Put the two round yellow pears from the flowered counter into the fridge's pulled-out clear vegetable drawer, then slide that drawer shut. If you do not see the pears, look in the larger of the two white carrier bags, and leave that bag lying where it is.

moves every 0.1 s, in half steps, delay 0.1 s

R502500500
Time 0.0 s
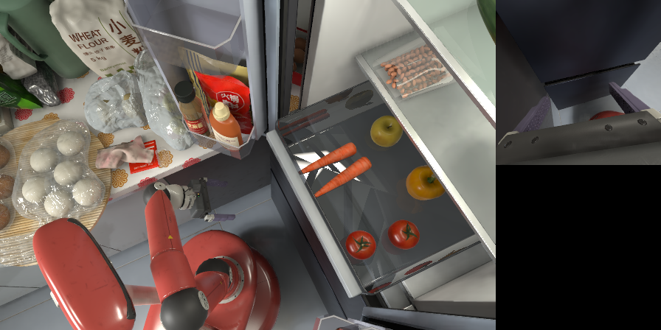C569 R470771324582557508524479405110e455705246

R502494500
R502480500e500482500
R500462500e500464500
R500452500e500454500
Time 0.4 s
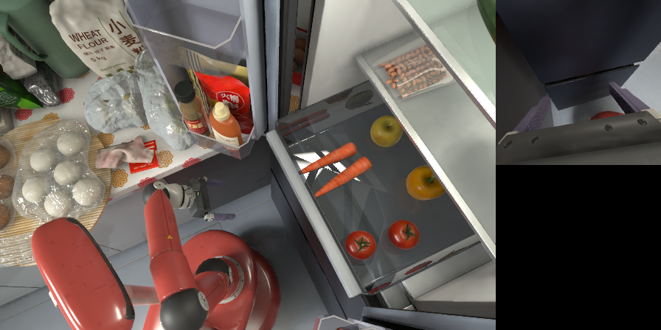C569 R470768324582557508524479405110e455704246

R500452500e500456498
R502458500e500456500
R502474500e499462506
hold
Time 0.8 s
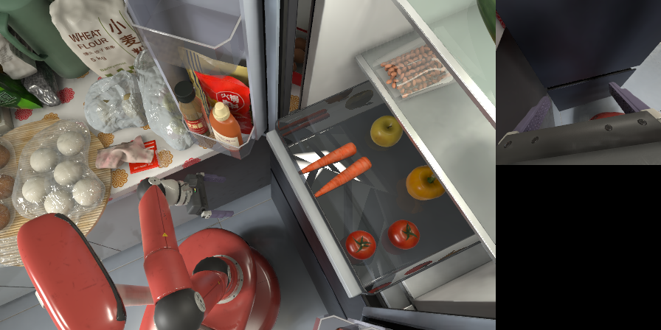C569 R470759324582557508524479405110e455694245

hold
hold
hold
hold
R485456507505488509490
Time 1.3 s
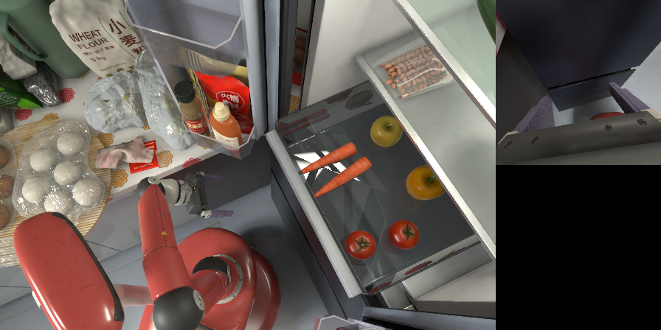C569 R470759325582557508524479405110e455692246

R469412513512476517481
R460390514514470521500
R458396520510470523489
R449402531508468521500
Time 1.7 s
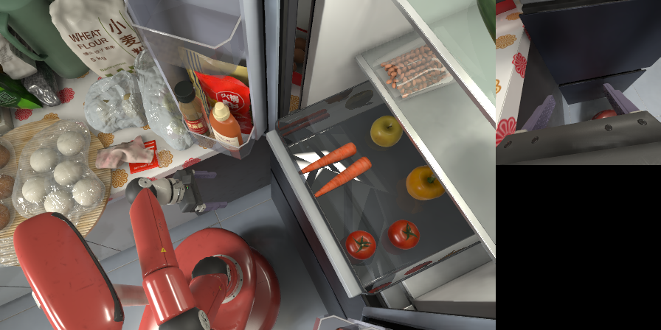C569 R465744327574564523539488409091e458695235

R438410542504464517488
R431422552503462514500
R426430561501462512489
R421440567499462508500
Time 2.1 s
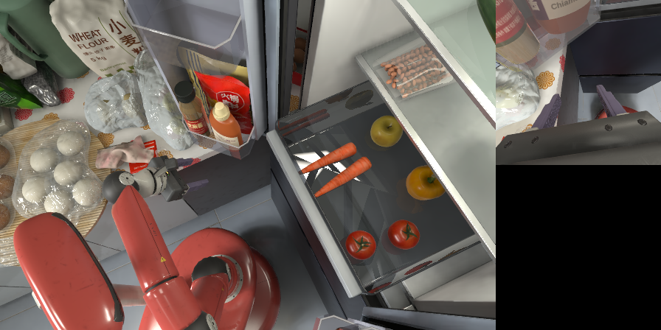C569 R452725335556571542561498421067e462695236

R419450573500462504489
R416456576500462504500
R418460579498462502488
R426462585498464502500
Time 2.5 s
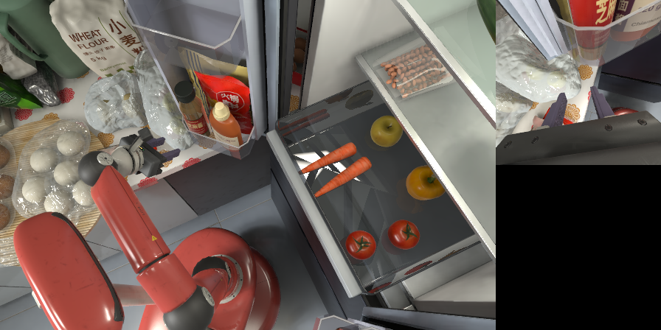C569 R434714349540574554581500441045e460691249

R433466592500468502490
R446468599500472500500
R462472605500478500491
R485478609502486500500
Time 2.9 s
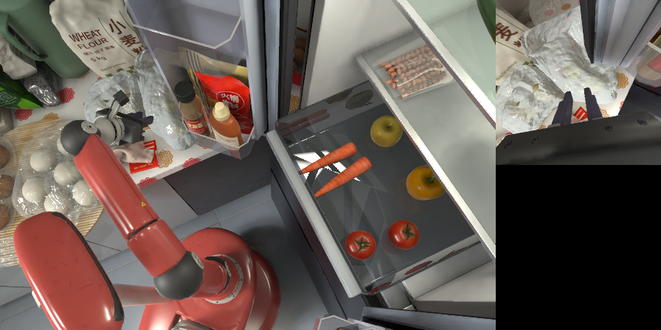C569 R419706368526575561592499461023e454689266

R507484613502494500495
R524490611502502500500
R534494610502508500493
R542494608502510500500
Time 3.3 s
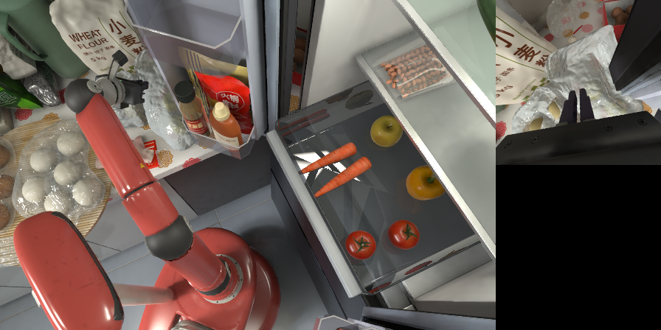C569 R418703392522575562594499467007e447691286

R539494600504508500500
R526496563
R510498521502502500500
hold
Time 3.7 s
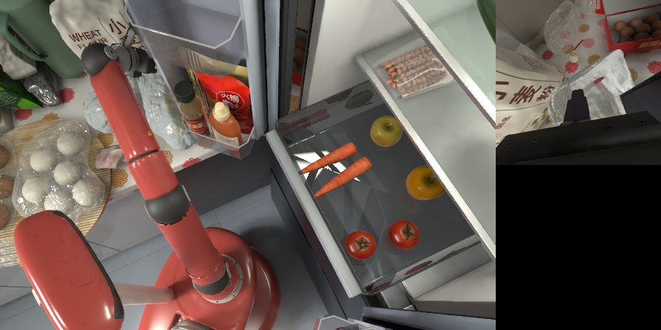C569 R425703412526575561592500462000e443698304

hold
R502498498
hold
R506512505496506502500
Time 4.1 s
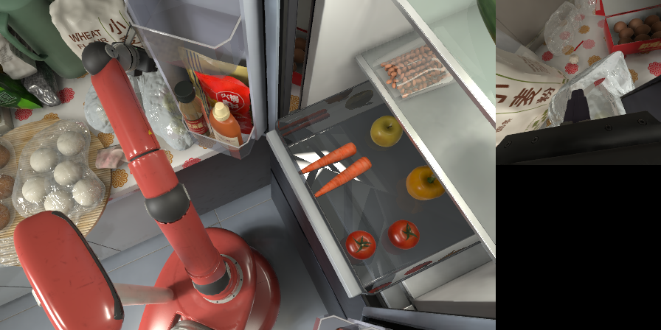C569 R426702412526575561592500461000e443698305

R512538521487518505500
R515562530485524509500
R514576521487522509500
R514570503489524507500
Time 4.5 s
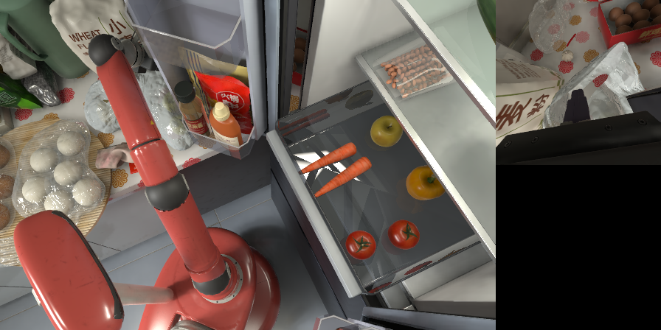C569 R428712417529580552587500450000e441702313

R511560489491528505500
R506546478496532504510
R503526468498534502506
R499512464500534500500
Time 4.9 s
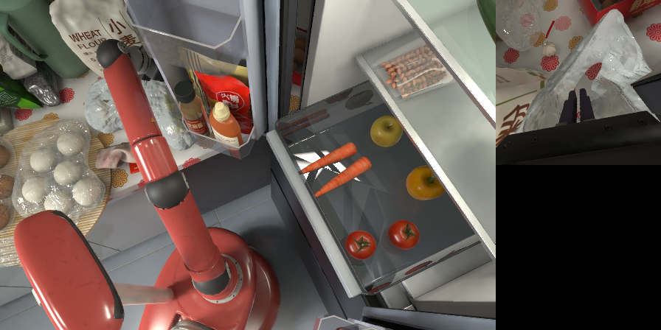C569 R429724414536584541574500433010e440703314

R500506460500536500500
R498502458500536500519
R496500455500536500500
R496500455500534498540
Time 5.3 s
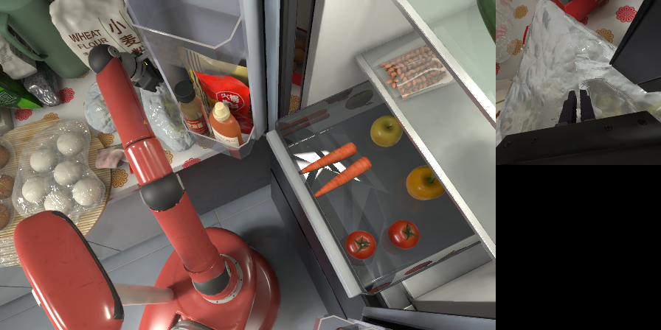C569 R429725406546584530555500416015e438703313

R497500451500534498500
R495500449500536496540
R495500449500536496536
R494500459500528496500
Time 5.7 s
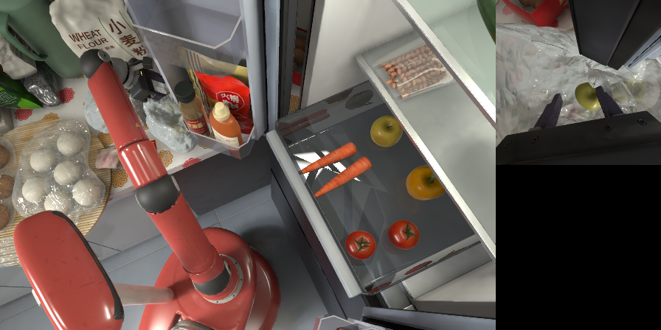C569 R428725397554583518531500405069e435702312

hold
hold
hold
hold
hold
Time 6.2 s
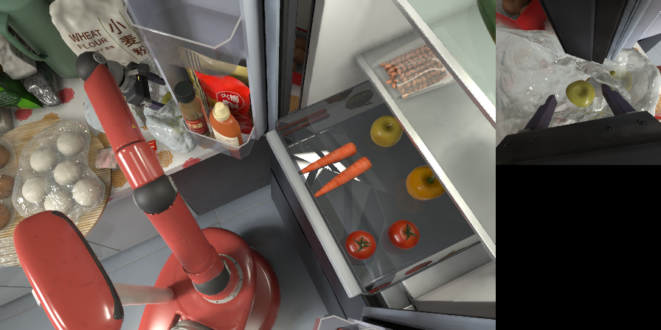C569 R427726393556582513523500403084e433703311

hold
R502498496
hold
R502496496
R500498496
hold
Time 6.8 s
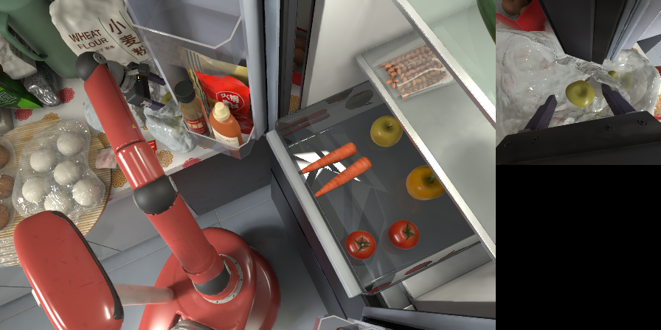C569 R427725393556582513523500403084e434702311

hold
hold
R508520499500500500495
R512542499
R516552498
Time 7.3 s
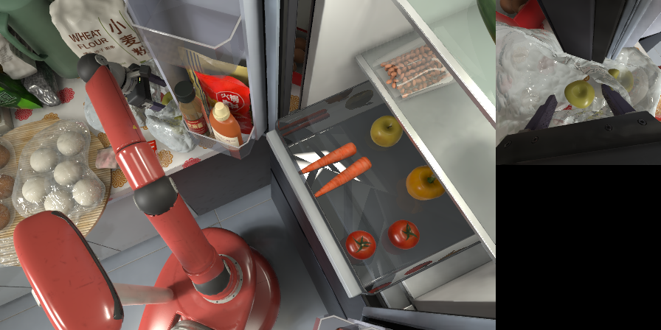C569 R428728393556582513523500403079e434702310

R514548497500500502495
R510530497
hold
hold
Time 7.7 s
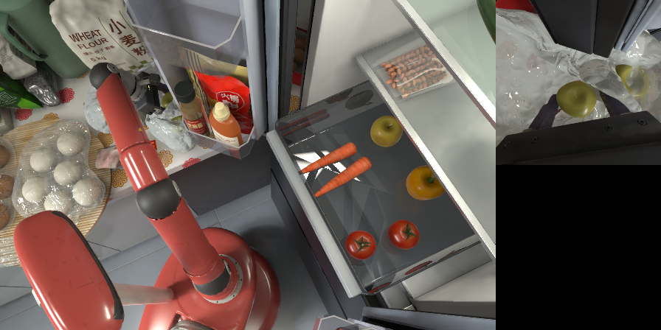C569 R430737393556582513523500403074e437700308

R500498498500500500495
hold
R500498498500500500495
hold
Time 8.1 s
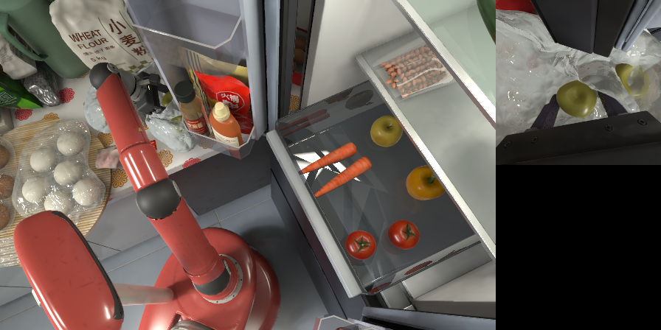C569 R430737393556582513523499403064e437700308

R500498498502500500495
hold
R502498498500500500495
hold
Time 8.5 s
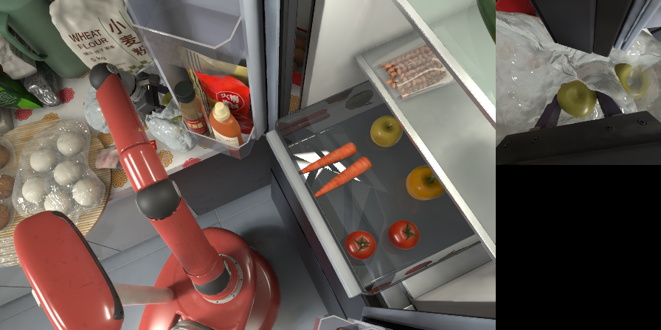C569 R430737393556582513523500403060e437700307

R500494498
R497474506500498498500
R492450515502494498495
R492434519502490496500
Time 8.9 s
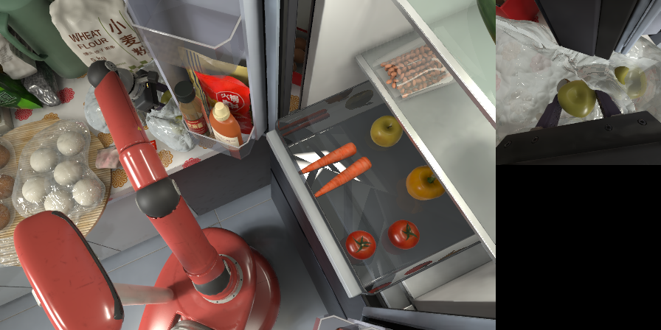C569 R430734394556582513524499403058e436701308

R492428519503488494500
R492422517503482492505
R494418516503476490500
R497418514505472488500
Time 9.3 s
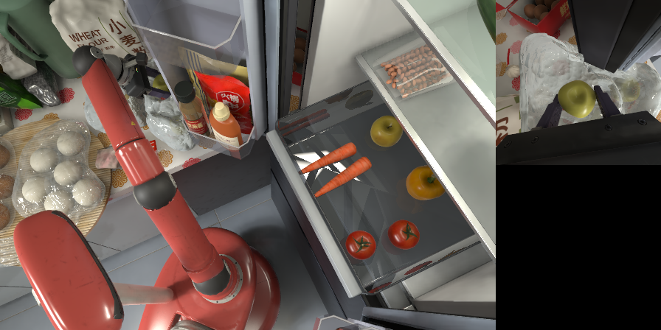C569 R428718398557579521535500406057e432705314

R497426512507474489500
R499454506505482492500
hold
R502498500
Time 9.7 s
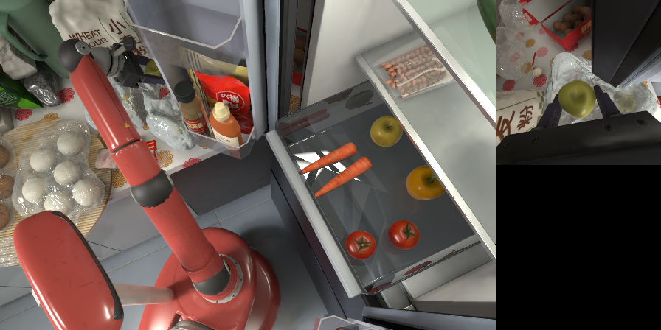C569 R427706401558575532549500413057e430707316

R500498498
hold
hold
hold
R498474460502484500500
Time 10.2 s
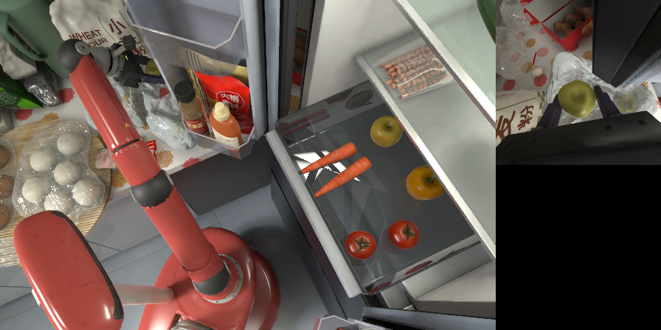C569 R427706401558575532549500413057e430707316

R496450421504468502500
R494432395506460505500
R493438401503460506500
R493444405502460504500
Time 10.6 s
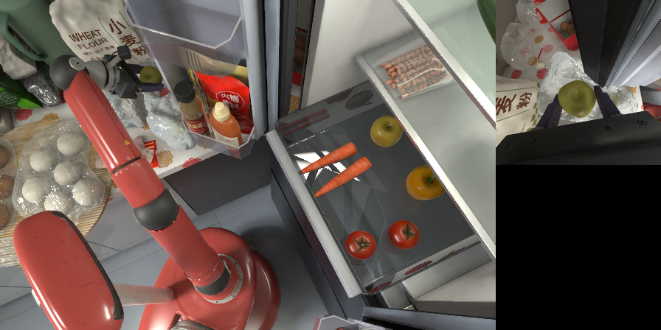C569 R426698388550574544564502423057e438696297

R497446401502460504500
R502454394500462502500
R508464392500462502500
R518478391500464500500
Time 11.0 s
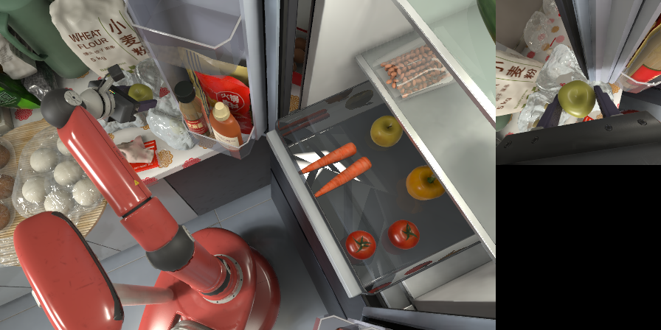C569 R426687367534575557583505445057e450690275

R532488393500470498500e570508396
R555490405502484496500
R578486419505500494500
R595478433507514493500
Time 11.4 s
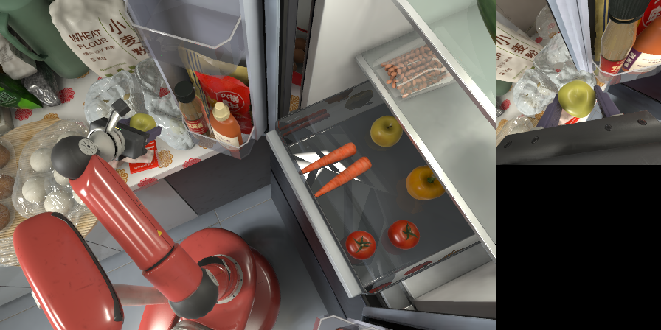C569 R432684346522574564593504463057e464691253

R602472443509522493500
R607468452509528493500
R611468456507532493500
R614466459507536493500
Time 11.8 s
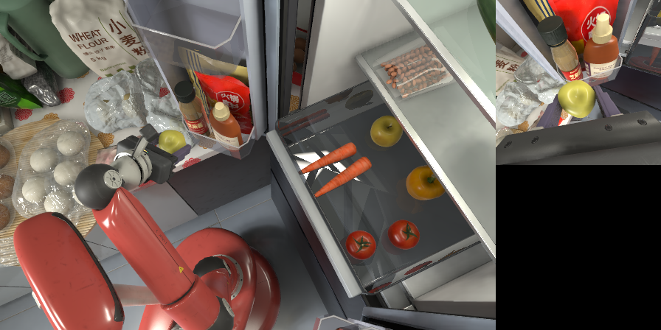C569 R453679333534568564587502451057e470695240

R616466463507538491500
R616466465507538491500
R618468467505538492500e497502494
R619472469503538492500e496498502
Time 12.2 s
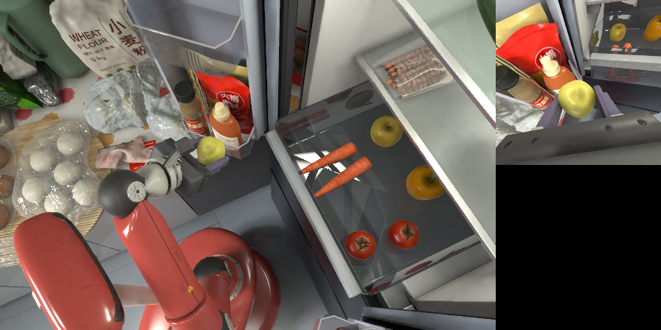C569 R477672325554563556572500431057e469696235

R619476473503540494500e489496509
R619482475500540496500e486492517
R621486479498540498500e487490527
R620492485498540500500
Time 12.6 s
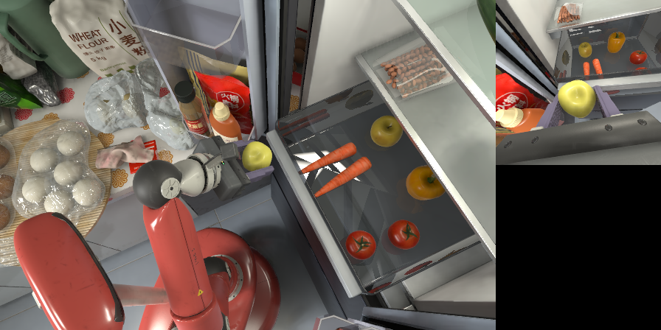C569 R504667318571560537547499412057e467695238

R618500489498540502500
R617510491497538506500
R615518491499532510500
R610530484499526512500
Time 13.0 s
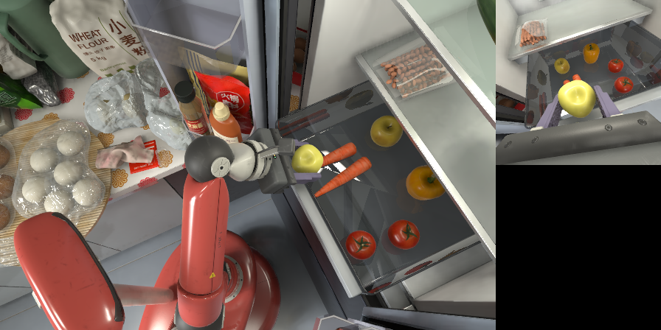C569 R526668316576563518524498403057e465692246

R605542478499518514500
R593556471498506516500e517500514
R582568466498496518500
R572576459500490520500
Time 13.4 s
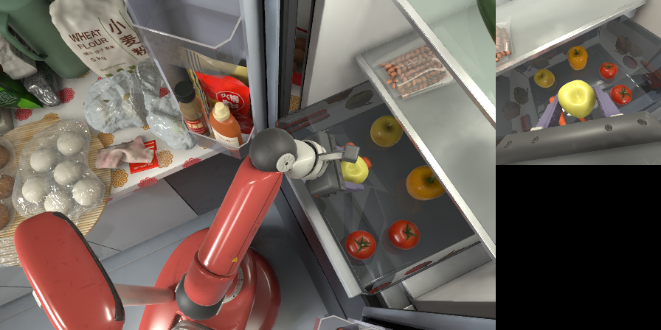C569 R548676311570571507512499401057e467691254

R562582458500488522500
R544588464498490524500
R527592470498494524500
R506592476498498522500
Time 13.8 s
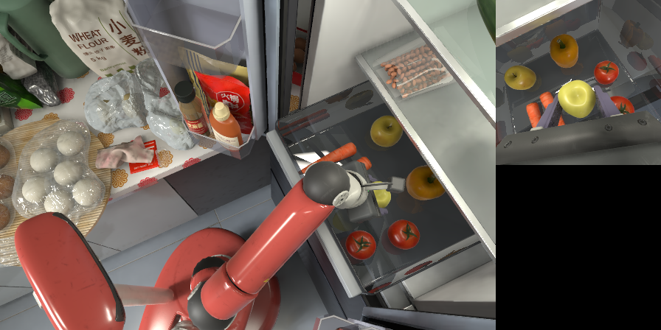C569 R561694303557581511519500402057e472693248

R494588481498502520500
R491564491499502514500
R494534499499500506513
R498512500
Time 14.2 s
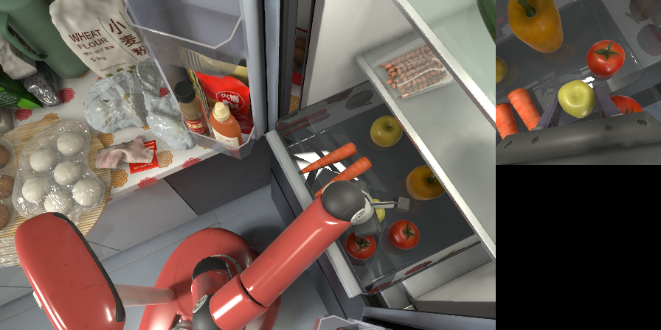C569 R562712299545589510519501402057e474695242

R498502500
hold
hold
hold
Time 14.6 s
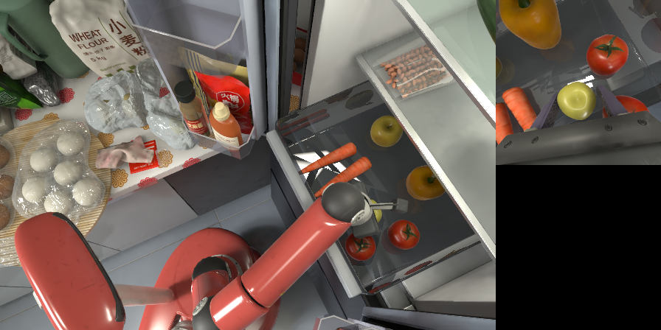C569 R561714299545589510519501402070e474695241

hold
hold
R498500502
hold
R498500502
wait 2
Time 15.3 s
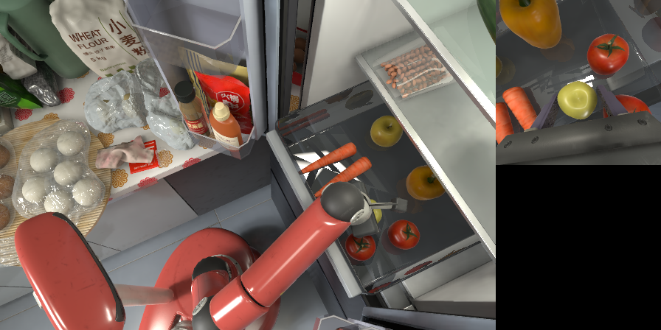C569 R561714299545589510519501402070e474695241

R509454507501498488500
R517412514502498476500
R508392521505496472500
R494394524505498472500
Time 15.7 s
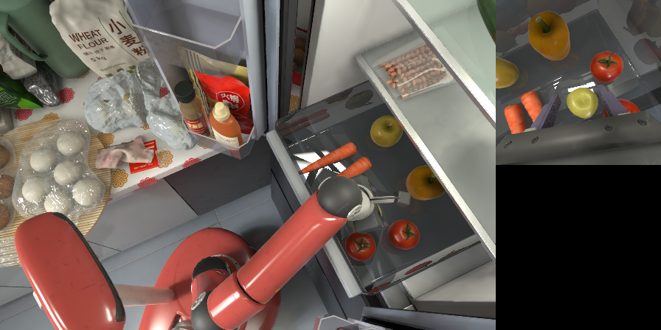C569 R563702301554583512520501402070e473694244

R467404529502500476500
R440416536502502480500
R424426539504500482500
R416436536504498484495e484498494
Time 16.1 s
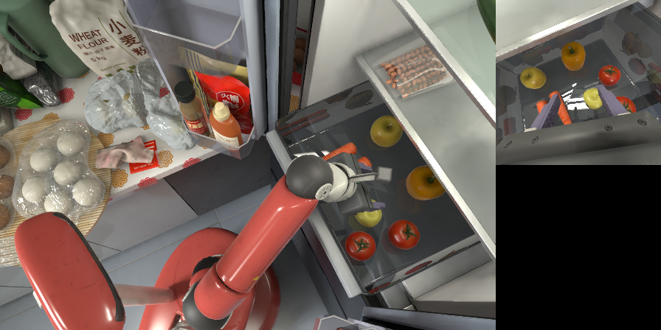C569 R555683308567573514521500402070e469692249

R409448531503494486500e489502485
R403458529503488488490e490504477
R397468522501482490500e491506467
R394480520501478492482e495508463
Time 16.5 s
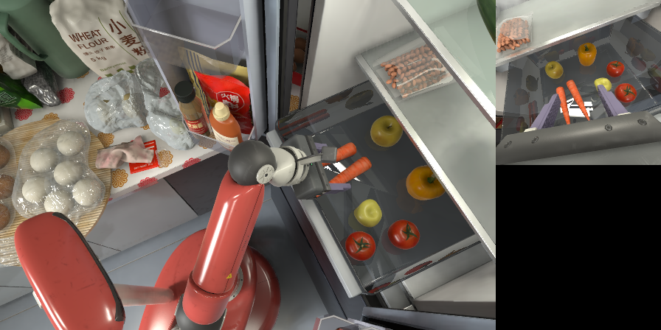C569 R535672314573566520527500404069e466693246

R390494518502476496500
R390506520502476498492
R389518522500476500500
R391532524498478502490
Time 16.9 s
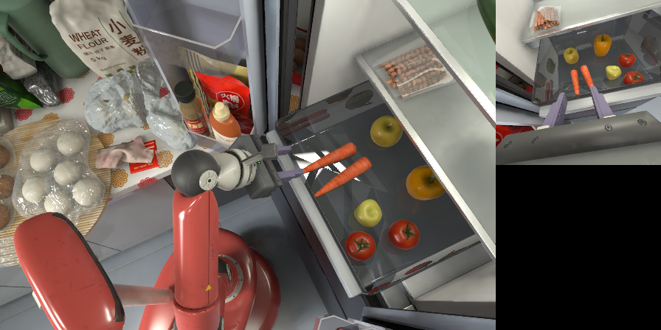C569 R512671318571563533542499409044e465695238

R397542526497482506500
R401548529497484508491
R403554529497486508500
R405558529497488508491e506500501
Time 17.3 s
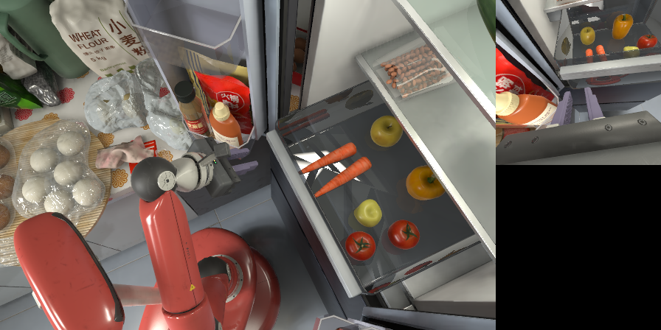C569 R489680324564565540554499416025e464696234

R407560529495488510500
R409562531495490510493
R412562534495490508500
R412560538495490508500
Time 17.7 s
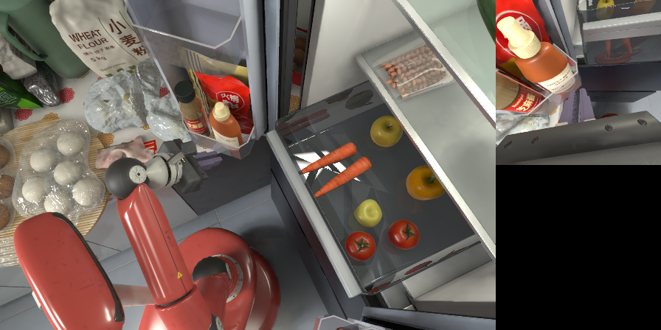C569 R469693330558569543560500420007e465696234

R412558540495492508500
R413556544497494506493
R415554550498494504500
R418550556498494504500
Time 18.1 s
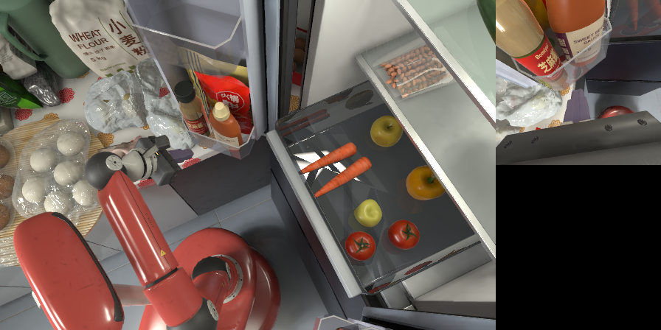C569 R451705338553572544564500423000e462693241

R425548565500496502500
R439544572504498498500
R476538584509498489500
R512532588514500483500
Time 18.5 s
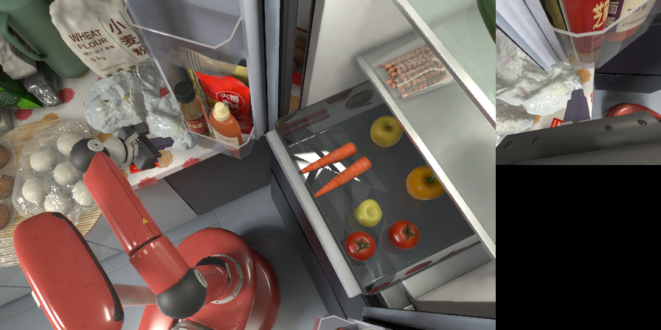C569 R436716355554570547566500425000e455690258

R521518556511500487500
R510506521
hold
hold
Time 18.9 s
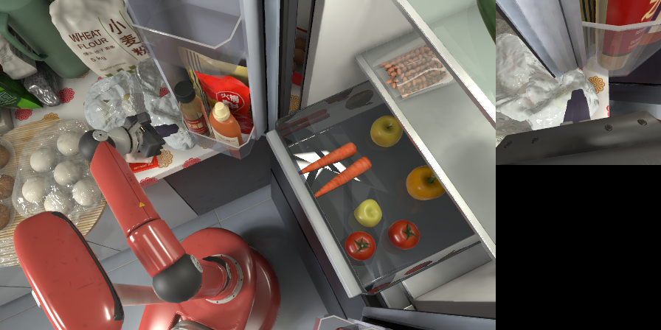C569 R438718363558565550566500425000e454689262

hold
R502498498
R504498496
hold
R504498498
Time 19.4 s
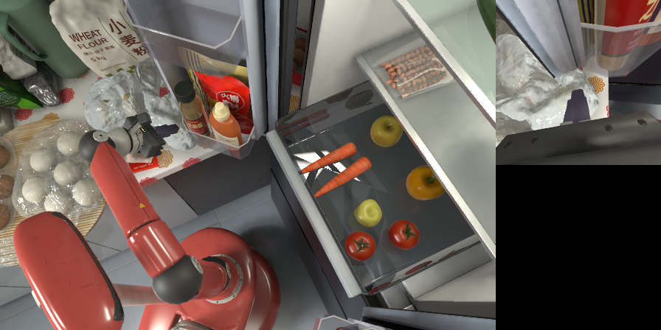C569 R438718362558564550566500425000e454689262

hold
R502498498
hold
R506510501500504500500
R514532505500508500500
R515548508500510500500
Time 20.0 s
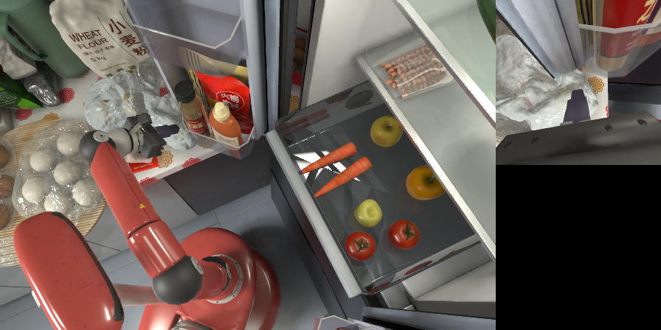C569 R439719362558564550565500424000e454689262

R514550505500508500500
R510548503500506500500
R508548501
R496538516
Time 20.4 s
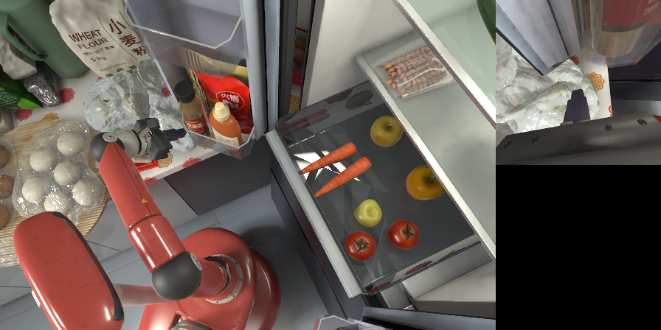C569 R441729364561564546560500420000e454689264

R480520540
R466506559
R464502565
R473500554
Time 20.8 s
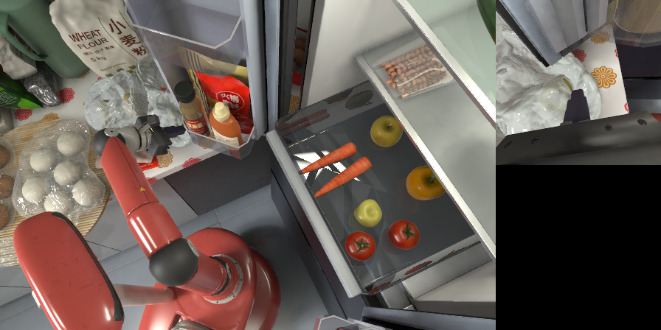C569 R438734371561564546560500420000e451689272

R485496531
R493470513500498502500
R491430507498498504500
R486408519497496506500
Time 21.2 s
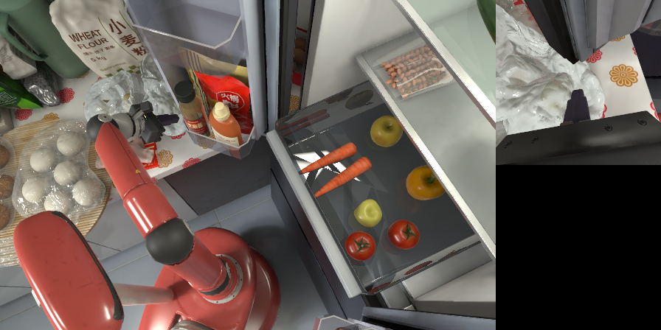C569 R433733379561565546560500420000e448690281

R482414542495494508500
R483432571493488509500
R487450589491484511500
R492468600491482511500
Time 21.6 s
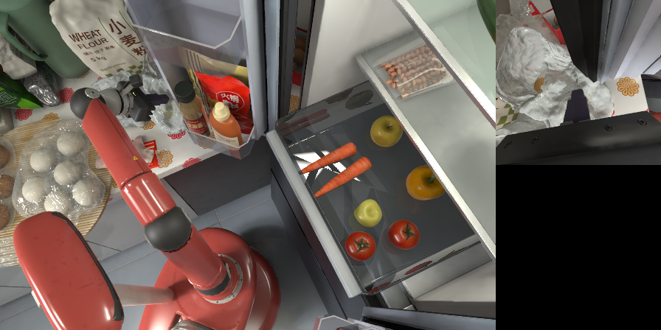C569 R429715388555570546564500423000e446692290

R500488604489480511500
R507510599489480511500
R511532590491482509500
R510554567493488507500
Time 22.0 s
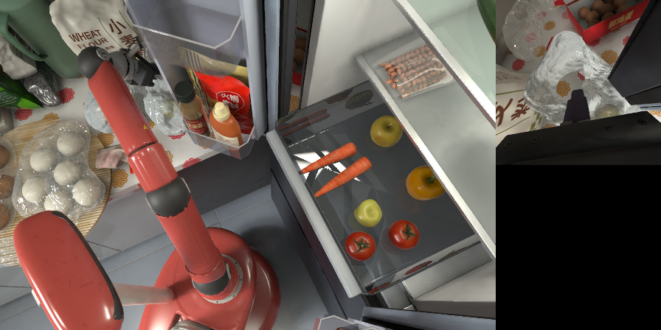C569 R429712409543578546574499432000e442701311

R508572539495496506500
R505574509498506504500
R506564482500518502500
R504542462502528500500
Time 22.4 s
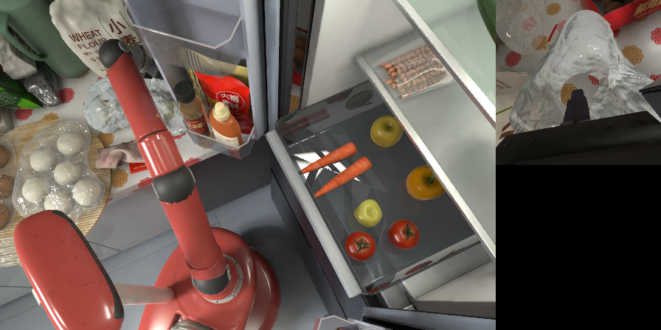C569 R431726419538582543576500435000e444704317

R503516450502534498500
R501494444502536498510
R499480444502536496507
R497474445500536496511
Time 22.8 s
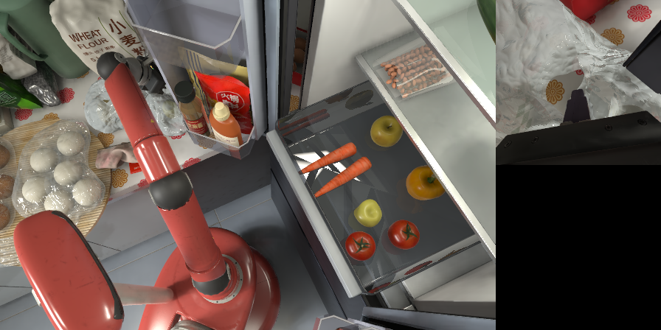C569 R431731410547581535559500419004e443701313

R495470445500536496500
R495474447500532496540
R495480447500528498500
R497486449500524500540
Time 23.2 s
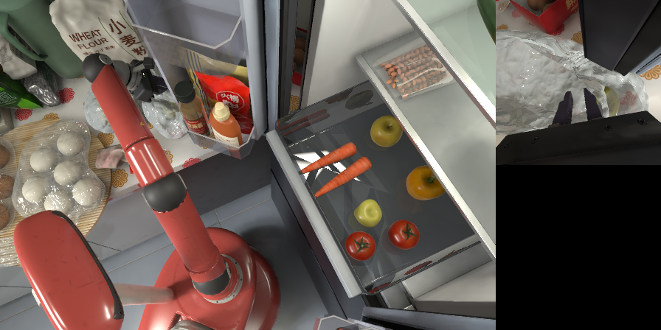C569 R430726398557579523537500407029e439702312

R497492451500520500538
R496496461500514500500
R498498480
hold
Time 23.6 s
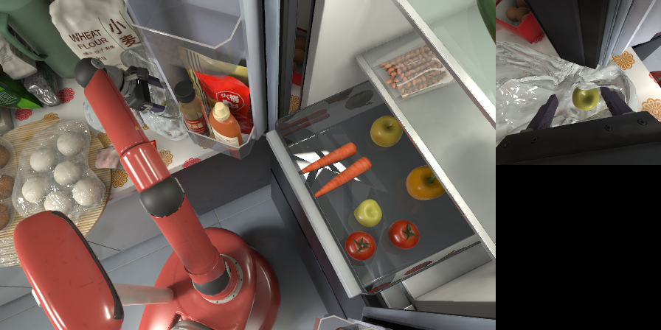C569 R429724389560579515523500403081e438700309

hold
hold
hold
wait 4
R509508491500500500497
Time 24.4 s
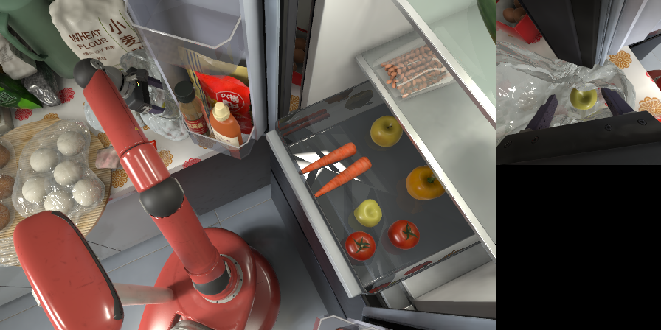C569 R429724389560579514523500403081e439700308

R513520485
R515532487
R509542495500500500495
R506548499
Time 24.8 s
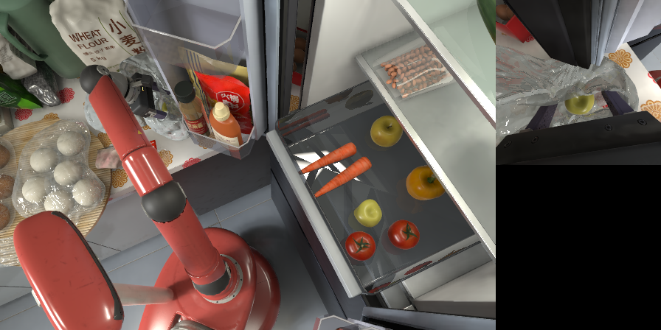C569 R431730387560579514523500403081e441698305

R506544499
R506526499
R502508498
hold
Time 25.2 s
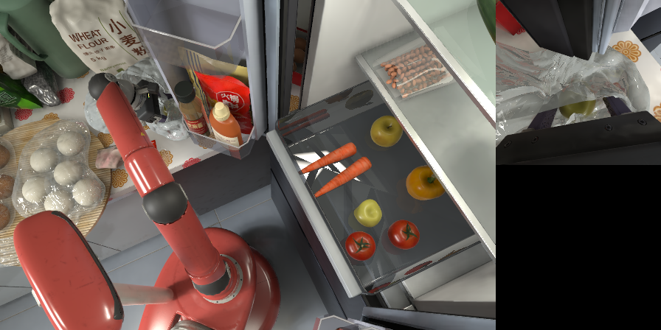C569 R432737387560579514522500403076e442698304

R500498498500500500495
hold
R502498498500500500495
hold
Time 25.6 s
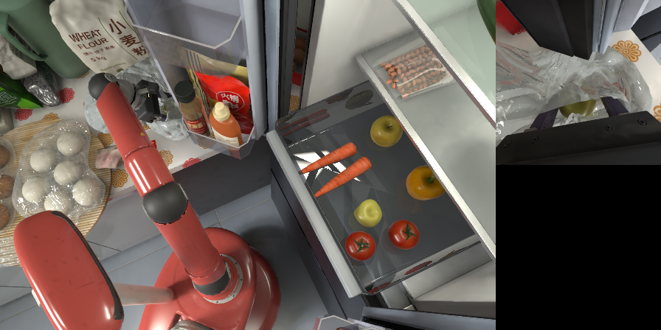C569 R432737387560579513522500403066e442698304

R500498496500500500495
hold
R500498498502500500495
hold
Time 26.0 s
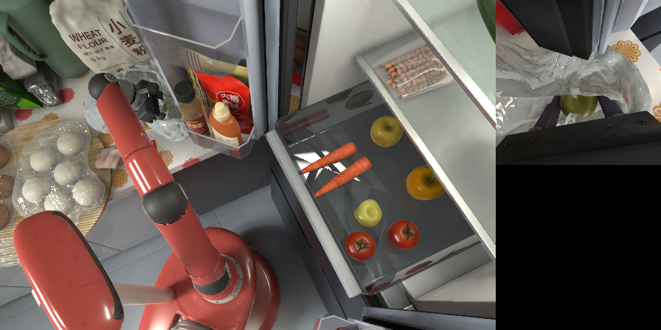C569 R432737387560579513522499403061e442698304

R502496500
R503478514500496500495
R501456530500494498500
R501444536500492496505
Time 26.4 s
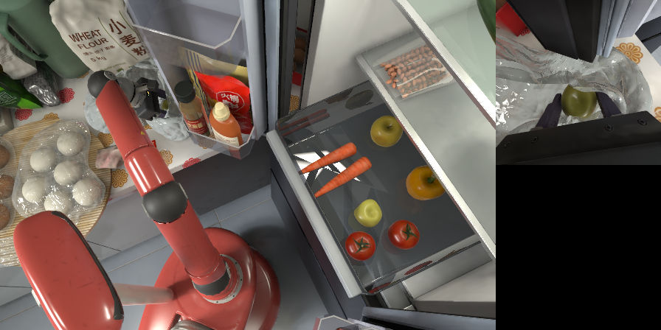C569 R432735389560579515524500403058e441698305

R499436536502488496500
R497426530502482496500
R496416524503476494505
R492410519503472492500
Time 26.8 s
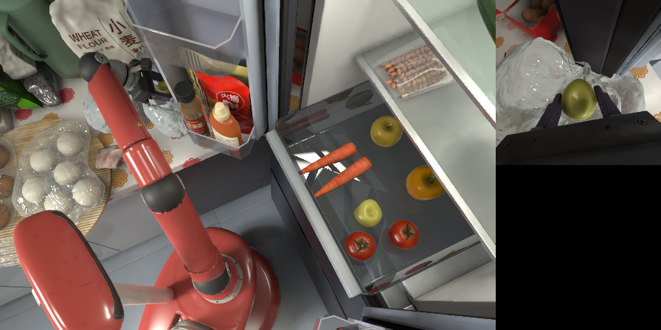C569 R431721397560577521534500406057e438702312

R491416515505472492500
R493446507502482496500
hold
hold
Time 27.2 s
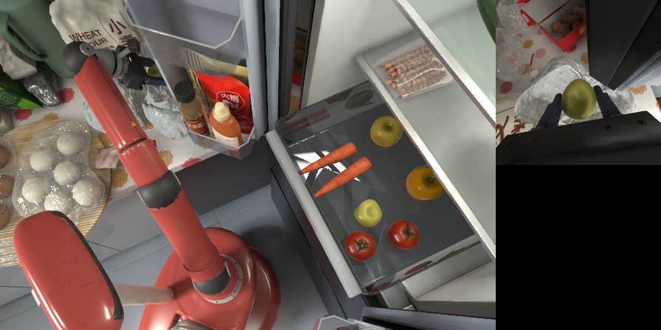C569 R429707400558575532548500413057e435704315

R502498498
R502496496502500500500
hold
hold
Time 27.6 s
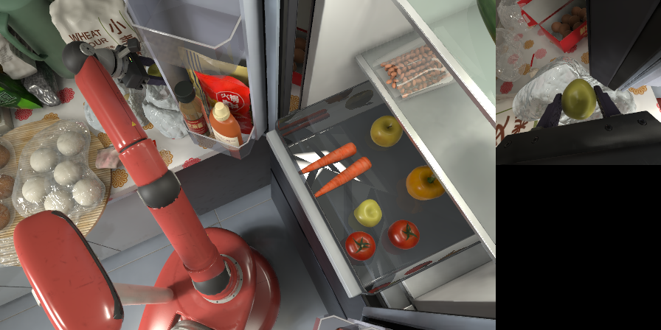C569 R430707400558575532548500413057e435704315

hold
hold
R500498498
hold
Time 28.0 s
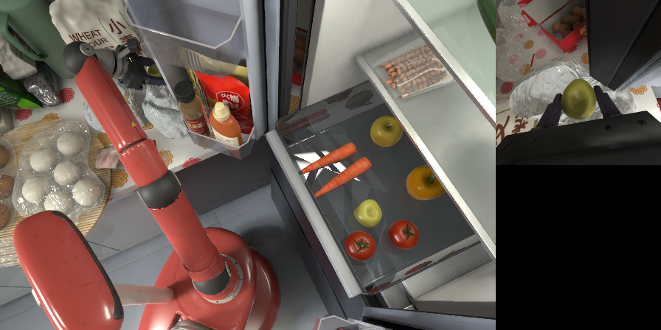C569 R430707400558575532548500413057e435704314

hold
R500498496
hold
hold
hold
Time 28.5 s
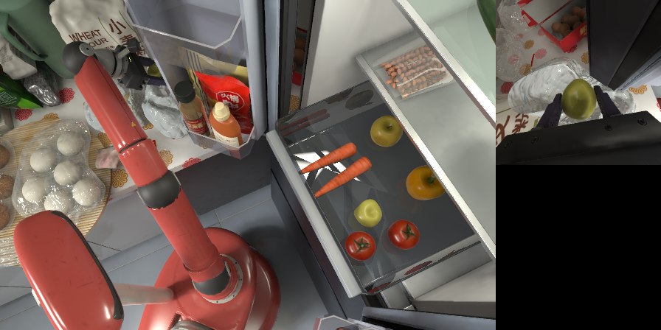C569 R429707400558575532548500412057e435704314

R495474463504486496500
R489448429509472495500
R485430406513464495500
R485436410510464497500
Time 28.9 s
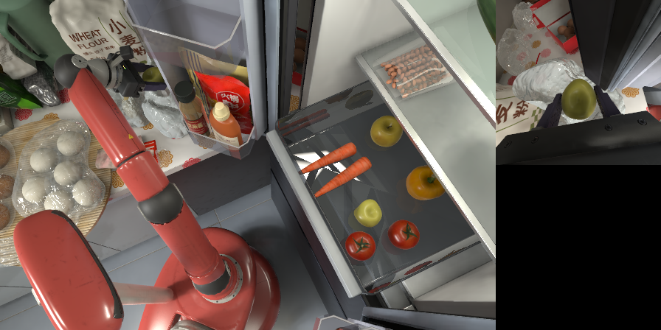C569 R427698388554571545562503422057e441695297

R486444412508466499500
R491446407506466501500
R500456400502466502500
R508464396497468506500
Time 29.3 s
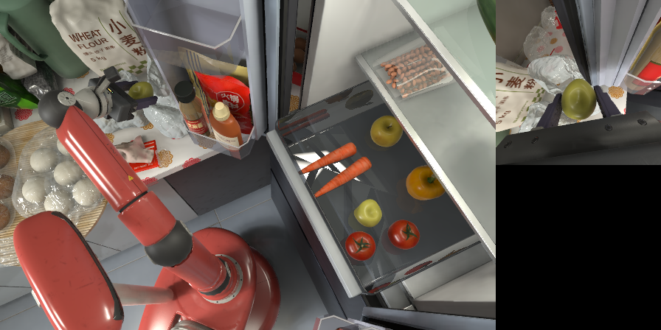C569 R425689372543568559578506437057e448690280

R516476395491470505500
R526484396485474505500
R544488402486482503500
R563486412490490503500
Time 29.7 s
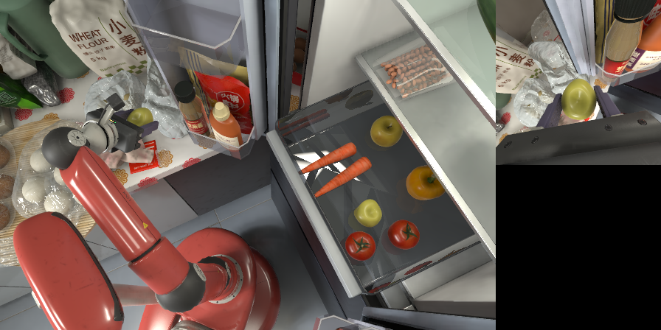C569 R429684350528573562589505454057e456690258

R580480423
R589476434498502498500e531516447
R594474445503508494500e526514454
R599472453505512494500
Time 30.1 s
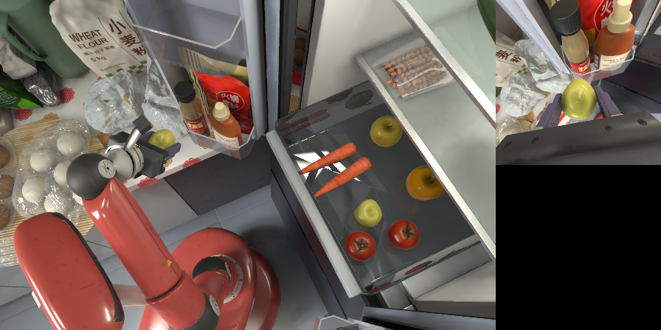C569 R446680334527575560590503456057e463693243

R603470458507516495500
R604468460507516493500
R606468462507518493500
R608470464507520493500
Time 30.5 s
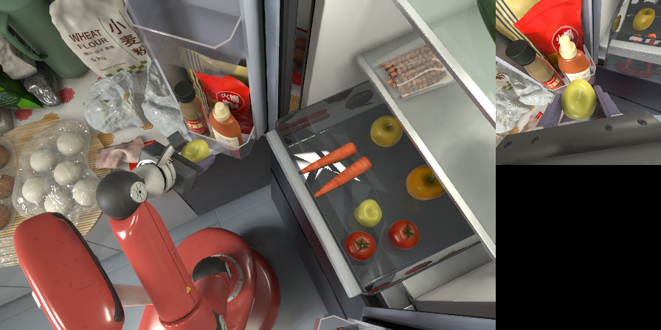C569 R467674325537571561585502447057e466696235

R608472466507520491500
R608472468507522491500
R610476468507522493500
R609478470505524494500
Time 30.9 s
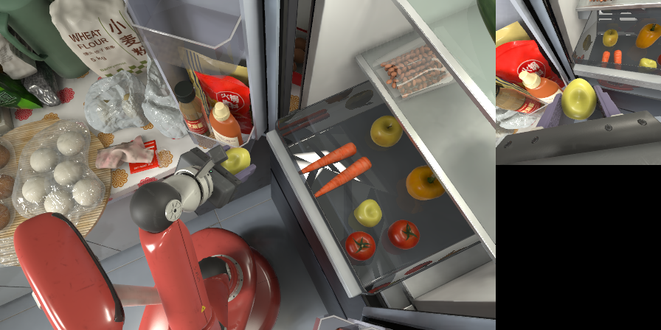C569 R490668318549566557576500435057e467698231

R612482469502526496500
R611490473500528498500
R611498474498530500500
R611504476498534502500
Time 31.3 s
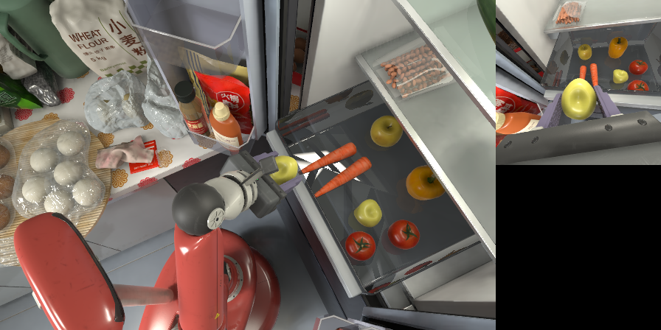C569 R513666312560564548562500422057e467697232

R610514480495534508500e506486539
R606528482493532513500e512486547
R596546487490528519500
R579560490490522525500
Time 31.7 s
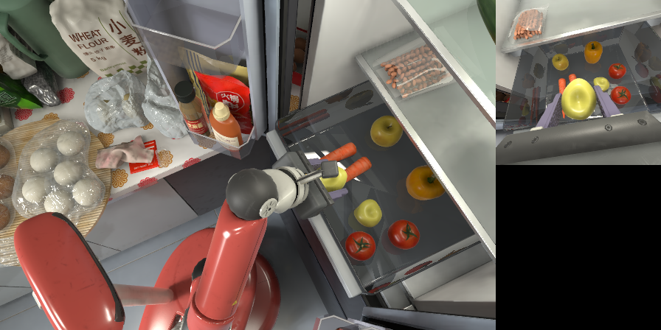C569 R536670307564570530542500409057e468695240

R559572494487510531500
R541576496487502535500
R524578498487496535500
R512578499487494535500
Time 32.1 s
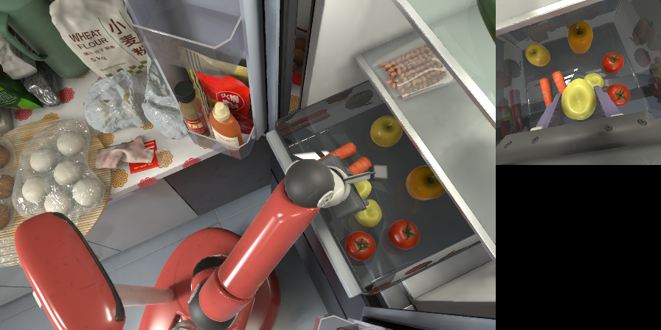C569 R548685306548586519536500407057e472693249

R501582494487494535500
R491586493485496533500
R481588488485498533500
R475582488485500531500
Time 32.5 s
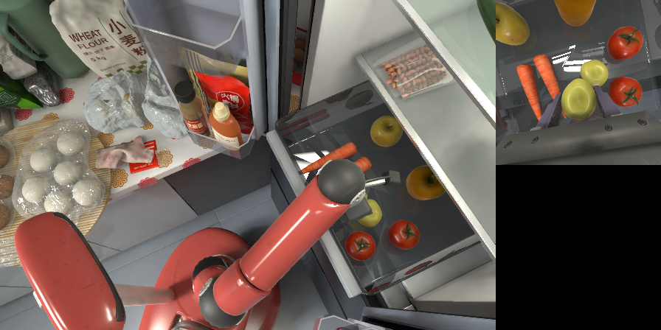C569 R547706305522597509540500408057e478694250

R483558492492500519500
R492532497497500506513
R496512498
R498502500500500500500
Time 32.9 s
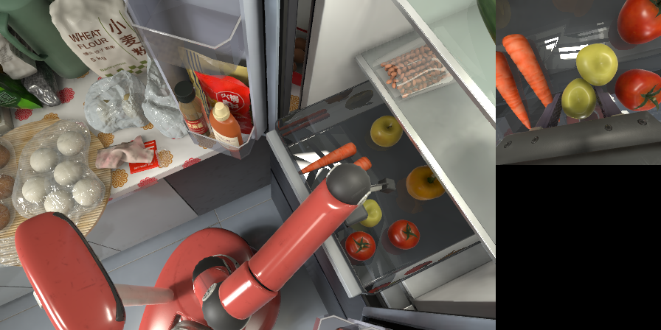C569 R545715303514599505540499408070e478694248

hold
hold
R498500500
hold
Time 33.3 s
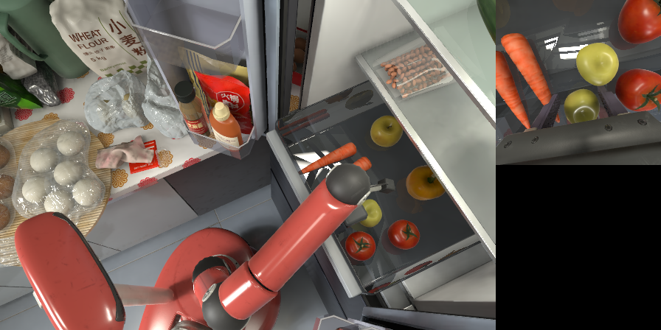C569 R545715304514599505540500408070e479694248

hold
hold
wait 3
R498500502
hold
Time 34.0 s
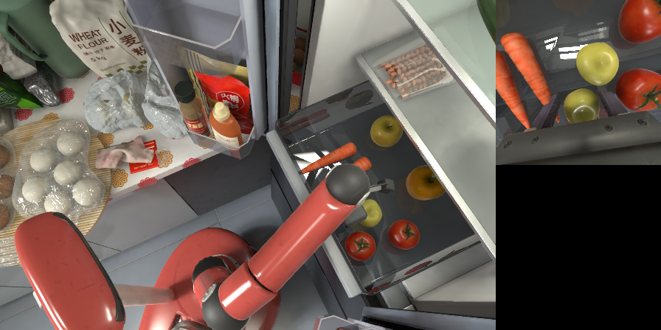C569 R545715304514599505540500408070e479694248

hold
hold
R515460508505500486500
R531422513511500473495
R527406513513502465500
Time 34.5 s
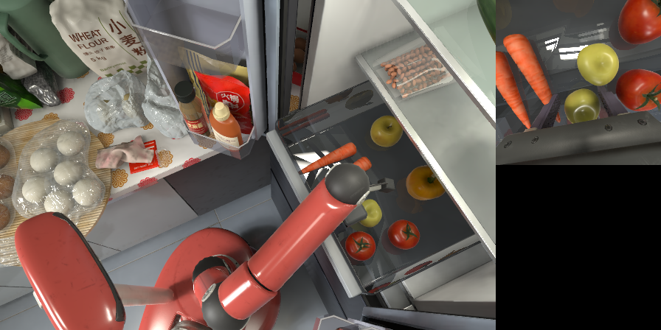C569 R546712304517598507540500408070e478694249

R515408508513504465485
R498410500513504465500
R485412492513504467486
R473414485515504467500
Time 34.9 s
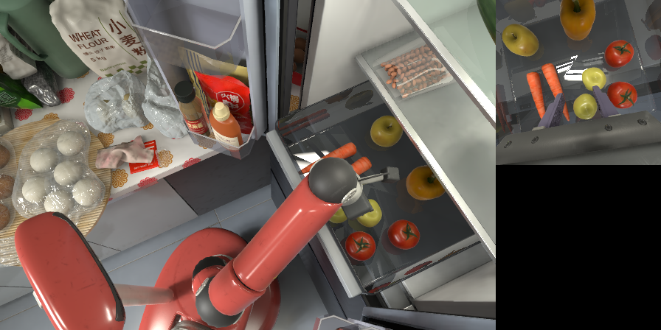C569 R549693306540590515538499407053e475693251

R464418482515506467483
R452426477513506467500
R438436474513504469484
R423460468510500475500
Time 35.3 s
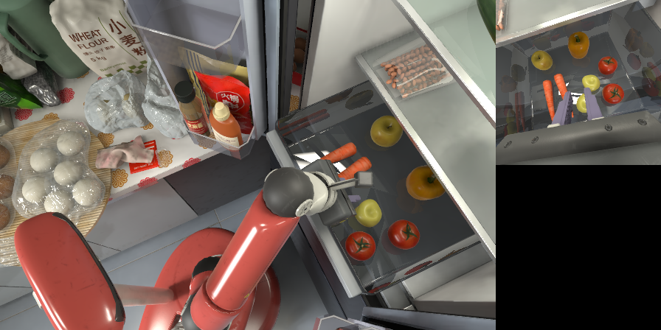C569 R542676302561576522534500406023e468694243

R413490464506500480491e472530417
R411520465503500486500
R416540470503500490500
R430564479503504494500
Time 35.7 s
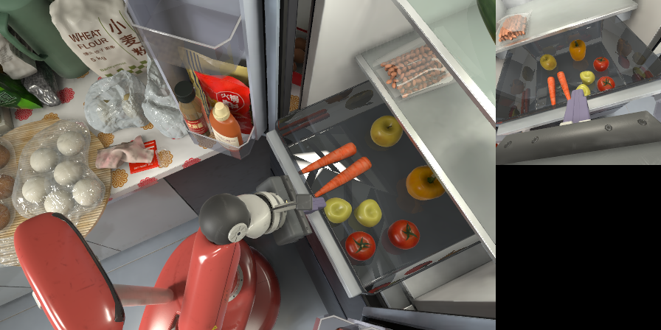C569 R525672295572564526534500406000e461700226

R449576489502506496500
R484556502500504498500
R517526512
R534510517
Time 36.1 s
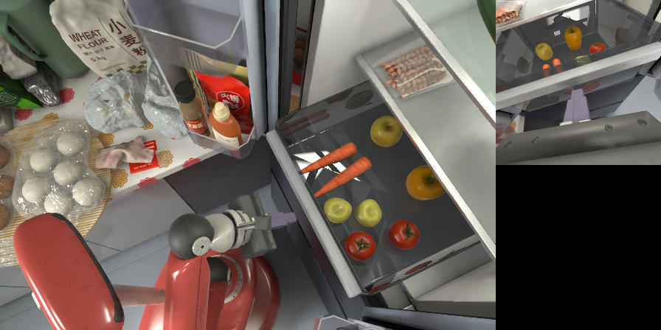C569 R514685292576560525531500405000e456707213

R536502518
R540500518
R550500523
R567500531
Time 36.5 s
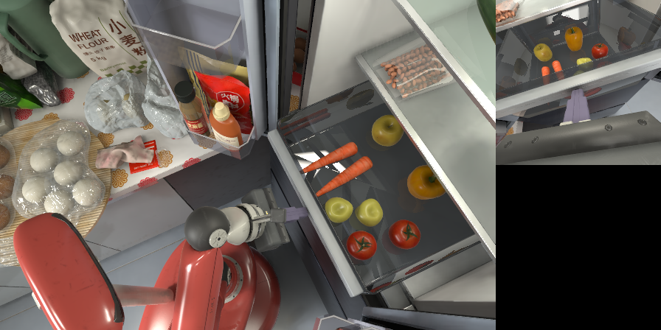C569 R521686295576561524531500405000e458705216

R581500536
R591500541
R596500543
R602500546e535476556
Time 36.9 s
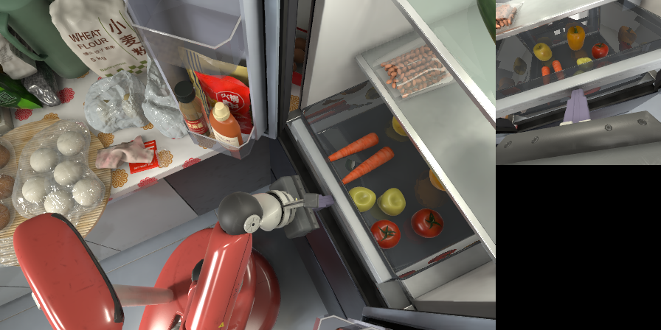C569 R536686302575561525531500405000e463701223

R604500546e536478562
R600500546
R594502543
R583502538
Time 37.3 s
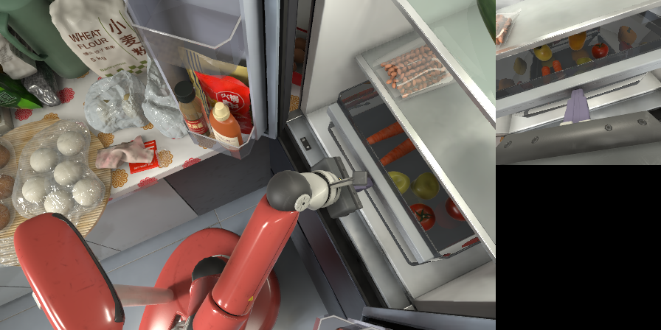C569 R557686311575561525531500405000e470696237

R571502533
R556502525
R542500520
R529500513
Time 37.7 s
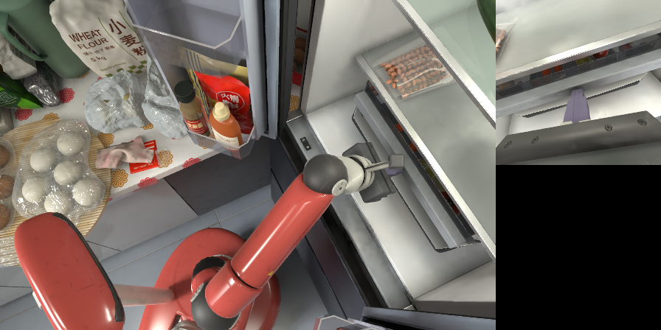C569 R572686318576561525531500405000e474693250

R519500510
R512500505
hold
hold
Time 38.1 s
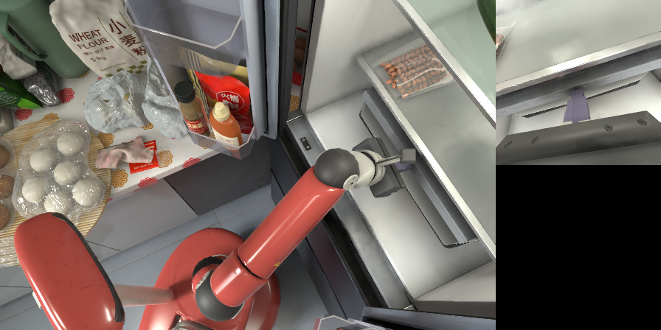C569 R576686320576561524531500405000e476693254

R471498487500500498537e500506458
R434492472500500498540e487512428
R410484455502500498540e473514421
R404484459500500500540e470514431
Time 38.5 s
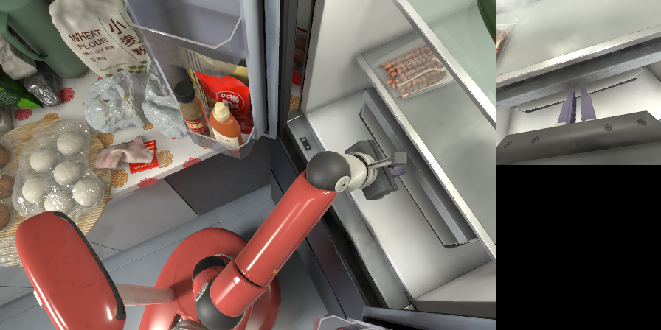C569 R570686317576560524531500405017e475694247

R406486459500500502540
R411486461500500502540
R440492472500500500540
R475498490500500500535
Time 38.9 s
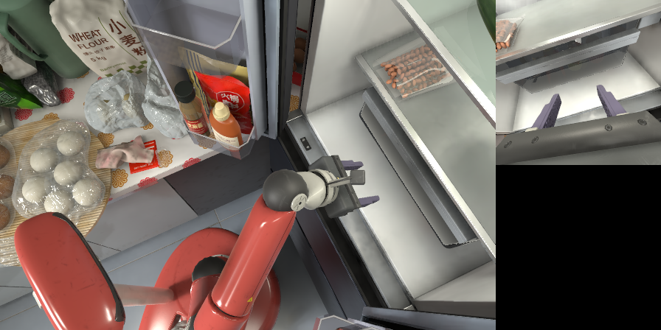C569 R551683309576560525531500405075e469697233

hold
R500500500
hold
hold
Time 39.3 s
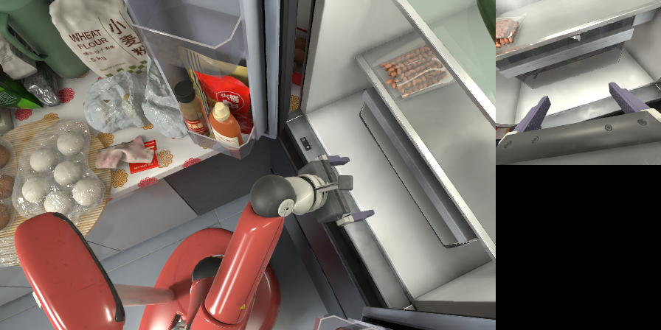C569 R548682307576560525531500405110e468698231

hold
hold
hold
hold
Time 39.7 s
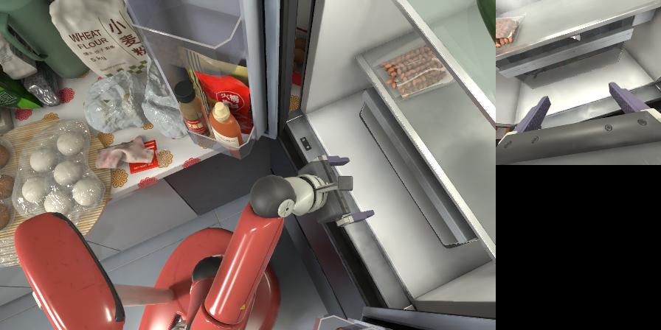C569 R548682307576560525531500405110e468698231

hold
hold
hold
hold
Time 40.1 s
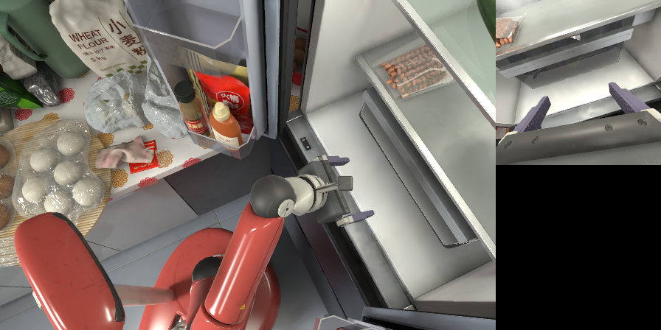C569 R548682307576560525531500405110e468698231

done
